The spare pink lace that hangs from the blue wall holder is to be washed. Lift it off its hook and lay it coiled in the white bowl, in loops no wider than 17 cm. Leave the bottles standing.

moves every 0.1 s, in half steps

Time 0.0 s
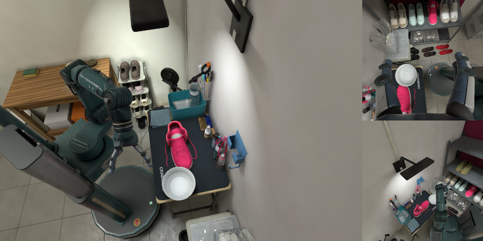C555 R453654313508574434401500488106t500437622i510562623m490562623e404620385

R501500497t500501500i500499500m500499500
R505504502500496500500t500504501i500497501m500497501
R512510508500490500500t500514504i500489503m500489503
R523518518500482500500t500504500i500496500m500496500
R535526526500472500500t500502499i500498499m500498499
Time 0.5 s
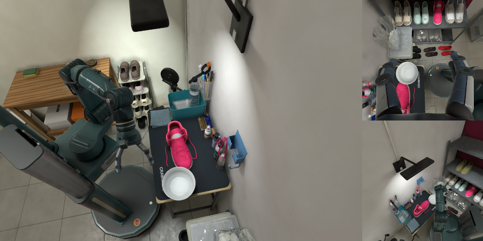C555 R457657316515574435402500478096t500445624i510555625m490555625e403620386

R544530531500466500500i500500498m500500498
R545532533500466500500t500501499i500498499m500498499
R547534532502464499500t500503499i500497499m500497499
R547536532502464499500t500504500i500496500m500496500
R547534532500464500500t500504500i500496500m500496500
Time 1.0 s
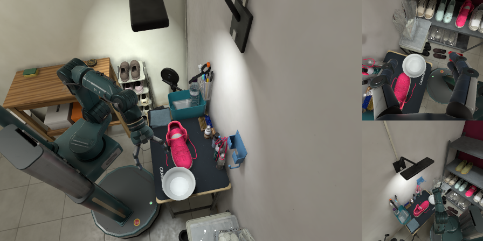C555 R470666325535574443415500447091t500447623i510552623m490552623e401620387

R547534534499464498500t500504500i500495500m500495500
R547534534498464496500t500508500
R547534534498464496500t500503500i500495500m500495500
R547536532499464494500t500507500i500495500m500495500
R547538534499464492500t500501500i500495500m500495500
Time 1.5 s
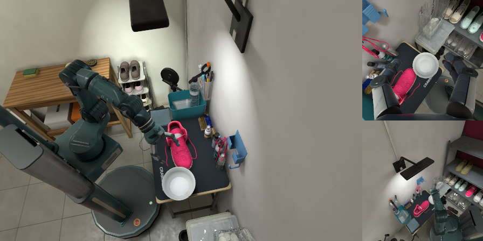C555 R484676335555572457438502422077t500454623i510545623m490545623e403621385

R547536534498466490500t500508500i500495500m500495500
R548536536498466490500t500507499i500494500m500494500
R550534535497466488500t500508499
R547534534495466485500t500506500i500494500m500494500
R538530527496472486500t500506500i500495500m500495500
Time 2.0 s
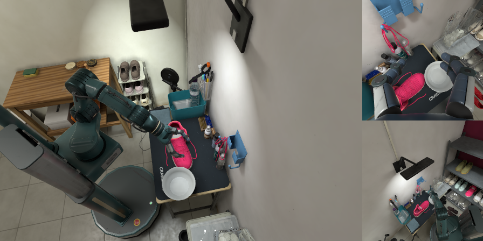C555 R497686345573563475465504406060t500463622i510538623m490538623e407626380

R526522519498480490500i500495500m500495500
R522516515499486492500t500499500i500495500m500495500
R522514515499488492500t500501500i500499500m500499500
R522514515499486492500t500509499i500493500m500493500
R522516515499486492500t500505500i500495500m500495500
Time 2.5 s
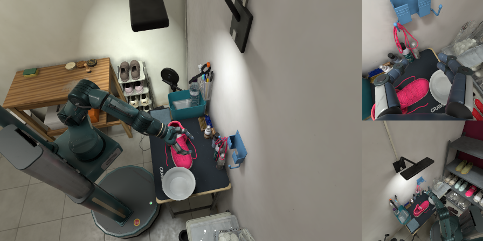C555 R503690350580558485479504402048t500470622i510532623m490532623e407635375

R523518514500486489500t500502500i500498500m500498500
R523518514499486487500t500512497i500489498m500489498e521510498
R525516513497484488500t500501500i500499500m500499500e520514496
R532520519496480486500t500501500i500499500m500499500e525524491
R540528526496476482500i500500501m500500501e532538488
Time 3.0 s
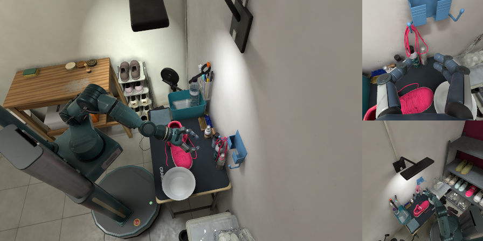C555 R511695355588548498495504400039t500474622i510527623m490527623e413639373

R546532530496472480500e543544488
R546534530496470480500e550542489
R540530526497476484500e547536493
R530520518500484489500e533528495
R515510509499490494500e520516496
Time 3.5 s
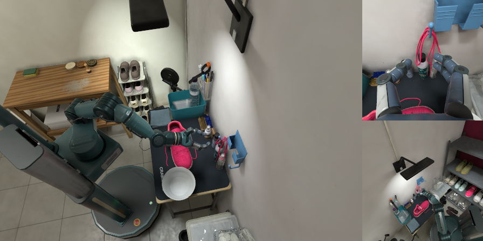C555 R521702362592535515516500401038t500474622i510525623m490525623e424649371

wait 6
R501500497
hold
hold
hold
R506504499
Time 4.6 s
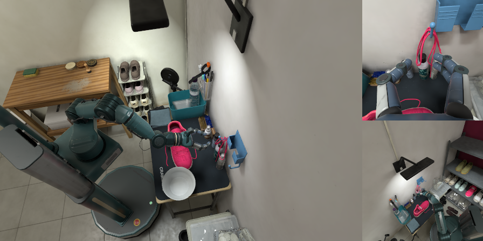C555 R521703362592534516517500401038t500474622i510525623m490525623e426650371

R514508503501500497500
R527516506e528514503
R539520509501500497500e539522505
R549524512500500496500e540532507
R554522514
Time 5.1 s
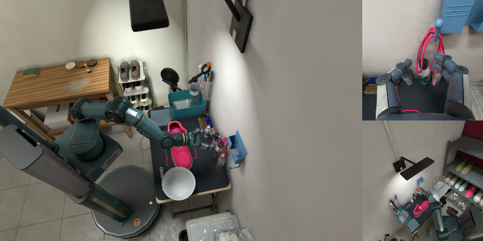C555 R531708365593532516517500402038t500474622i510525623m490525623e433655372

R555516511
R552508510
R549504507
R544500505501500497500t500503501i500495500m500495500
R532498503t500504501
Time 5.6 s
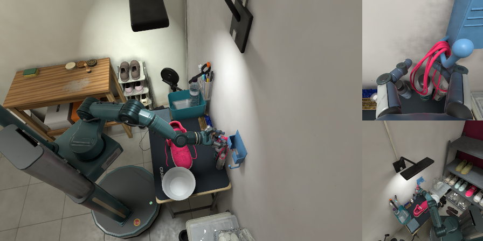C555 R545710368594531517517500402034t500475622i510523623m490523623e444662373

R519500503i500495500m500495500
R507498501t500505500i500495500m500494500
Rt500506500i500495500m500495500
Rt500506500i500495500m500494500
Rt500506500i500494500m500494500
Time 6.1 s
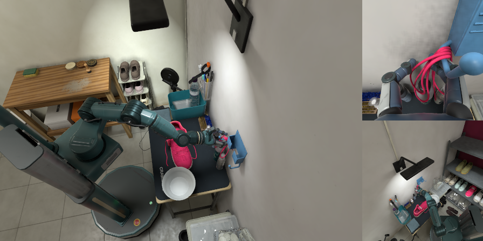C555 R547710368594530517517500402019t500482623i510516623m490516623e446663373

Rt500506500i500494500m500494500
Rt500506500i500494500m500494500
Rt500506500i500494500m500494500
Rt500506500i500494500m500494500
Rt500506500i500494500m500494500
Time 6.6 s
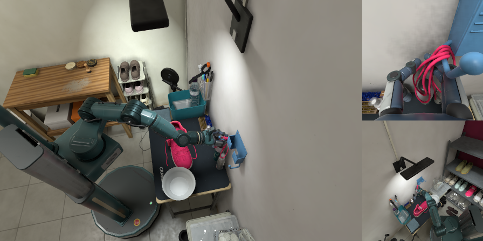C555 R547710368594530517517500402003t500491623i510508624m490507624e446663373

Rt500506500i500494500m500494500
Rt500506500i500494500m500494500
Rt500506499i500494499m500494499
Rt500507496i500494497m500494497
Rt500519489i500485492m500484492
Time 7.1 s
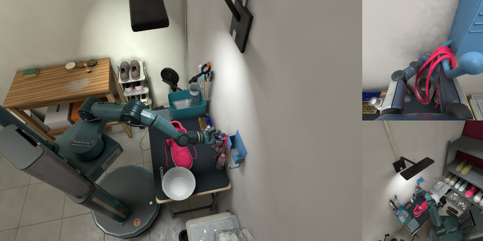C555 R547710368594530517517500402000t500497622i510502623m490502624e446663373

Rt500527480i500478486m500477485
Rt500528479i500477486m500476485
Rt500523482m500480487
R496498500t500514489i500487492m500488492
R489498500i500490493
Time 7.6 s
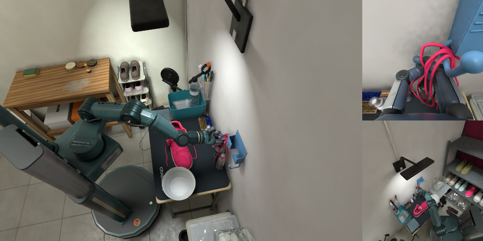C555 R546710368594531517517500402000t500512614i510490617m490489616e446663374

R478496501i500489493
R464494503t500511492m500490494
R459484505501500502500t500510493
R462466503i500488493m500489493
R471450499t500511492
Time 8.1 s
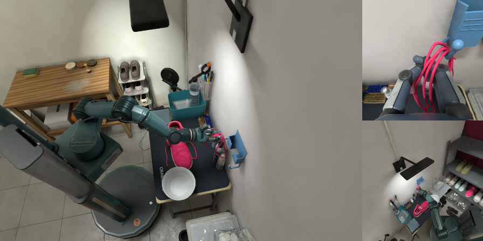C555 R537704370594531517517500402000t500513614i510491618m490489617e438658374

R482436495
R488428488
R485430480499500503500t500512490i500487491
R476442471498500505500
R466462456500500509500
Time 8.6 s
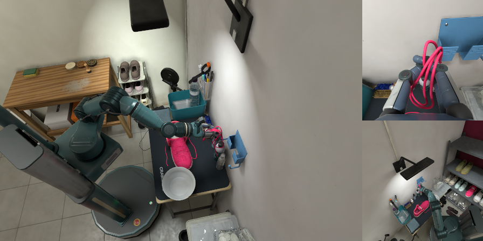C555 R532687365593534516517500402000t500513615i510491618m490489617e432644374

R454480444498500512500
R442492438497500514500
R435500437498498516500
R431504436498498516500t500511491
R428506435496500517500
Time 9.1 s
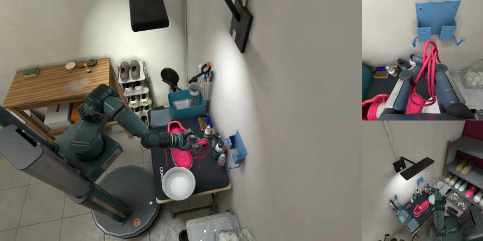C555 R514686348587546516518500402000t500514614i510490618m490489617e424635369

R429508437496500517500
R432516438496500517500
R435528441498500516500e494486476
R440538448499500513500e506488473
R451546454498500510500e508494473
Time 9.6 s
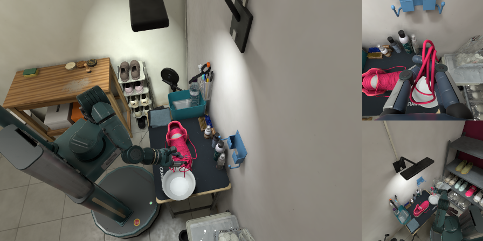C555 R496694332580558514517500401000t500514615i510490618m490489617e420630363

R462546462499500507500e509504470
R468538471499500507500t500511490e510504472
R476530480e508502479
R485520487499500503500
R492510492
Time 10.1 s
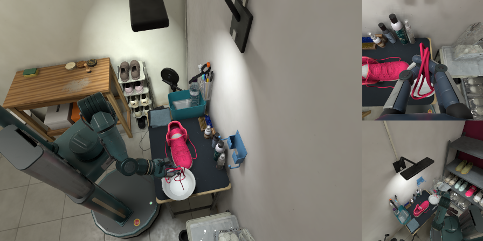C555 R489702326578562514517500402000t500514614i510490618m490489617e422631356

Rt500511491
R497500499
hold
R500500500
hold
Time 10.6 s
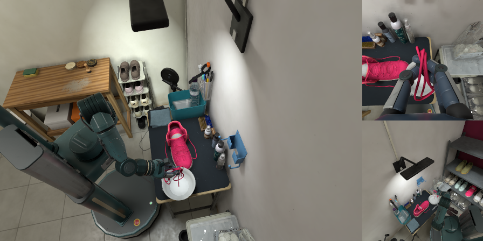C555 R489703326578562514517500402000t500514614i510490618m490489617e422631356

hold
R503500501
hold
hold
hold
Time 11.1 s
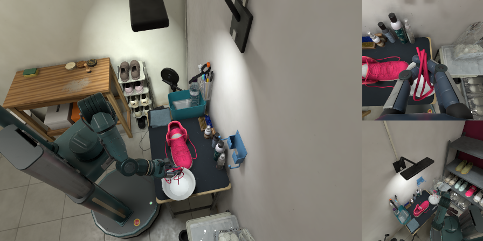C555 R489703326578562514517500402000t500513615i510490618m490489617e422631356

hold
hold
hold
hold
hold
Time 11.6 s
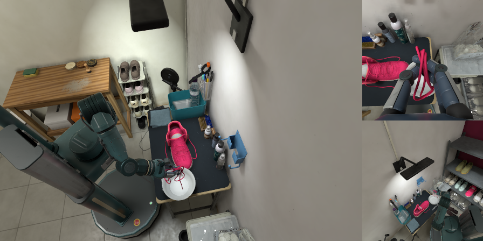C555 R489703326578562514517500402000t500514614i510490618m490489617e422631356

hold
hold
hold
hold
hold
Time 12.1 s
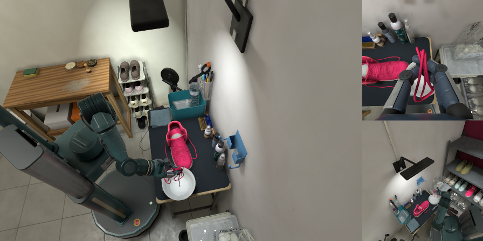C555 R489703326578562514517500402000t500514614i510490618m490489617e422631356

hold
hold
hold
hold
hold
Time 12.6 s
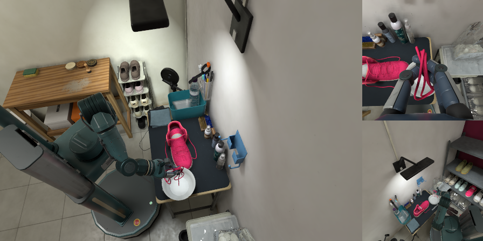C555 R489703326578562514517500402000t500514614i510490618m490488617e422631356

hold
hold
hold
hold
hold
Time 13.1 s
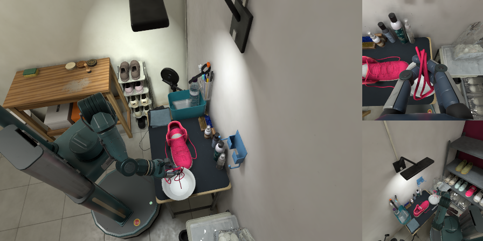C555 R489703326578562514517500402000t500514614i510490618m490488617e422631356

hold
hold
hold
hold
hold
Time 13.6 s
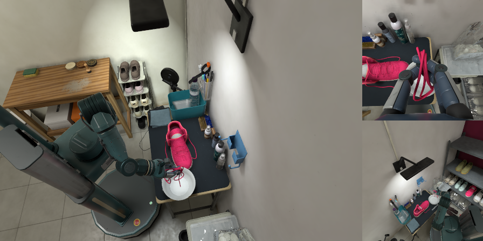C555 R489703326578562514517500402000t500514614i510489618m490488617e422631356

hold
hold
hold
hold
hold
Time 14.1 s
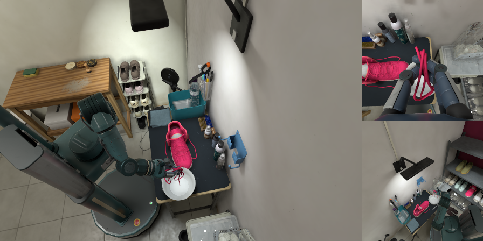C555 R489703326578562514517500402000t500514614i510489618m490488617e422631356

hold
hold
hold
hold
hold
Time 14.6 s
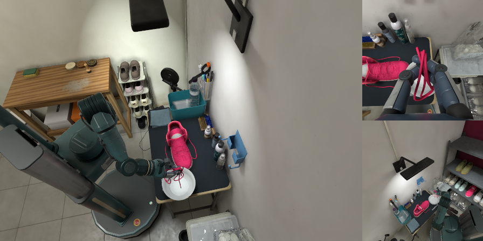C555 R489703326578562514517500402000t500514614i510489618m490488617e422631356

hold
hold
hold
hold
hold
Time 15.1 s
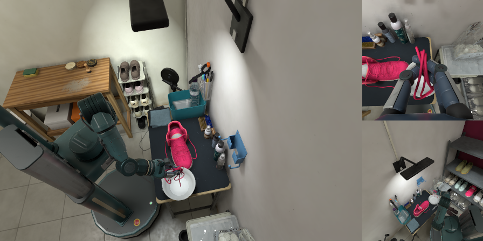C555 R489703326578562514517500402000t500514614i510489618m490488617e422631356

hold
hold
hold
hold
hold
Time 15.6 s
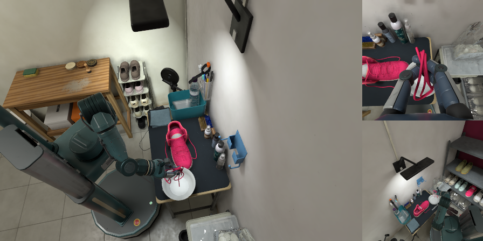C555 R489703326578562514517500402000t500514614i510489618m490488617e422631356

hold
hold
hold
hold
hold
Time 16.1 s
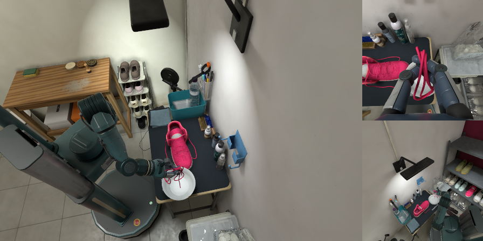C555 R489703326578562514517500402000t500514614i510489617m490488617e422631356

Ri500489492
hold
hold
hold
hold
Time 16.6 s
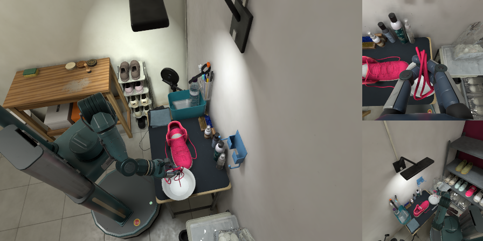C555 R489703326578562514517500402000t500514614i510489617m490488617e422631356

hold
hold
hold
hold
hold
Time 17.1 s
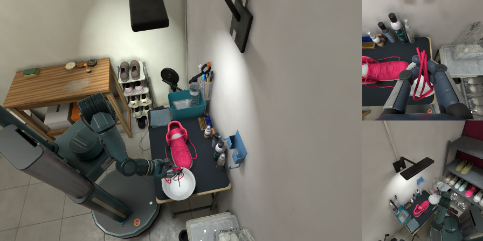C555 R489703326578562514517500402000t500514614i510489617m490488617e422631356

hold
R497506499
R496514500
R491528500t500510492
R487542499
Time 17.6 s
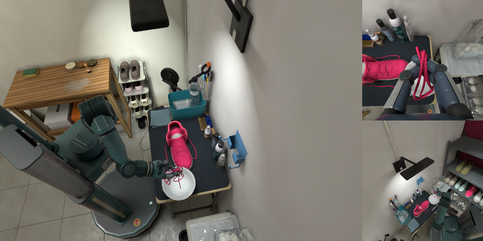C555 R488707326578562514517500402000t500514614i510489617m490488617e423633355

R481556497e510518472
R480568498e517524460
R484576503e520532456
R489576509e517538464
R502568521t500511491e519542479
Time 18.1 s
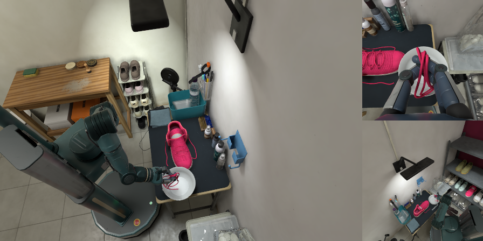C555 R484727327578561514517500402000t500514614i510489617m490488617e427640345

R514560531e521542493
R521554532t500511490
R520550526
R516550513
R512550497t500510492
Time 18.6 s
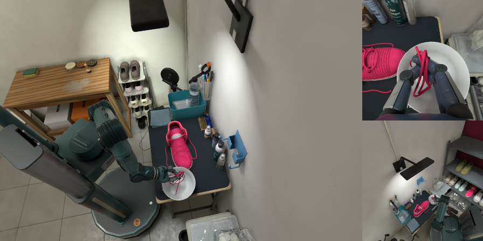C555 R489741333578562514517500402000t500514613i510489617m490488617e433652343

R509548490500500504500
R506544493500500509500
R501542497497500514500
R500542500496500517500
R500540500495500519500t500511491
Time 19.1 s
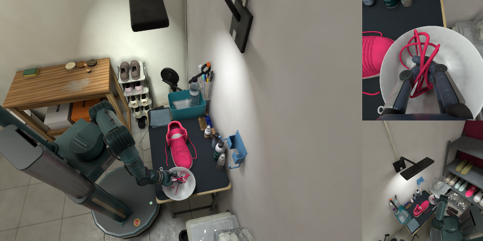C555 R490754332570570513518500402000t500514614i510489617m490488617e438660340

R498538501496500517500t500510491m500491493
R498528501497500514500t500501498i500499498m500500498
R498518501498500510500t500484505i500516504m500519505
R500508500t500465509i500527506m500530507
R500502500t500468508i500531506m500528506
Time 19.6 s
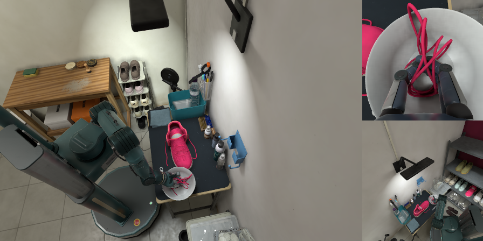C555 R490760332563577512518500402000t500503617i510499619m490499619e441663341

Rt500472507
Rt500481503m500517503
Rm500509501
hold
Rt500498500
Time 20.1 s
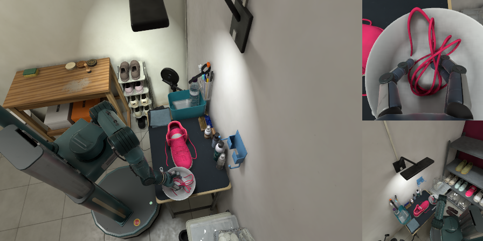C555 R490760332563577512518500402030t500477622i510522623m490522623e441663341

Rt500499500i500499500
R497496497t500499500i500501500m500501500
R493494494
R487488490t500497500i500503500m500503500
R478482485t500499500i500501500m500501500
R473472483t500495500i500505500m500505500
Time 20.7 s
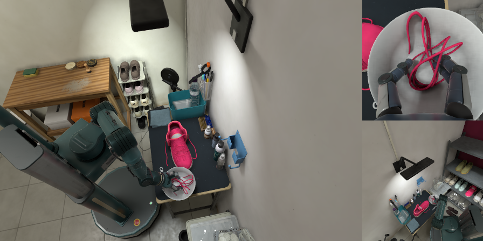C555 R487757330563577512518500402034t500475622i510524624m490524623e439660340

R474462485t500499500i500501500m500501500
R472450490t500492500i500508500m500508500
R470440496t500497500i500503500m500503500
R471434498t500492500i500508500m500508500
R472434497t500496500i500504500m500504500
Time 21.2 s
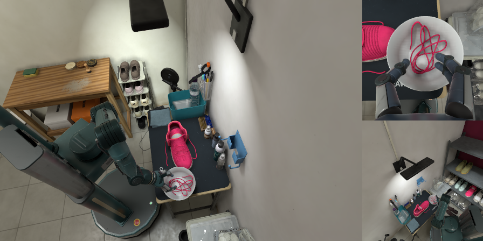C555 R479743328563577511518500402046t500469622i510529624m490529623e432647341

R475442498t500492500i500508500m500508500
R480454498t500498500i500503500m500503500
R487466499t500494500i500507500m500507500
R491478500
R496490500
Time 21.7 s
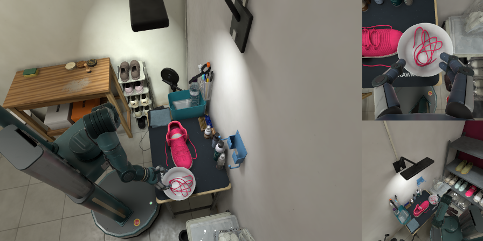C555 R474731327563577511518500402062t500461622i510538624m490538623e427637345

hold
hold
R504504500503498501500t500505500i500496500m500495500
R510508502507496501500t500512500i500489500m500489500
R518518505513494501500t500512500m500489500
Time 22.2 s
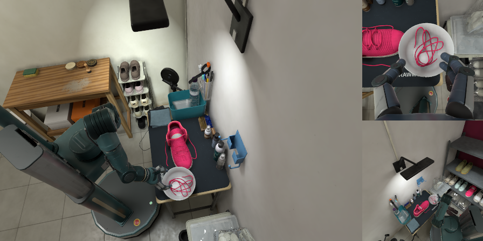C555 R475732327563577514519503402057t500464622i510536624m490535623e428638344

R526528509518490501500t500511500i500488500m500488500
R532532508522488499500t500512500i500488500m500488500
R534532507523488499500t500512500i500487500m500487500
R533534510524488500500t500507500i500493500m500494500
R533534512522488501500t500509497i500492498m500492498
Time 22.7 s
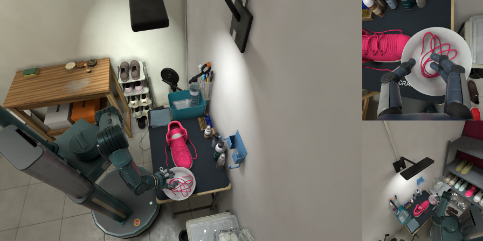C555 R484741330560572536529522407024t500481623i510519624m490519624e438649333

R531534511520490500500t500504500i500496500m500496500
R529532511520490500500t500508497i500493498m500493498
R524528511515492500500t500517493i500486495m500486495
R517526510508496499500t500502499i500497499m500497499
R513524510504498498500t500507498i500493498m500494498
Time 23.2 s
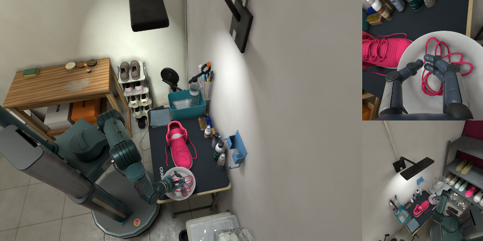C555 R491749333556565552537537414000t500495618i510508620m490507620e446661326

R511522510502500499500t500490505i500506503m500506503
R509522511
R509522511500500500500t500492503
R508518509
R505514507
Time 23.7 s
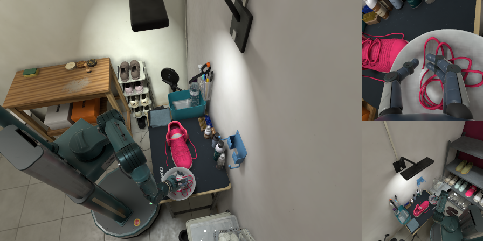C555 R494755336556564553537538415013t500486622i510513623m490513623e449667326

R502506504
hold
hold
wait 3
R496498502
hold
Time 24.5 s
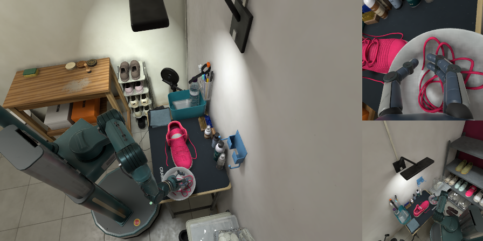C555 R494756336556564553537537415013t500486622i510513623m490513623e449667326

hold
hold
R501504502
R504510505
R506514508
R506516508
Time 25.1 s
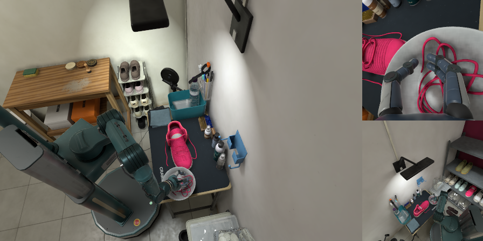C555 R496759337556564553537537415013t500486622i510513623m490513623e450669326

R505514507
R505510507
R502506504
R502504504
Rm500502501
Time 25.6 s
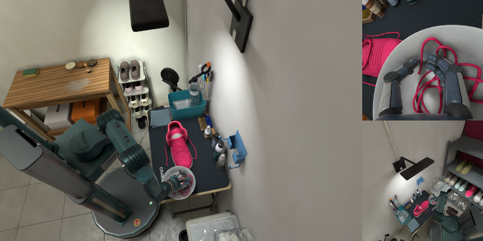C555 R496760338556564552537537415012t500486622i510513623m490512623e451671327

Rt500503501i500496500m500498501
R499502503t500504500i500495500m500497500
Rt500505500i500495500m500496500
Rt500506500i500495500m500495500
Rt500505500i500495500
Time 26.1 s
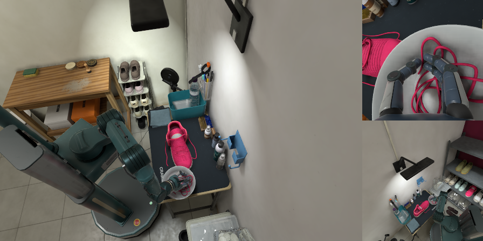C555 R497761338556564552537537415001t500492622i510508623m490507623e451671327

Rt500505500i500495500m500496501
Rt500506500i500494500m500496501
Ri500494499m500495500
Rt500507499i500493499m500494499
Rt500506497i500495498m500496498
Rt500511495i500491496m500492497
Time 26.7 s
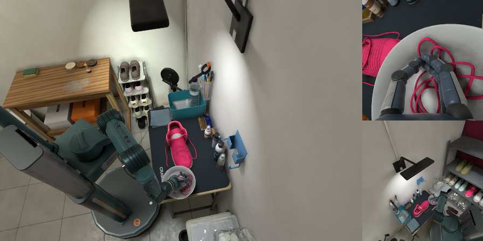C555 R496761338556564552537537415000t500494624i510504625m490504624e451671326

Rt500516492i500488494m500488495
Rt500516492i500488494m500488495
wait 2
R498494501
R497486499
R495472498
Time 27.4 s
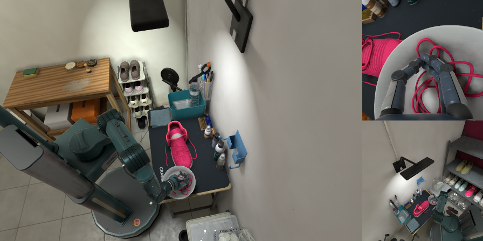C555 R496759338556564553537537415000t500495624i510503624m490504624e451670327

R491458495
R491450493499502498500
R491446493498502496500
R491438495498502494500
R491428495499502492500
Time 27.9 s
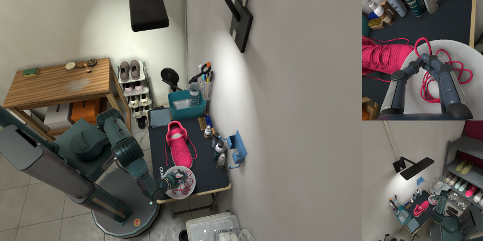C555 R494745336558564551537535414000t500495624i510503624m490504624e447658329

R491418493498504490500
R491412493495504489500
R491412495494504487500
R491412495496504486500
R491410493496504486500
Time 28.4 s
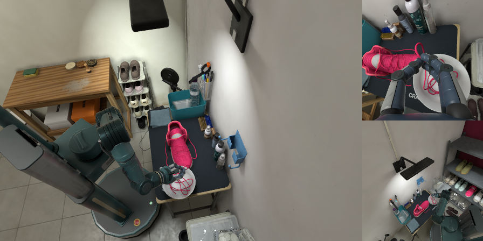C555 R492722334567559545536528411000t500495624i510503624m490504624e437642337

R492412492495504489500
R492412492495504489500
R491412495496504486500
R491416495497504488500
R493424494495504489500
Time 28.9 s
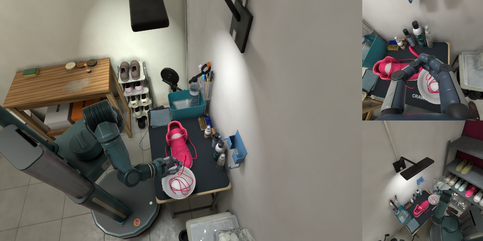C555 R490698332575553540535519408000t500495624i510500623m490504624e428630348

R493438494496504491500
R495452498499502492500
R497466497
R499480498499502498500
R499492498
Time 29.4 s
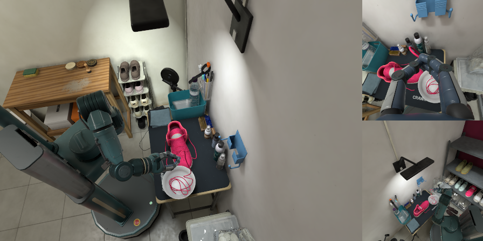C555 R489686331578550537534515407000t500495624i510500623m490504624e425626354

R500498500499500498500
hold
hold
hold
hold
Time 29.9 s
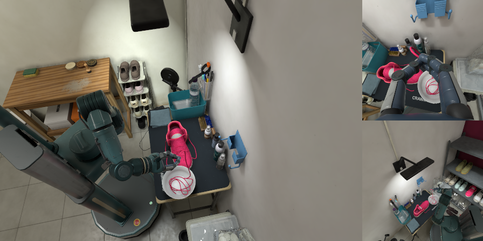C555 R489685331579550536534515407000t500495624i510500623m490504624e425626354

hold
hold
hold
hold
hold
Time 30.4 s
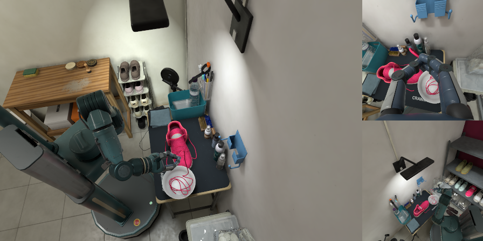C555 R489685331579550536534515407000t500495624i510500623m490504624e425626354

hold
hold
hold
hold
hold
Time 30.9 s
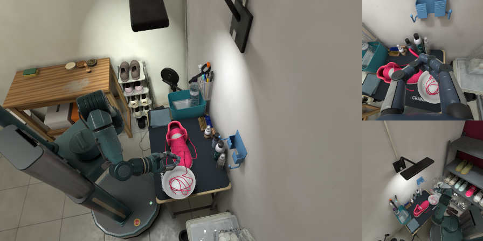C555 R489685331579550536534515407000t500495624i510500623m490504624e425626354

hold
hold
hold
hold
hold
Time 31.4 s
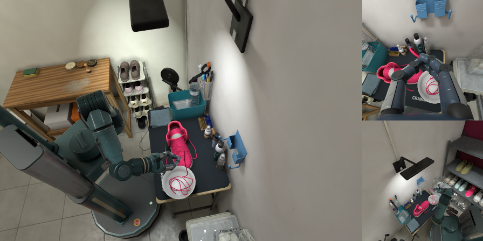C555 R489685331579550536534515407000t500495624i510500623m490504624e425626354

hold
hold
hold
hold
hold
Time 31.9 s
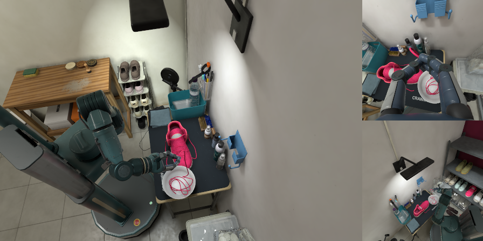C555 R489685331579550536534515407000t500495624i510500623m490504624e425626354

hold
hold
hold
hold
hold
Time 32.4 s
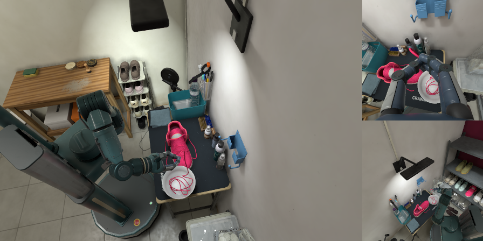C555 R489685331579550536534515407000t500495624i510500623m490504624e425626354

hold
hold
hold
hold
hold
hold
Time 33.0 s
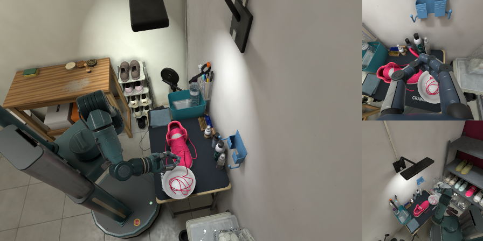C555 R489685331579550536534515407000t500495624i510500623m490504624e425626354

hold
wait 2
R502494499
R504488500501500497500
R510478502500502496500
R515468504499504494500
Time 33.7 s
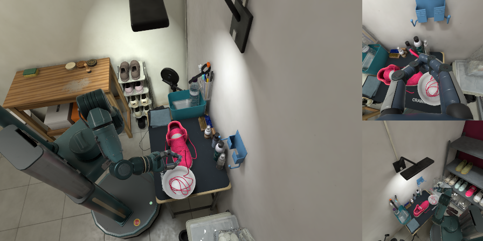C555 R491682331580548536533514407000t500495624i510500623m490504624e424625355

R520458506498504490500
R525450507499504487500
R527444508499504487500
R527440508499504487500
R525436507499506487500
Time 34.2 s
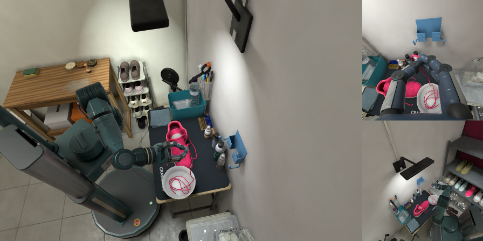C555 R498667333586540532531509405000t500495624i510500623m490504624e423623361

R521434504499506487500
R516432502499504487500
R509432500499502487500
R504432498499502487500
R498432496500502489500
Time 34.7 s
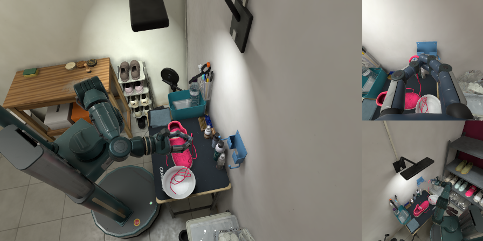C555 R502648333591530528528505404000t500495624i510500623m490504624e421621366

R497432497500502491500
R496432495500502491500
R496432495500502489500
R496432495500502489500
R494434496500500491500
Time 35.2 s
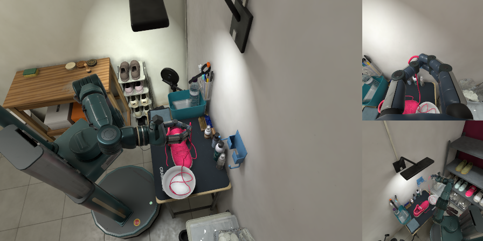C555 R501629332594522527527502404000t500495624i510500623m490504624e420620367

R494438496499500492500
R497448497499502492500
R497460497499502494500
R497474499
R499484498501500497500
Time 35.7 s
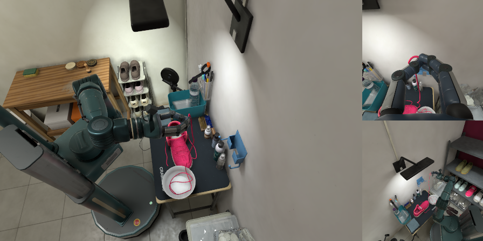C555 R500618332595518526526500403000t500495624i510500623m490504624e420620367

R499492498
hold
hold
hold
hold
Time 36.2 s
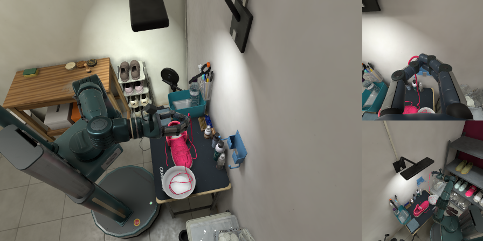C555 R500617332595517526526500403000t500495624i510500623m490504624e420620367

hold
hold
hold
hold
hold
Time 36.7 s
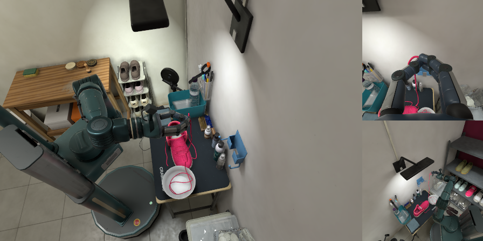C555 R500617332595517526526500403000t500495624i510500623m490504624e420620367

hold
hold
hold
hold
hold
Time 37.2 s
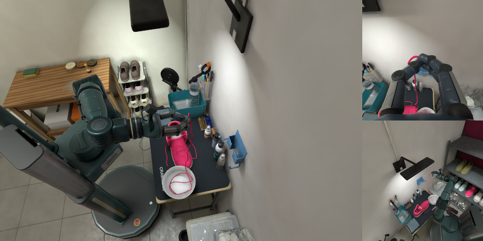C555 R500617332595517526526500403000t500495624i510500623m490504624e420620367

hold
hold
R497494499499500498500
R494488496500500496500
R488480492502500490500
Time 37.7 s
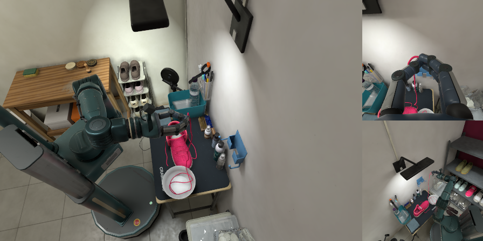C555 R499616331595515526526500403000t500495624i510500623m490504624e420620367

R483470490504502485500
R478460485505502481500
R473450483506502478500
R472444480507502475500
R470442480506502473500
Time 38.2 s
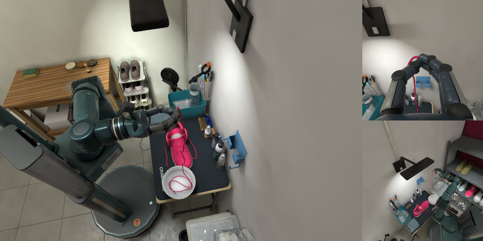C555 R492602327597495524524500403000t500495624i510500623m490504624e420620366

R472444482506502473500
R473448483506502473500
R477458486506502478500
R482466488504500483500
R488476492503500488500
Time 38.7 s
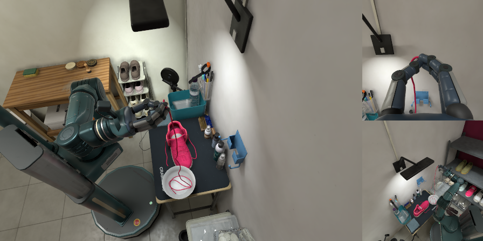C555 R486590323594475522523499403000t500495623i510500623m490504624e420620364

R494486496
R497494499501500497500
hold
hold
hold
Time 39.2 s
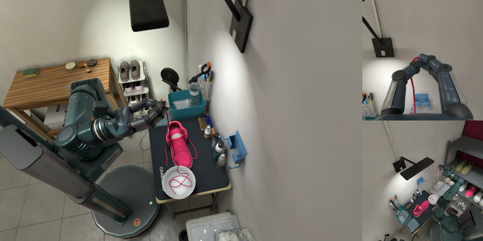C555 R486589322594472522523500403000t500496623i510500622m490503624e420620364

hold
hold
hold
hold
hold
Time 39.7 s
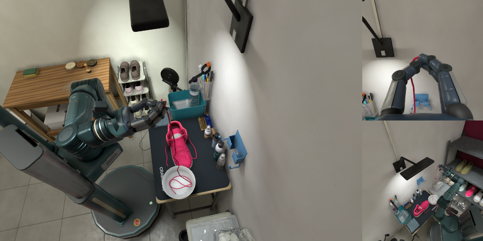C555 R486589322594472522523500403000t500496623i510500622m490503624e420620364

hold
hold
hold
hold
hold
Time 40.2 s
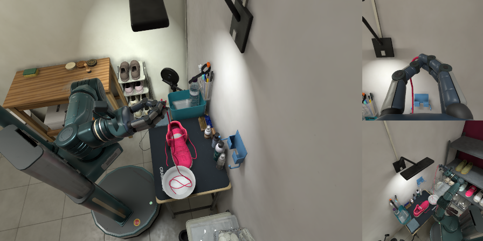C555 R486589322594472522523500403000t500496623i510500622m490503624e420620364

hold
hold
hold
hold
hold
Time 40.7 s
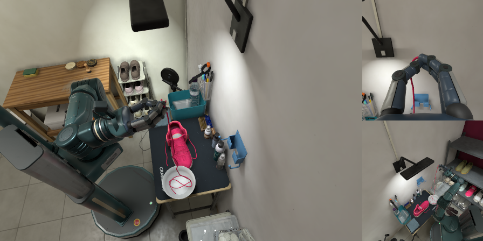C555 R486589322594472522523500403000t500496623i510500622m490503624e420620364

hold
hold
hold
hold
hold
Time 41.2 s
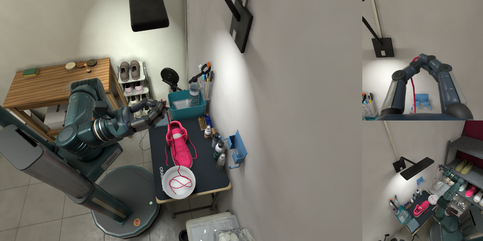C555 R486589322594472522523500403000t500496623i510500622m490503624e420620364

hold
hold
hold
hold
hold
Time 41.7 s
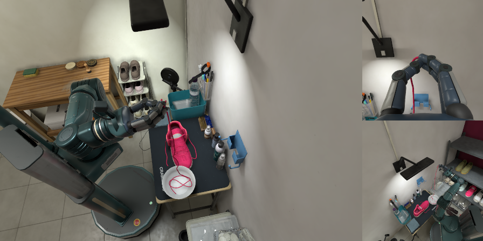C555 R486589322594472522523500403000t500496623i510500622m490503624e420620364

hold
hold
hold
hold
hold
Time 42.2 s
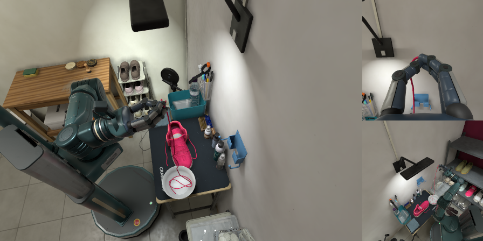C555 R486589322594472522523500403000t500496623i510500622m490503624e420620364

hold
hold
hold
hold
hold
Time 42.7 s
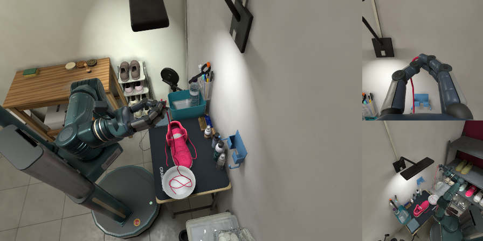C555 R486589322594472522523500403000t500496623i510500622m490503624e420620364

hold
hold
hold
hold
hold
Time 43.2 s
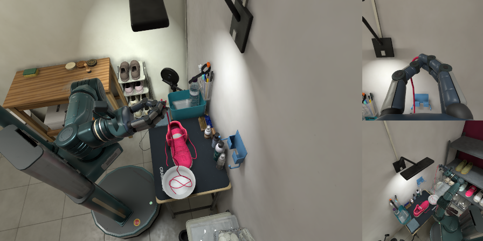C555 R486589322594472522523500403000t500496623i510500622m490503624e420620364

hold
hold
hold
hold
hold
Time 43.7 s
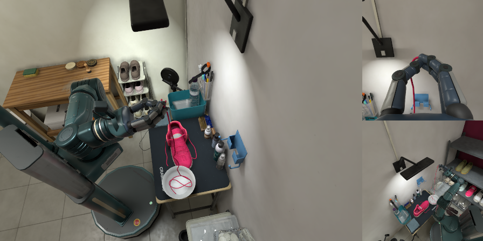C555 R486589322594472522523500403000t500496623i510500622m490503624e420620364

hold
hold
hold
hold
hold
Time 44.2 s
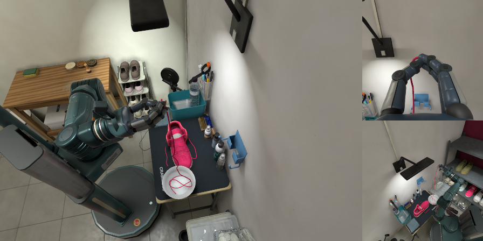C555 R486589322594472522523500403000t500496623i510500622m490503624e420620364

R500494500
R499486498501500497500
R498476496502502495500
R498466496501502493500
R498452494500502491500
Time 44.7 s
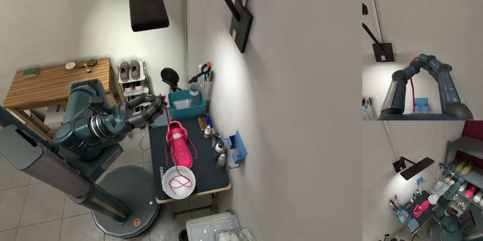C555 R486582322593469521522500402000t500496623i510500622m490503624e420620363

R497440493502502490500
R498432490503502488500
R498428490503502486500
R498428490503502486500
R496428491504502485500
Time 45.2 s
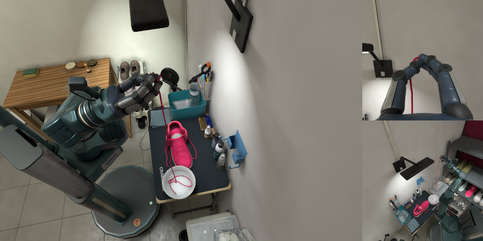C555 R485563319589458518520500402000t500496623i510500622m490503624e423620355

R497426493504502485500
R499426492503502486500
R499430492503502486500
R498436490503502488500
R497448493502502490500
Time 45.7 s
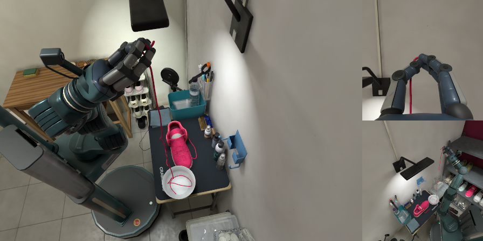C555 R485545316584447515518500402000t500496623i510500622m490503624e427622340

R498460494503502492500
R497470499501502493500
R498482501
R499492503
hold
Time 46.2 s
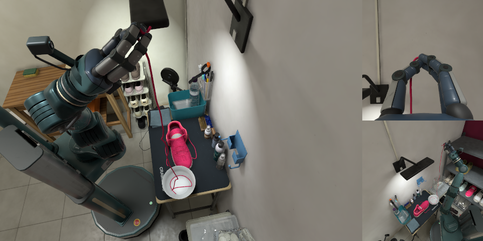C555 R485539315582444514517500401000t500496623i510500622m490503624e428623330

hold
R498498505
hold
hold
hold
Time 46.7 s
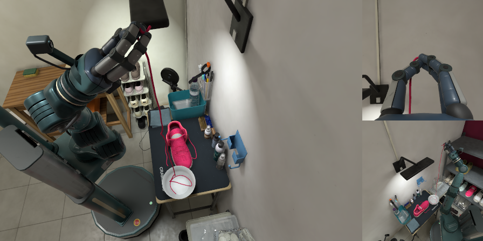C555 R485539315582444514517500401000t500496623i510500622m490503624e428623330

hold
hold
hold
hold
hold
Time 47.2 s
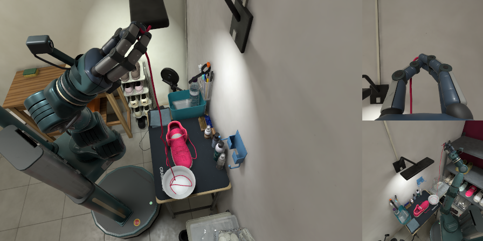C555 R485539315582444514517500401000t500496623i510500622m490503624e428623330

hold
hold
hold
hold
hold
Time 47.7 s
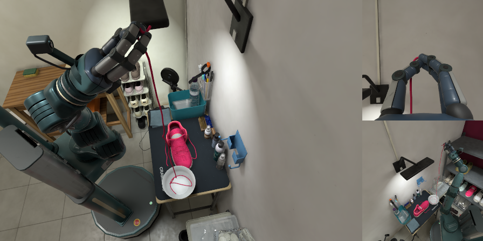C555 R485539315582444514517500401000t500496623i510500622m490503624e428623330

hold
hold
hold
hold
hold
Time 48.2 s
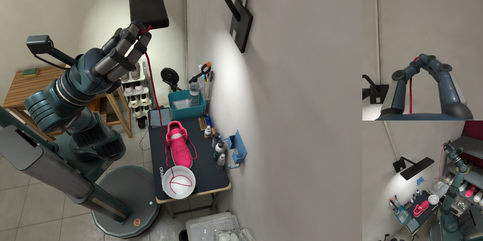C555 R485539315582444514517500401000t500496623i510500622m490503624e428623330

hold
hold
hold
hold
hold
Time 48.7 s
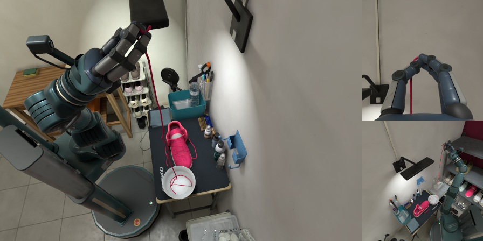C555 R485539315582444514517500401000t500496623i510500622m490503624e428623330

hold
hold
hold
hold
hold
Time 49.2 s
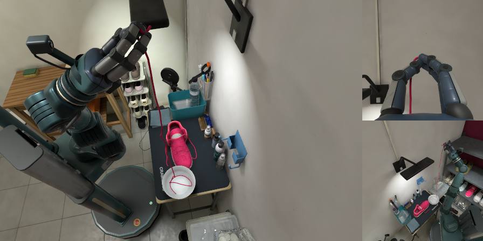C555 R485539315582444514517500401000t500496623i510500622m490503624e428623330

hold
hold
hold
hold
hold
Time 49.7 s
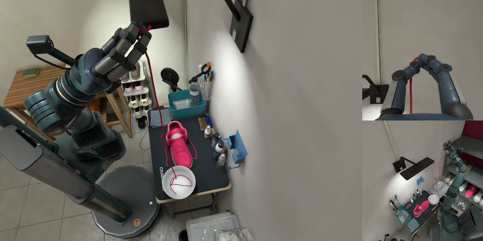C555 R485539315582444514517500401000t500496623i510500622m490503624e428623330

hold
hold
hold
hold
hold
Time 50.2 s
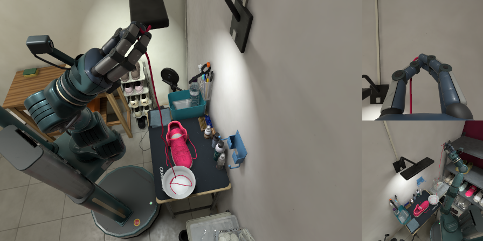C555 R485539315582444514517500401000t500496623i510500622m490503624e428623330

hold
hold
hold
R497504503
R493510503499500503500
R486518508
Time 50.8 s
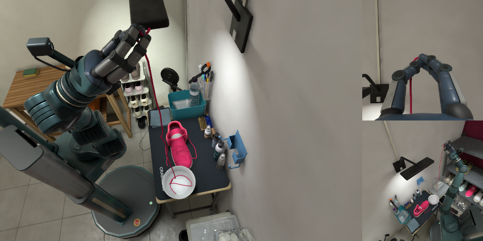C555 R484540315582445514517500402000t500496623i510500622m490503624e428623332

R480526509498500505500
R476538515497500508500
R473548518498500510500
R476556526498500512500
R483558531498500512500
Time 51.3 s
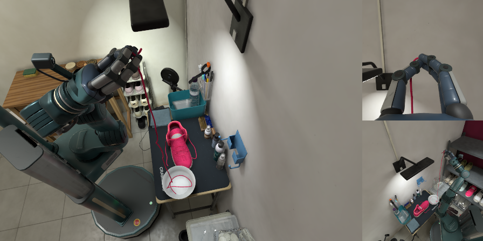C555 R478552319586451516518500402000t500496623i510500622m490503624e423621350

R493560534497500512500
R502560534497500514500
R513560529499500513500
R522560525499500513500
R528560520497500514500
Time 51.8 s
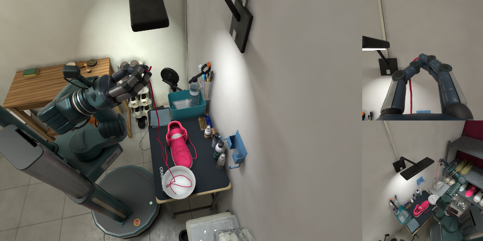C555 R480569328591461516518500402000t500496623i510500622m490503624e419620367

R533558512497500514500
R538558501497500512500
R537558490497500512500
R532556479497500514500
R527556471497500514500
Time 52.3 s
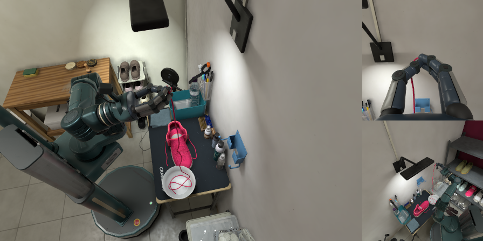C555 R490585328595473517518500402000t500496623i510500622m490503624e419620369

R517556464497500514500
R508554459497500514500
R495554459498500516500
R484554459498500516500
R472552466498500516500
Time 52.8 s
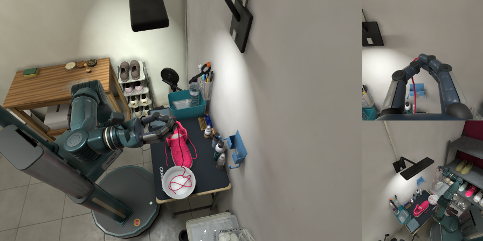C555 R491601317597487518518500402000t500496623i510500622m490503624e421620361

R465552474496500515500
R459552485496500515500
R456552495498500516500
R456552508498500516500
R459552520497500514500
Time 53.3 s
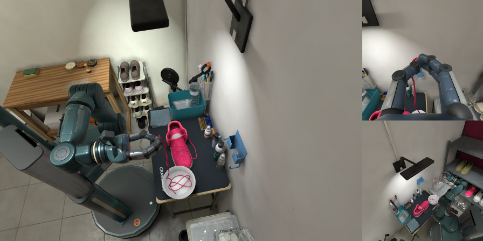C555 R480616314598501518518500402000t500496623i510500622m490503624e419620361

R467552530497500512500e483500531
R475552537497500512500
R483550542498500512500
R493544540498498512500
R501538532498498510500
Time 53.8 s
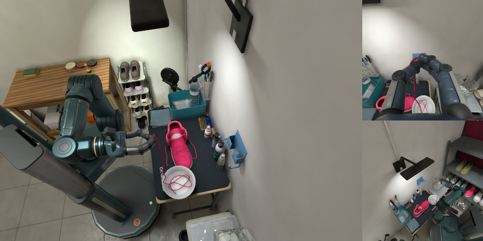C555 R474630323598512518518500402000t500496623i510500622m490503624e415620370

R504530524499500507500
R505518517500500504500
R504510509499500503500
hold
R500502500
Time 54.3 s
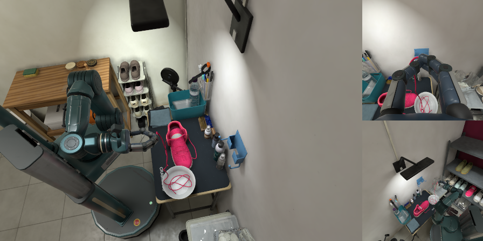C555 R475635328597515518518500402000t500496623i510500622m490503624e414620374

hold
hold
hold
hold
R501500497
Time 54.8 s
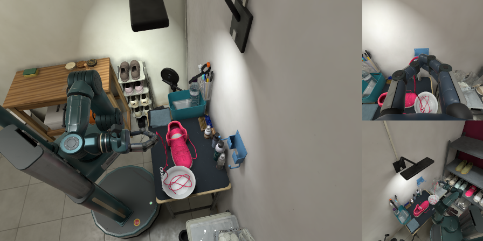C555 R474635328597516518518500402000t500496623i510500622m490503624e414620374

hold
hold
hold
hold
hold
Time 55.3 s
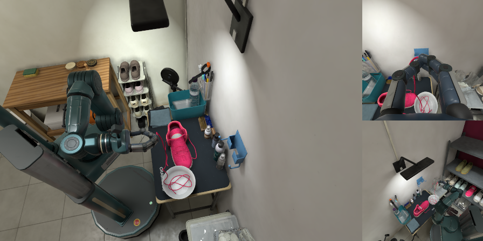C555 R475635327597516518518500402000t500496623i510500622m490503624e414620374

hold
hold
hold
hold
hold
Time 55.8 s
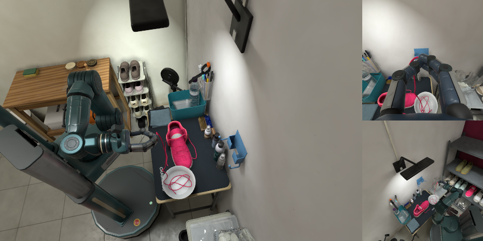C555 R475635327597516518518500402000t500496623i510500622m490503624e414620374

hold
hold
hold
hold
hold
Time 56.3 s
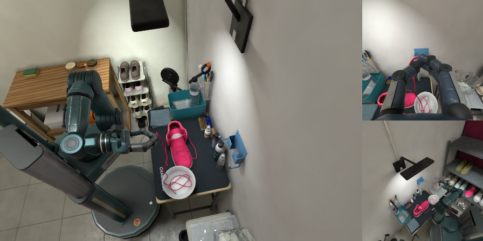C555 R475635327597516518518500402000t500496623i510500622m490503624e414620374

hold
hold
hold
hold
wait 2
R501494497504500500500
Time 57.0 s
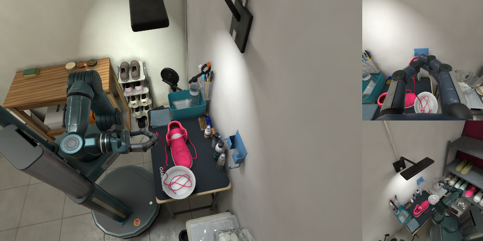C555 R475635327597516518518500402000t500496623i510500622m490503624e414620374

R501486497512500502500
R502474495522500499500
R504466494530500500500
R505460491535500500500
R505456491535500500500
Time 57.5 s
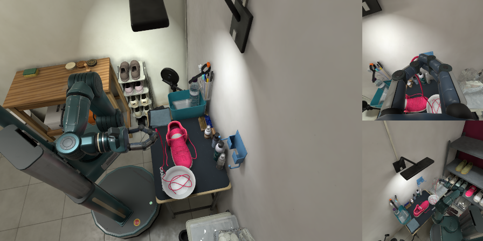C555 R475627326597512521518522404000t500496623i510500622m490503624e416620371

R502456490535500500500
R503458492536500497500
R503458492536502497500
R503456492537502499500
R503456492537500499500
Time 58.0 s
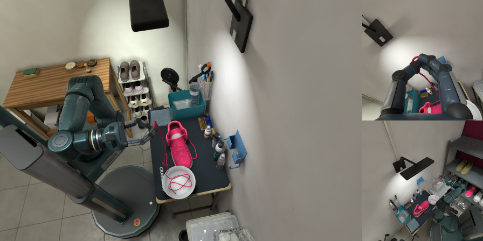C555 R476615324597504522517553417000t500496623i510500622m490503624e417620368

R505458491537500499500
R505458491537500499500
R503456492537500499500
R503454492536500497500
R503454492536500497500
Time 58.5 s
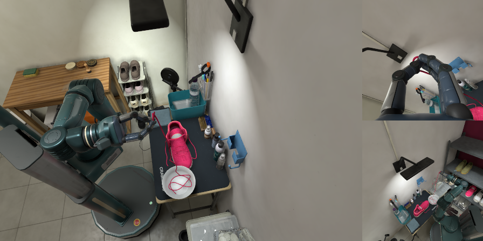C555 R478603322597495523518578439000t500496623i510500622m490503624e418620364

R503450492538498497500
R505448491537498495500
R505444491535498496500
R505440491534498494500
R504434489535496491500
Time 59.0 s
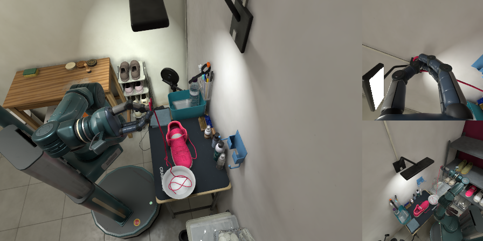C555 R479588319597484521522593469000t500496623i510500622m490503624e420620359

R505430491535496489500
R505428491532494488500
R505426491529494487500
R507424491526494484500
R507424491522494481500
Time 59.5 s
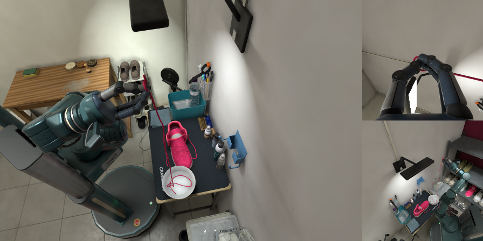C555 R481567316593468519533594498000t500496623i510500622m490503624e422621350

R507424491522494481500
R507424491523492483500
R505426491521492484500
R505430491519494483500
R504442494518496486500
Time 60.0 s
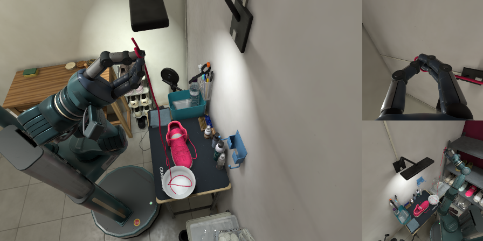C555 R482547314585451517546587519000t500496623i510500622m490503624e426622335

R503454497515496489500
R502466499508498492500
R500480500504500494500
R498490501
hold
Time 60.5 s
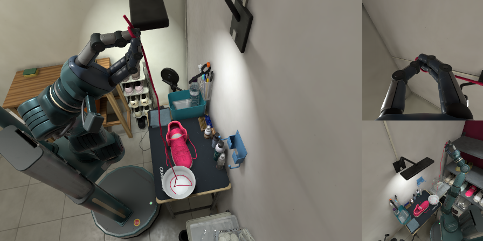C555 R483539313581444515551582527000t500496623i510500622m490503624e427623326

R500500504500500500500
hold
hold
hold
hold
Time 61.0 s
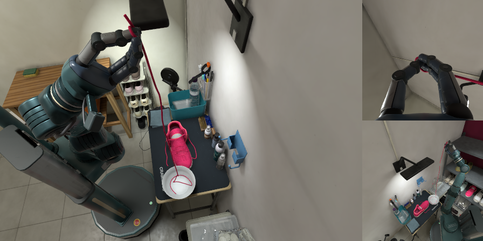C555 R483539313581444515551582527000t500496623i510500622m490503624e427623326

R498498505
R496498506
hold
R498500505
hold
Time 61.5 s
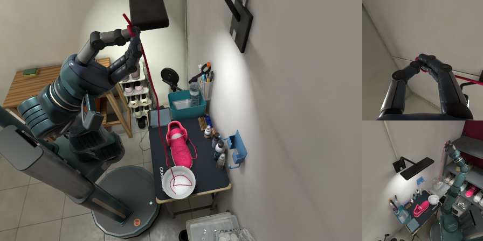C555 R483539313581444515551582527000t500496623i510500622m490503624e427623327

hold
hold
hold
hold
hold
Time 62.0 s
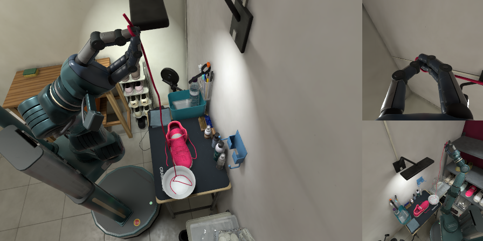C555 R483539313581444515551582527000t500496623i510500622m490503624e427623327

hold
hold
hold
hold
hold
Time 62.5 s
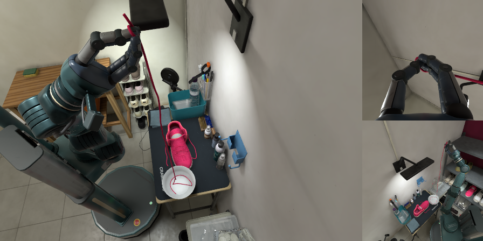C555 R483539313581444515551582527000t500496623i510500622m490503624e427623327

hold
hold
hold
hold
hold
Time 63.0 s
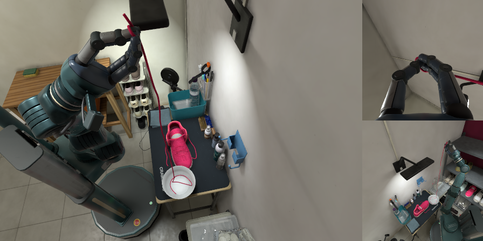C555 R483539313581444515551582527000t500496623i510500622m490503624e427623327

hold
hold
hold
hold
hold
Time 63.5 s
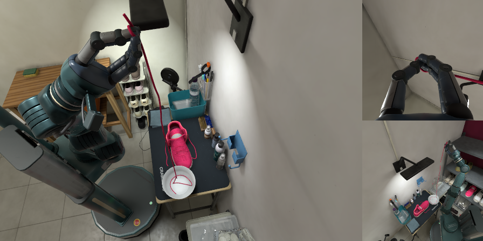C555 R483539313581444515551582527000t500496623i510500622m490503624e427623327

hold
hold
hold
hold
hold
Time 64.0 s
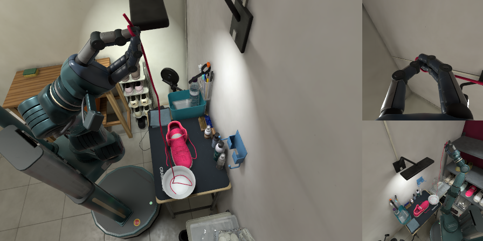C555 R483539313581444515551582527000t500496623i510500622m490503624e427623327

hold
hold
hold
hold
hold
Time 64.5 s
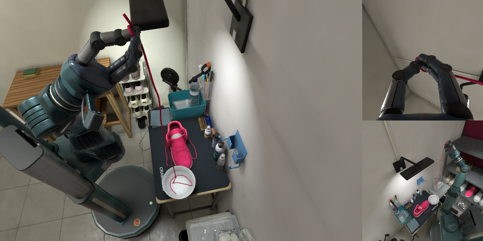C555 R483539313581444515551582527000t500496623i510500622m490503624e427623327

hold
hold
hold
hold
hold
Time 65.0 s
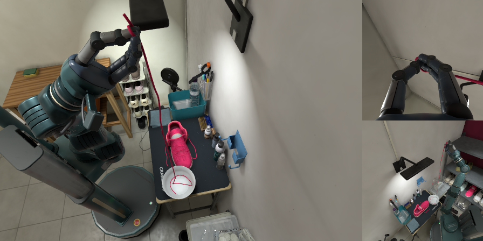C555 R483539313581444515551582527000t500496623i510500622m490503624e427623327

hold
hold
hold
hold
hold
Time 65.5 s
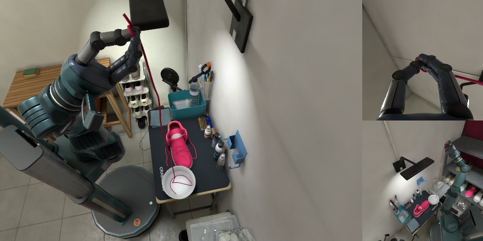C555 R483539313581444515551582527000t500496623i510500622m490503624e427623327

hold
hold
hold
hold
hold
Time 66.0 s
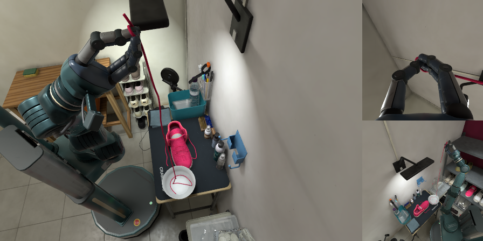C555 R483539313581444515551582527000t500496623i510500622m490503624e427623327

hold
hold
R495504504
R489508505499500503500
R478514505500500504500
R467522505501500506500
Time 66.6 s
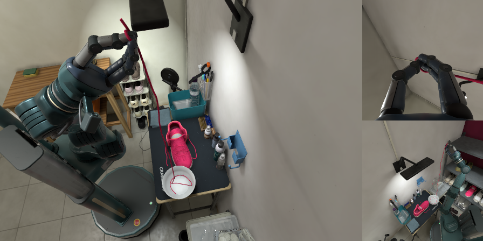C555 R481541313583445515550583527000t500496623i510500622m490503624e426622331

R454530514501498506500
R444536522500498509500
R443540536500500509500
R446544547500500511500
R457544560500498511500
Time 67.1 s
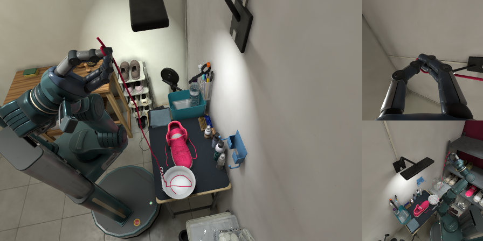C555 R467552320586452515543586528000t500496623i510500622m490503624e421620351

R473546564500498511500
R500552559499498513500e496500580
R525556548500498515500e485500572
R547554534501498513500e479500557
R561550524501500513500e479500542
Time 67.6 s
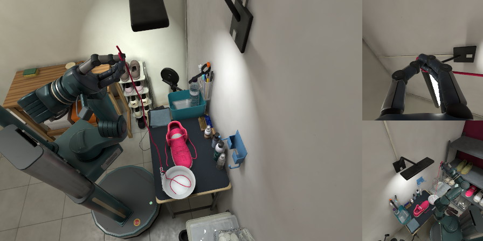C555 R469566334591461517533590529000t500496623i510500622m490503624e419620372

R564546527501500513500e477500536
R564542536500500511500e472498536
R559540544500500511500e467498534
R556542548500500511500e466500528
R557546532501500513500e479500511
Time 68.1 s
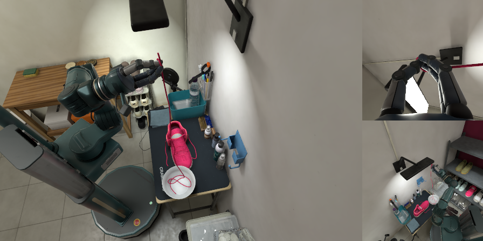C555 R486578345594470517524593530000t500496623i510500622m490503624e411620382

R560550507501500513500
R558552477499500513500
R551552456500500515500
R539552444501500517500
R525552437501498517500
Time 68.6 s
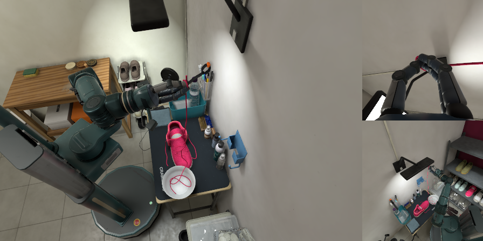C555 R500593339597483518511595530000t500496623i510500622m490503624e415620374

R512550433500494515500
R500550430500492515500
R487550429503490516500
R476548434505488517500
R464546442512488519500
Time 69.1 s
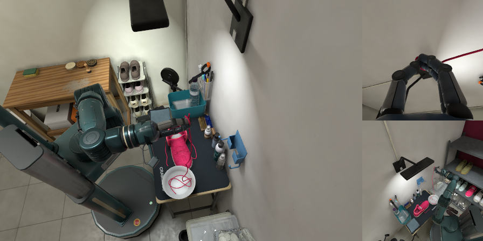C555 R499607320597498525494594532000t500496623i510500622m490503624e423623357

R454546450518490521500
R446546460521490524500
R439544470524490525500
R433544481524492525500
R430544494521494524500
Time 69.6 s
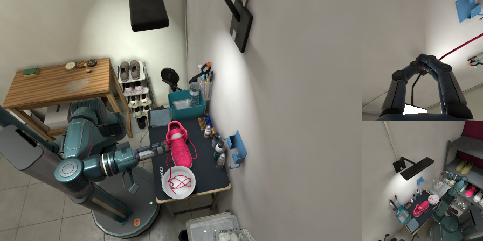C555 R484620310593512535471582549000t500496623i510500622m490503624e422625346

R428542510519494524500
R431540521517496525500
R439536531517500523500
R449534538516502521500
R462528538512502517500
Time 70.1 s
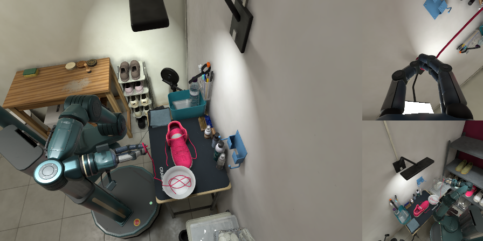C555 R466631316589525539455564562000t500496623i510500622m490503624e417623351

R475520533507502512500
R484512522504502509500
R490508513503500507500
R496504506
hold
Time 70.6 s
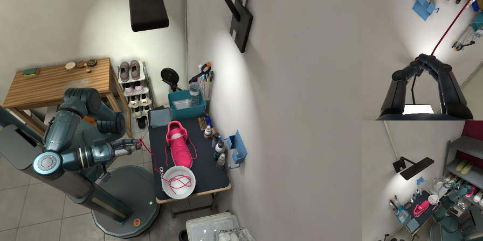C555 R462635322587529539451557566000t500496623i510500622m490503624e416622357

hold
hold
hold
hold
R501500497
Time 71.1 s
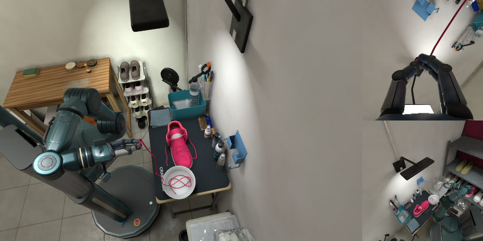C555 R462635322587530539451558565000t500496623i510500622m490503624e416622356

hold
hold
hold
hold
hold
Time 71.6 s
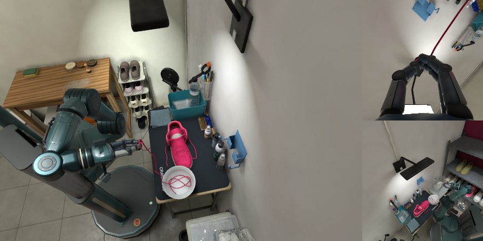C555 R462635321587530539451558565000t500496623i510500622m490503624e416622356

hold
hold
hold
hold
hold
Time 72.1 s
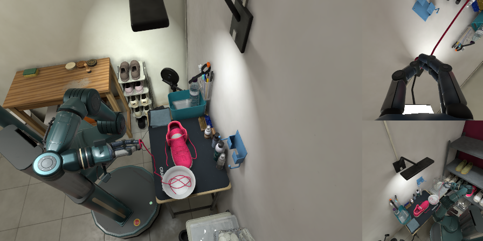C555 R462635321587530539451558565000t500496623i510500622m490503624e416622356

hold
hold
hold
hold
hold
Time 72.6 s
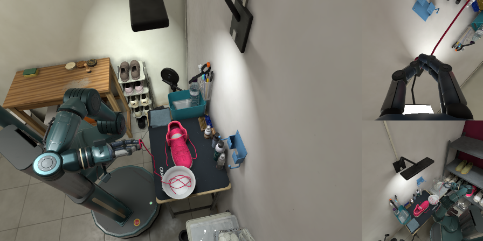C555 R462635321587530539451558565000t500496623i510500622m490503624e416622356

hold
hold
hold
hold
hold
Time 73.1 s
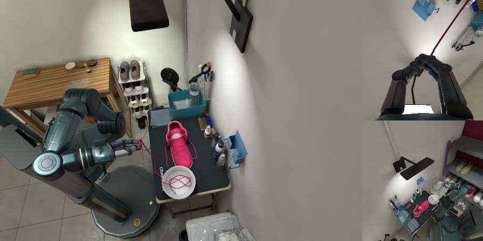C555 R462635321587530539451558565000t500496623i510500622m490503624e416622356

hold
hold
hold
hold
hold
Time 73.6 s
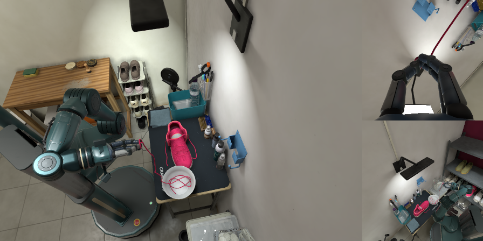C555 R462635321587530539451558565000t500496623i510500622m490503624e416622356

hold
hold
hold
hold
hold
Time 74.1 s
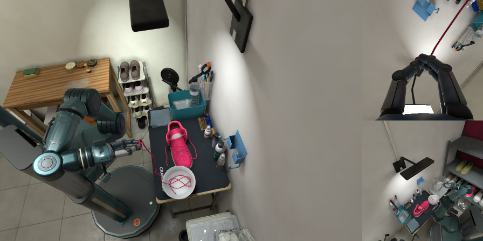C555 R462635321587530539451558565000t500496623i510500622m490503624e416622356

hold
hold
hold
hold
hold
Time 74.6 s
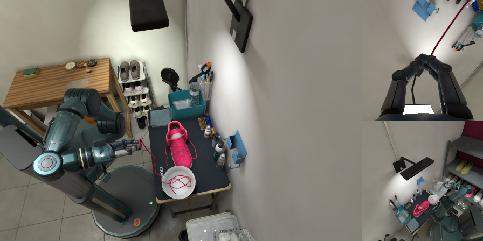C555 R462635321587530539451558565000t500496623i510500622m490503624e416622356

hold
hold
hold
hold
hold
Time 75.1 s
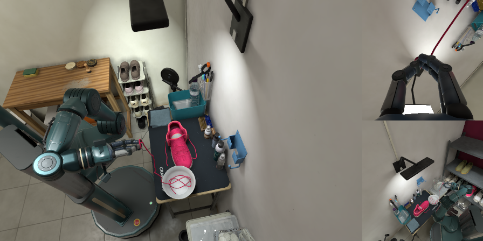C555 R462635321587530539451558565000t500496623i510500622m490503624e416622356

hold
hold
hold
R503498501497500503500
R507494501493500509500
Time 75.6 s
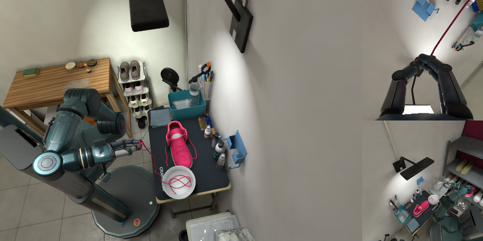C555 R462635321587531539450558565000t500496623i510500622m490503624e416622356

R512492503488502518500
R517490504484502524500
R519488505482500528500
R519490505482500528500
R519490505482502528500
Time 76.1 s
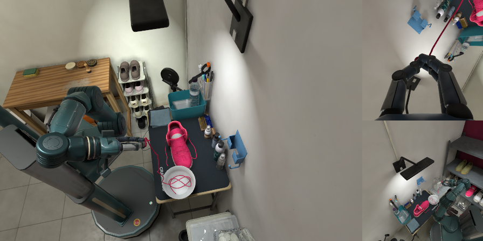C555 R466633322577555532438554557000t500496623i510500622m490503624e419621357

R520490506482502528500
R520490506481500526500
R519488505483500525500
R519488505483502527500
R519490505482502528500
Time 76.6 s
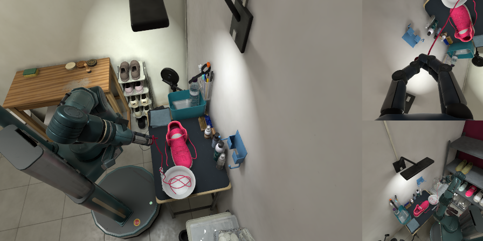C555 R471630323560578520425545549000t500496623i510500622m490503624e424621355

R519492505484500524500
R517492504487500521500e519494479
R514492503488500518500e507490482
R509494500489500514500e500492480
R503496503492498508500e496496482
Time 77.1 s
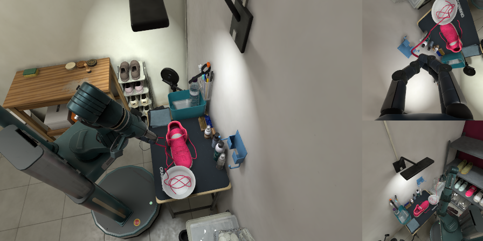C555 R476628323543590508418536544000t500496623i510500622m490503624e428620349

hold
R500498504500500500500
hold
hold
R499500503
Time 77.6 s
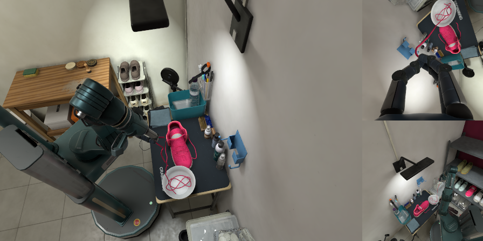C555 R476628323542590507417535544000t500496623i510500622m490503624e427620348

hold
hold
hold
hold
hold
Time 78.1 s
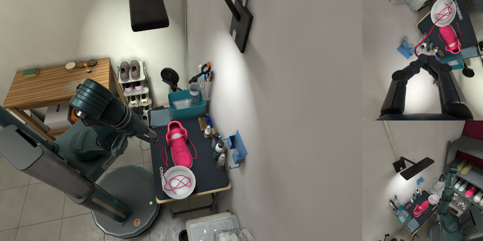C555 R476628324542590507417535544000t500496623i510500622m490503624e427620348

hold
hold
hold
hold
hold
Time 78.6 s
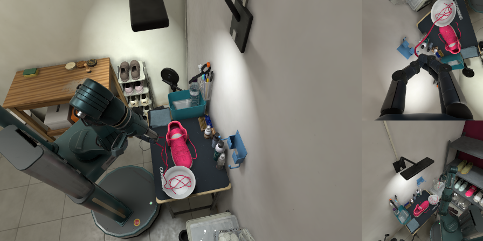C555 R476628324542590507417535544000t500496623i510500622m490503624e427620348

hold
hold
hold
hold
hold
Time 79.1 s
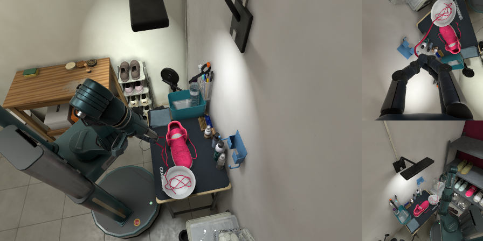C555 R476628324542590507417535544000t500496623i510500622m490503624e427620348

hold
hold
hold
hold
hold
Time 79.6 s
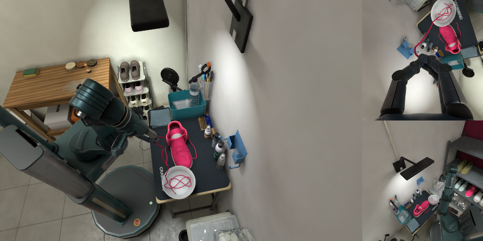C555 R476628324542590507417535544000t500496623i510500622m490503624e427620348

hold
hold
hold
hold
hold
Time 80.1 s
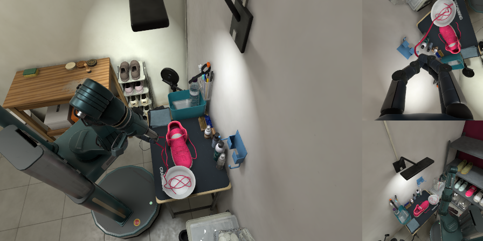C555 R476628324542590507417535544000t500496623i510500622m490503624e427620348

hold
hold
hold
hold
R498494501e501494497
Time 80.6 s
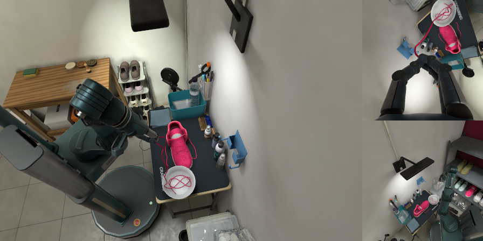C555 R476628324542590507417535544000t500496623i510500622m490503624e427620348

R498486501e501486497
R498478501e500478500
R499472503e500470500
R499464503e501464497
R498456501e502462488
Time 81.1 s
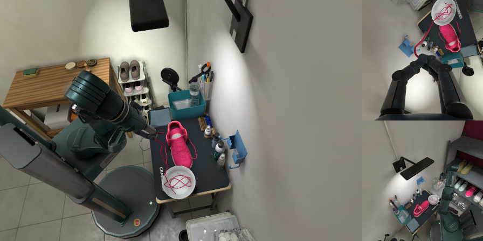C555 R476622324542590507417535544000t500496623i510500622m490503624e427614347

R500452500e494460476
R500456500e496460486
R497458499e498460496
R497460503e497460499
R498464505e499460503
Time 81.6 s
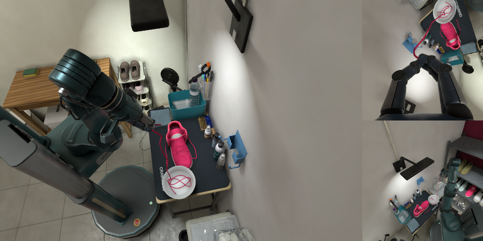C555 R476609323542590507417535544000t500497623i510500622m490503624e427603344

R499462503e500462500
R499462503e502460499
R498464501e501462502
R499464503e500462500
R499462503e501462497
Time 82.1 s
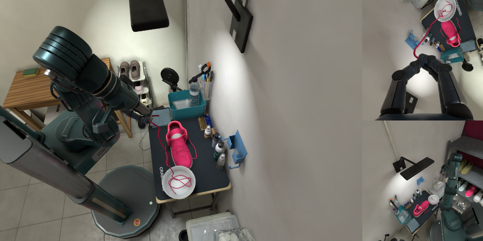C555 R476599324542590507417535544000t500497623i510500622m490503624e427593345

R498462501e501462497
R498462501e499462498
R499462503e500462500
R499462503e500462500
R499462503e500462500
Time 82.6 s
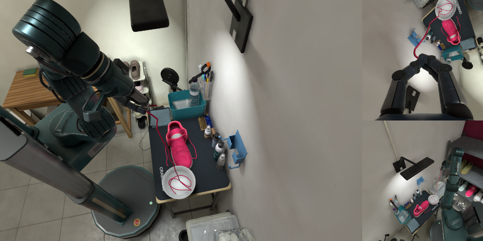C555 R476589323542590507417535544000t500497623i510500622m490503624e427583344

R499462503e500460500
R498462501e500460500
R498462501e501460502
R499460503e500460500
R499462503e501460502
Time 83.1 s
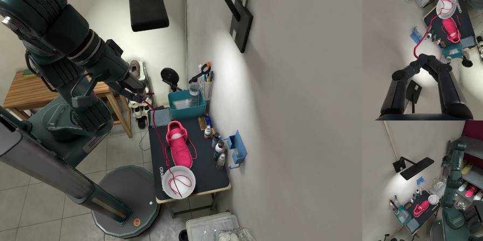C555 R476578324542590507417535544000t500497623i510500622m490503624e427572345

R498462501e500460500
R499460503e501460497
R499460503e502460499
R497460503e499460498
R497462503e501462502
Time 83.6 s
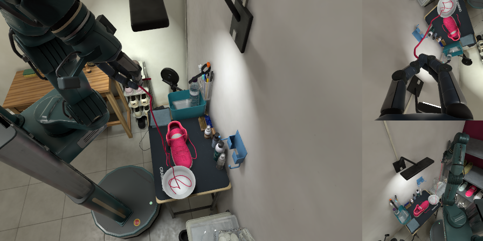C555 R476568324542590507417535544000t500497623i510500622m490503624e427561345

R498464501e503462503
R499462503e501462497
R499462503e498462496
R498464501e502462504
R498470501e508462518
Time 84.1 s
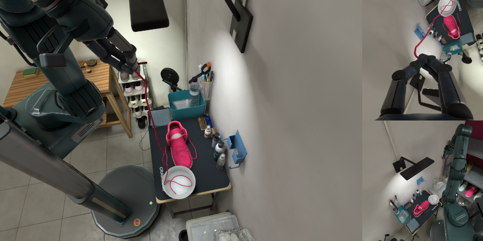C555 R476558323542590507417535544000t500497623i510500622m490503624e427551345

R497478503e502466521
R498486505e498478510
Re500492500
hold
hold
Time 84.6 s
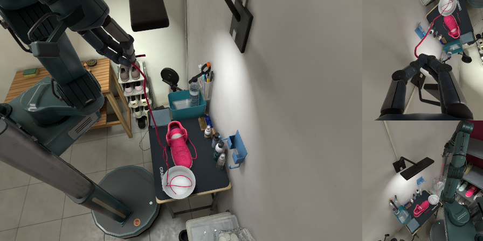C555 R476554324542590507417535544000t500497623i510500622m490503624e427547348

hold
hold
hold
hold
hold
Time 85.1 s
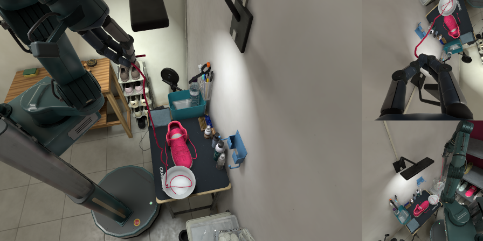C555 R476554324542590507417535544000t500497623i510500622m490503624e427547348

hold
hold
hold
hold
hold
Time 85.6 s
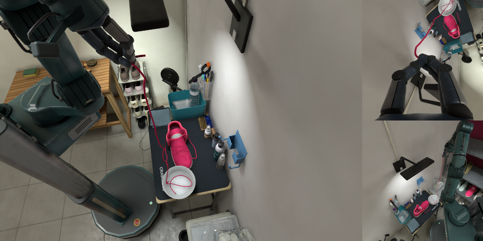C555 R476554323542590507417535544000t500497623i510500622m490503624e427547348

hold
hold
hold
hold
hold
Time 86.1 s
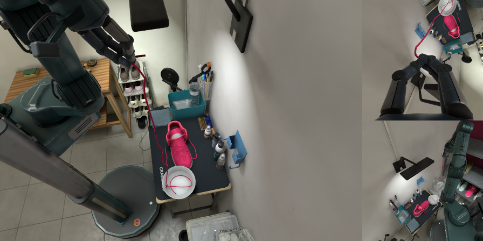C555 R476554323542590507417535544000t500497623i510500622m490503624e427547348

hold
hold
hold
hold
hold
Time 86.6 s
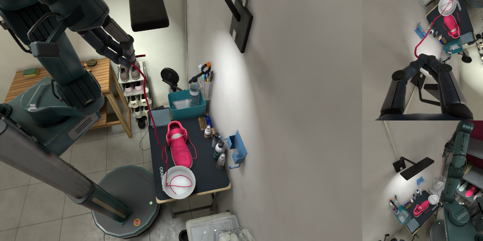C555 R476554323542590507417535544000t500497623i510500622m490503624e427547348

hold
hold
hold
hold
hold
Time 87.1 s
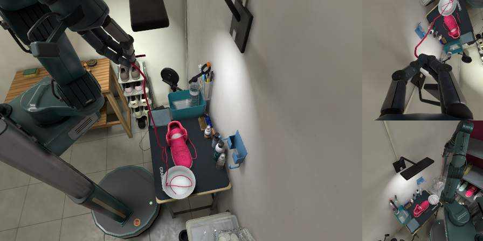C555 R476554323542590507417535544000t500497623i510500622m490503624e427547348

hold
hold
hold
hold
hold
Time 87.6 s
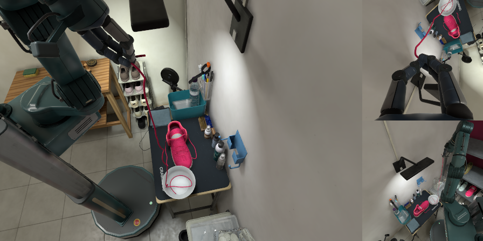C555 R476554323542590507417535544000t500497623i510500622m490503624e427547348

hold
hold
hold
hold
hold
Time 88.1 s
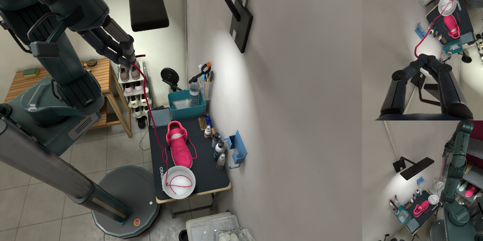C555 R476554323542590507417535544000t500497623i510500622m490503624e427547348

hold
hold
R502504506497492499500
R504510509492484497500
R507516512488476492500
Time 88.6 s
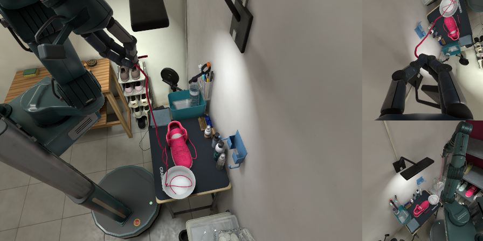C555 R477556324543590508415538535000t500497623i510500622m490503624e426546349

R509520516484468489500
R512526519479460487500
R517532519476452484500
R521534517473450483500
R523534514470448482500
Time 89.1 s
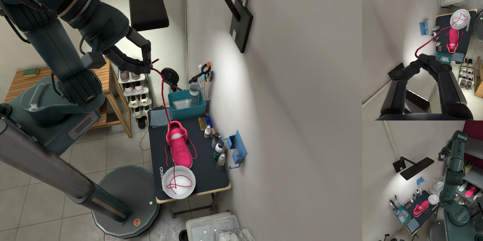C555 R482564329552585509416552489000t500497623i510500622m490503624e420546359

R524534509469448483500
R524532505469450483500e500498524
R524528500467450484500e510498524
R523528499465450485500e512498517
R523528497465450485500
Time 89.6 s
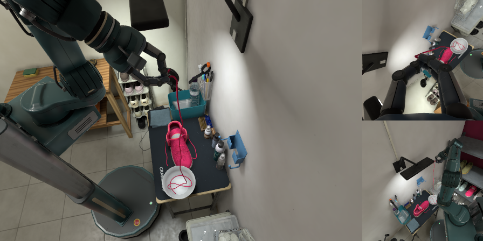C555 R489573329559580510442551437000t500497623i510500622m490503624e420546365

R521526493463452486500
R519526489463452486500
R519526488462452488500
R519526488461452491500
R517530488461452491500
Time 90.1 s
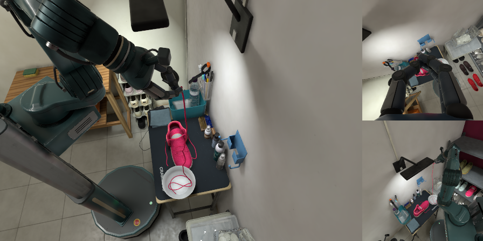C555 R495581326563577511484526405000t500497623i510500622m490503624e421546363

R513542485461452491500
R509552485460452493500
R497560493460452493500
R484562503460452493500
R475558513460452498500
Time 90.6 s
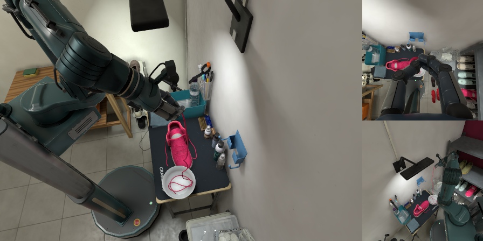C555 R495596324563577511529490405000t500497623i510499622m490503624e422546361

R473552523460452504500
R472550530460452509500
R471548534461452510500
R473542529460452509500
R478536520462452508500e494500522
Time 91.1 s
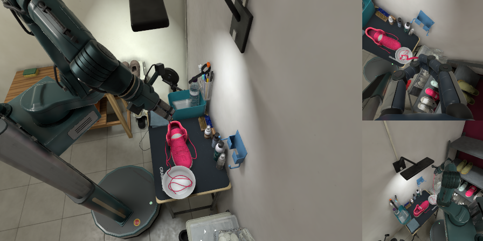C555 R488609332553585507568463437000t500497623i510500622m490503624e419546366

R480530515464452507500
R483528512463450505500
R483526507464450507500
R484526503466450508500
R483526501468448507500
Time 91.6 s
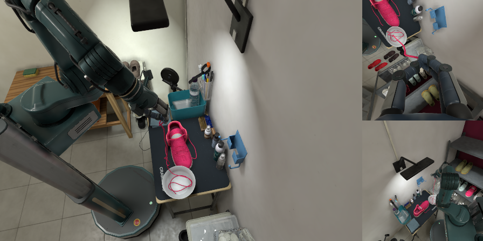C555 R483617334545589501589455490000t500497623i510500622m490503624e418546369

R482526499469448509500e504500505
R481526497470448511500
R480528498470446511500
R473536494471446515500
R468542488475446517500
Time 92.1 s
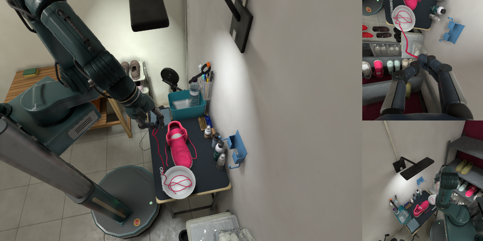C555 R477626333535594496583471547000t500497623i510500622m490503624e419546369

R468548481478446519500
R471550478478446520500
R480548480480444515500e531504476
R493546483482442510500e533506475
R503544488483440505500e533508470
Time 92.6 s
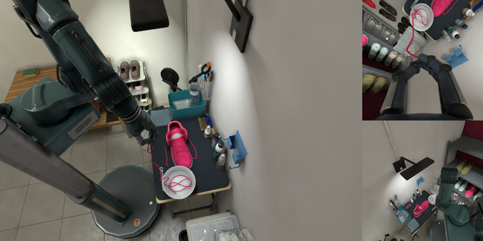C555 R472640328525597494549493587000t500497623i510500622m490503624e426547362

R512540488485440505500e534510468
R519536488485442505500
R522536490486444502500
R523530492487452501500
R520524496488460503500
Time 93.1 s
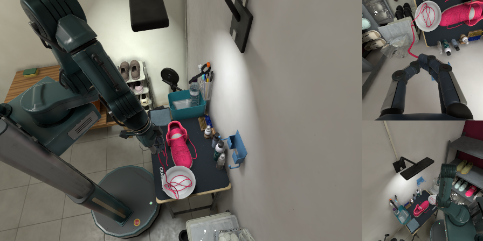C555 R478650325525597494500506600000t500497623i510500622m490503624e435550353

R514518498492470501500
R510512498494480501500
R504506498497490499500
R500502500500496500500
R498498501
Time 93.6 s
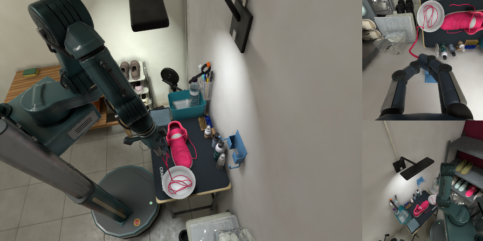C555 R480652325525597494487509599000t500497623i510500622m490503624e439552351

hold
hold
hold
hold
hold
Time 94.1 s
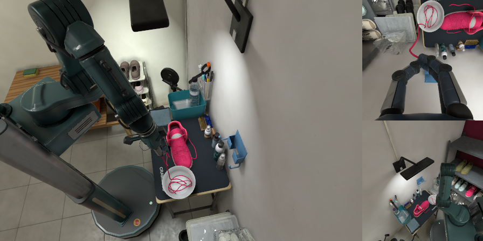C555 R480652325525597494487509599000t500497623i510500622m490503624e439552351

R496500502
hold
hold
hold
hold
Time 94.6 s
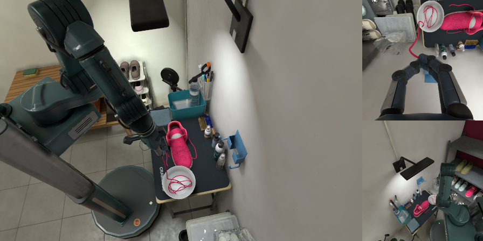C555 R480652325525597494487509599000t500497623i510500622m490503624e439552351

R497498499
hold
hold
hold
hold
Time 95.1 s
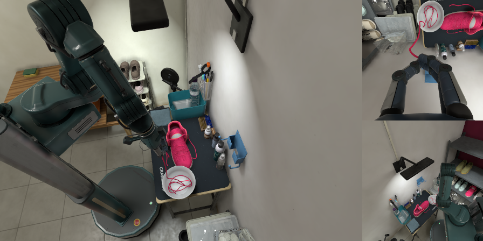C555 R480652325525597494487509599000t500497623i510500622m490503624e439552351

hold
hold
hold
hold
hold
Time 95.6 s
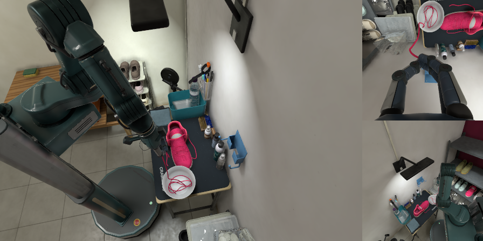C555 R480652325525597494487509599000t500497623i510500622m490503624e439552351

hold
hold
hold
hold
hold
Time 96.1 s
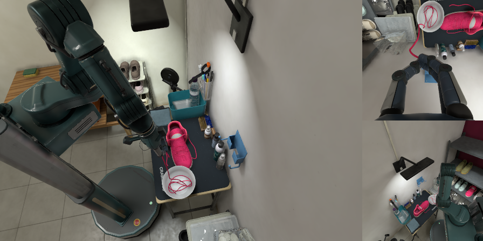C555 R480652325525597494487509599000t500497623i510500622m490503624e439552351

hold
hold
hold
hold
hold
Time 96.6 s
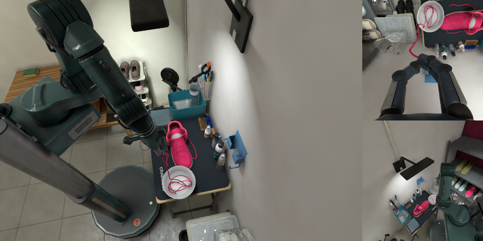C555 R480652325525597494487509599000t500497623i510500622m490503624e439552351

hold
hold
hold
hold
hold
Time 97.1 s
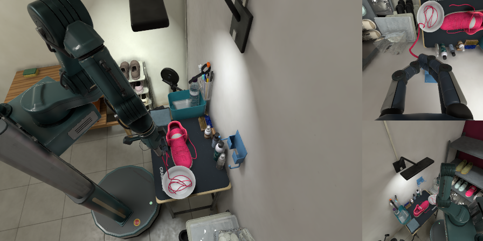C555 R480652325525597494487509599000t500497623i510500622m490503624e439552351

hold
hold
hold
hold
hold
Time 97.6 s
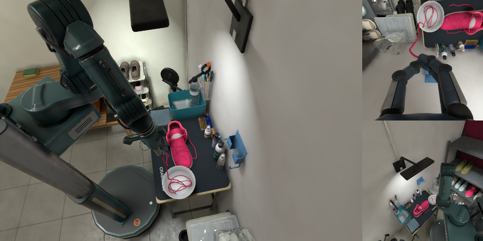C555 R480652325525597494487509599000t500497623i510500622m490503624e439552351

hold
hold
hold
hold
hold
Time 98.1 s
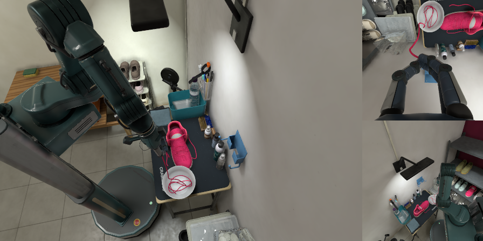C555 R480652325525597494487509599000t500497623i510500622m490503624e439552351

hold
hold
hold
hold
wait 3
Re501492487
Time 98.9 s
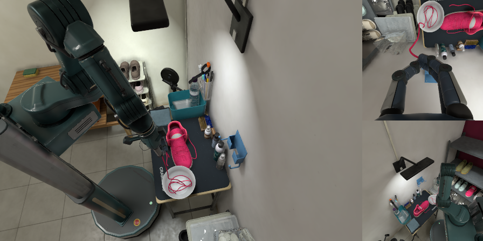C555 R480652325525597494487509599000t500497623i510500622m490503624e439552351

Re501490478
Re499492478
Re498494481
Re496494482
Re496496480
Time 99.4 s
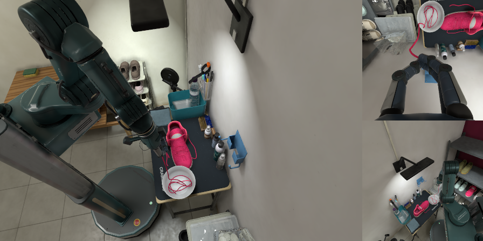C555 R480652325525597494487510599000t500497623i510500622m490503624e439549346

Re494496481
Re495496483
Re495498483
Re495498483
Re495498483
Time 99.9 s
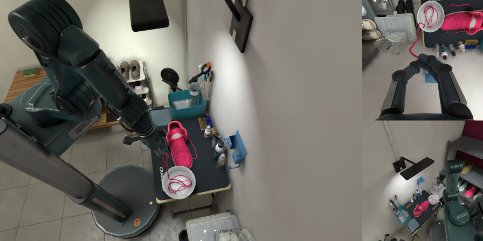C555 R480652325525597494487510599000t500497623i510500622m490503624e437549341

Re495500483
Re493500483
Re494500485
Re495500485
R499500503e495502485
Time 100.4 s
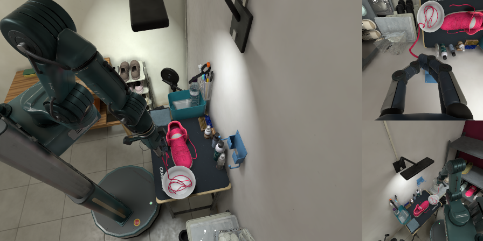C555 R480652325525597494487509599000t500497623i510500622m490503624e436549337

R506506504498494501500e508504488
R518512505496484500500
R532518508494474501500
R542526510490466502500
R549536512488458503500
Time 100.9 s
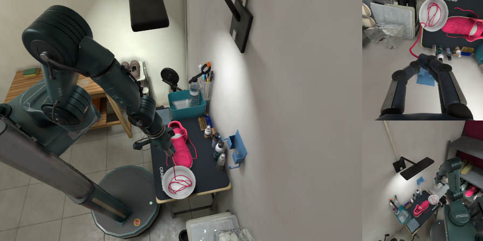C555 R488657326525597494465515593000t500497623i510500622m490503624e443552335

R552544514486448502500
R546552519487446501500
R536554523489448500500
R516546521494466501500
R494534520497486499500
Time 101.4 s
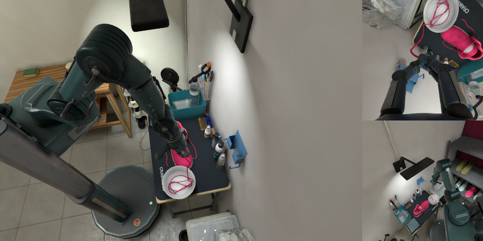C555 R497671331525597496431521569000t500497623i510500622m490503624e460562337

R484528518499496498500
R480528520499498498500e512522523
R476530515500498500500e509524516
R455540517502496499500
R437548521501494497500
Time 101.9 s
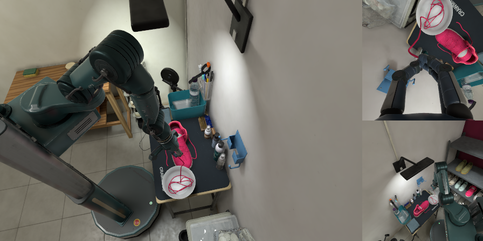C555 R488681335527596497429522567000t500497623i510500622m490503624e464569342

R427546517500494496500
R420542507499496494500e493544459
R417540499501494493500e474548446
R422544492502492490500e460560432
R444554481502492488500e451572423
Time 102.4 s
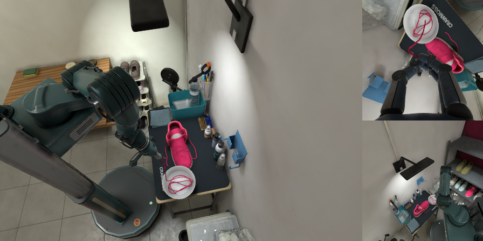C555 R468694336534594500426526562000t500497623i510500622m490503624e460582329

R465564469502490488500e443576429
R487574464503486488500
R506578465503484486500
R530570469499482487500
R550560478495478489500
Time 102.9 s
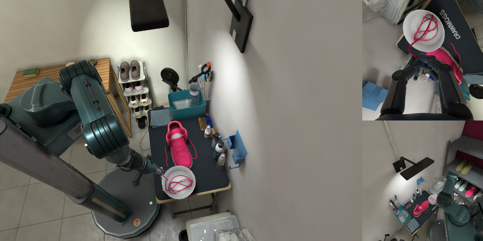C555 R471713327544589507421535551000t500497623i510500622m490503624e451605313

R565548489492476491500
R574540500489476490500
R576538508487476490500
R575540513486476493500e508544579
R573542516482470495500
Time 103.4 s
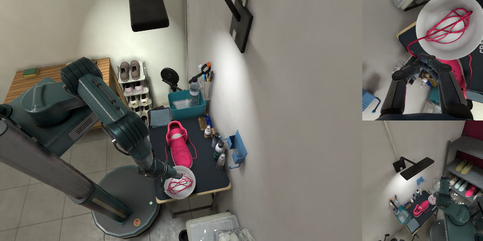C555 R491725328549587509415546526000t500497623i510500622m490503624e459618325

R564542522478464494500
R549544522473456494500e507556551
R528548520469448494500e485560555
R504550518469446494500e465566550
R482552514472452495500e457568541
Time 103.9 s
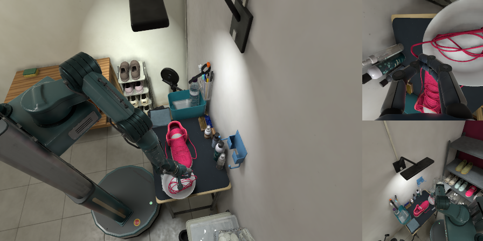C555 R500739334549587510417550474000t500497623i510500622m490503624e458634340

R472560510481470495500e456572530
R468566507492488497500e459576520
R468558507e461566517
R472544506e465550515
R475530502e469534514
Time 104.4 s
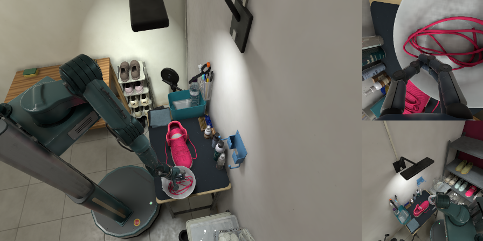C555 R492754336549586509421549463000t500497623i510500622m490503624e447651346

R481518502
R489506500
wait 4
Rt500512493i500493497m500490495
Rt500502496i500503499m500499497
Rt500487499i500517501m500513499
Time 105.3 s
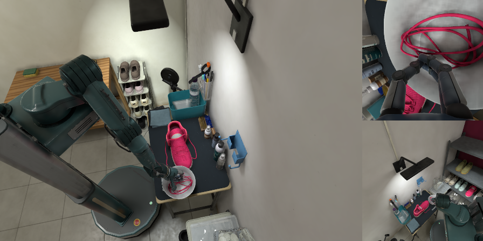C555 R490756336549586509421549463000t500496622i510500622m490503624e444654347

Rt500481500i500519501m500521500
Rt500477501i500519501m500522500
Rt500486500i500514500m500514500
Rt500494500m500506500
Rm500501500
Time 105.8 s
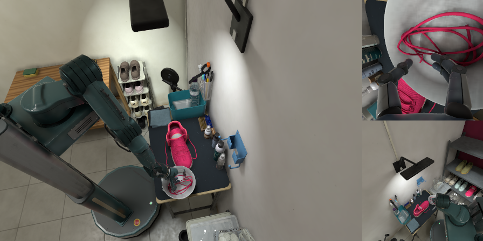C555 R490756336549586509421549463034t500475622i510522623m490525623e444654347

hold
R498494501
R497486499
R495474498
R490464498
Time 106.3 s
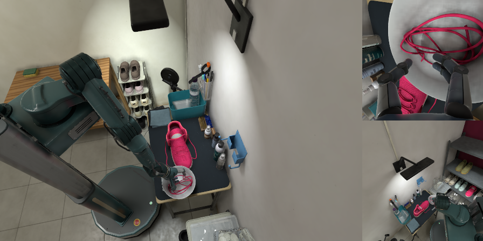C555 R489753336549586509421549463035t500475622i510524623m490525623e444651347

R489456496500502500500
R488450498502504499500
R484444503504510500500
R481438506506518499500e479442511
R478432510510526498500e469438518
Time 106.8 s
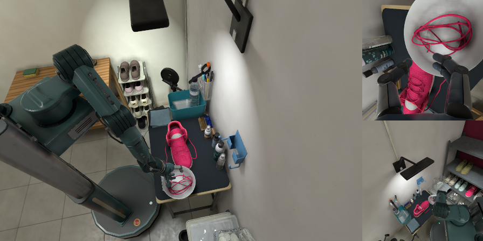C555 R486738336550586508419550471036t500475622i510524623m490524623e442637348

R476428510512530497500e472430512
R474426511513530499500e471424513
R477428512513528499500e472430512
R481434511510526498500e475430513
R482442510508522499500
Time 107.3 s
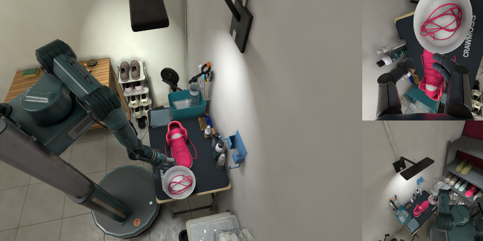C555 R479718339554584502416554500035t500475622i510524623m490524623e434617352

R486454508508518499500
R492466506506514499500
R494476502504510500500
R496486502
hold
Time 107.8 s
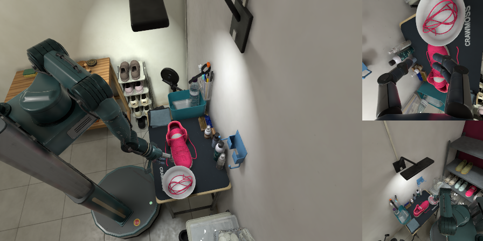C555 R477710340554584500417554512035t500475622i510524623m490524623e431608353

R502500499500500500500
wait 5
R502500499
hold
R501500497
hold
hold
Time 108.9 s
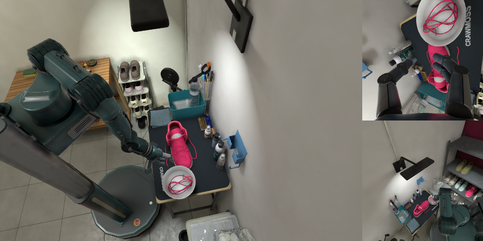C555 R477710340554584500417554512035t500475622i510524623m490524623e431608353

hold
hold
hold
hold
hold
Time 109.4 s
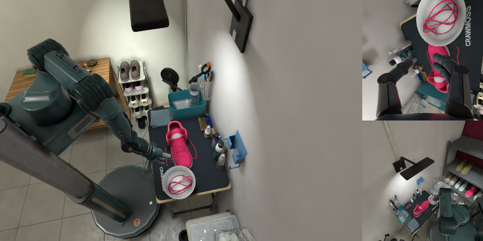C555 R477710340554584500417554512035t500475622i510524623m490524623e431608353

hold
hold
hold
hold
hold
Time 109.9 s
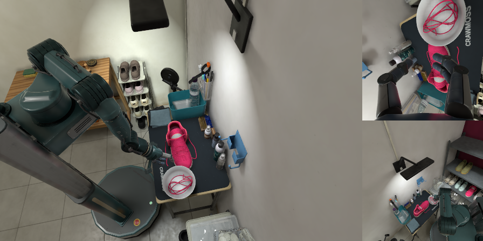C555 R477710340554584500417554512035t500475622i510524623m490524623e431608353

done
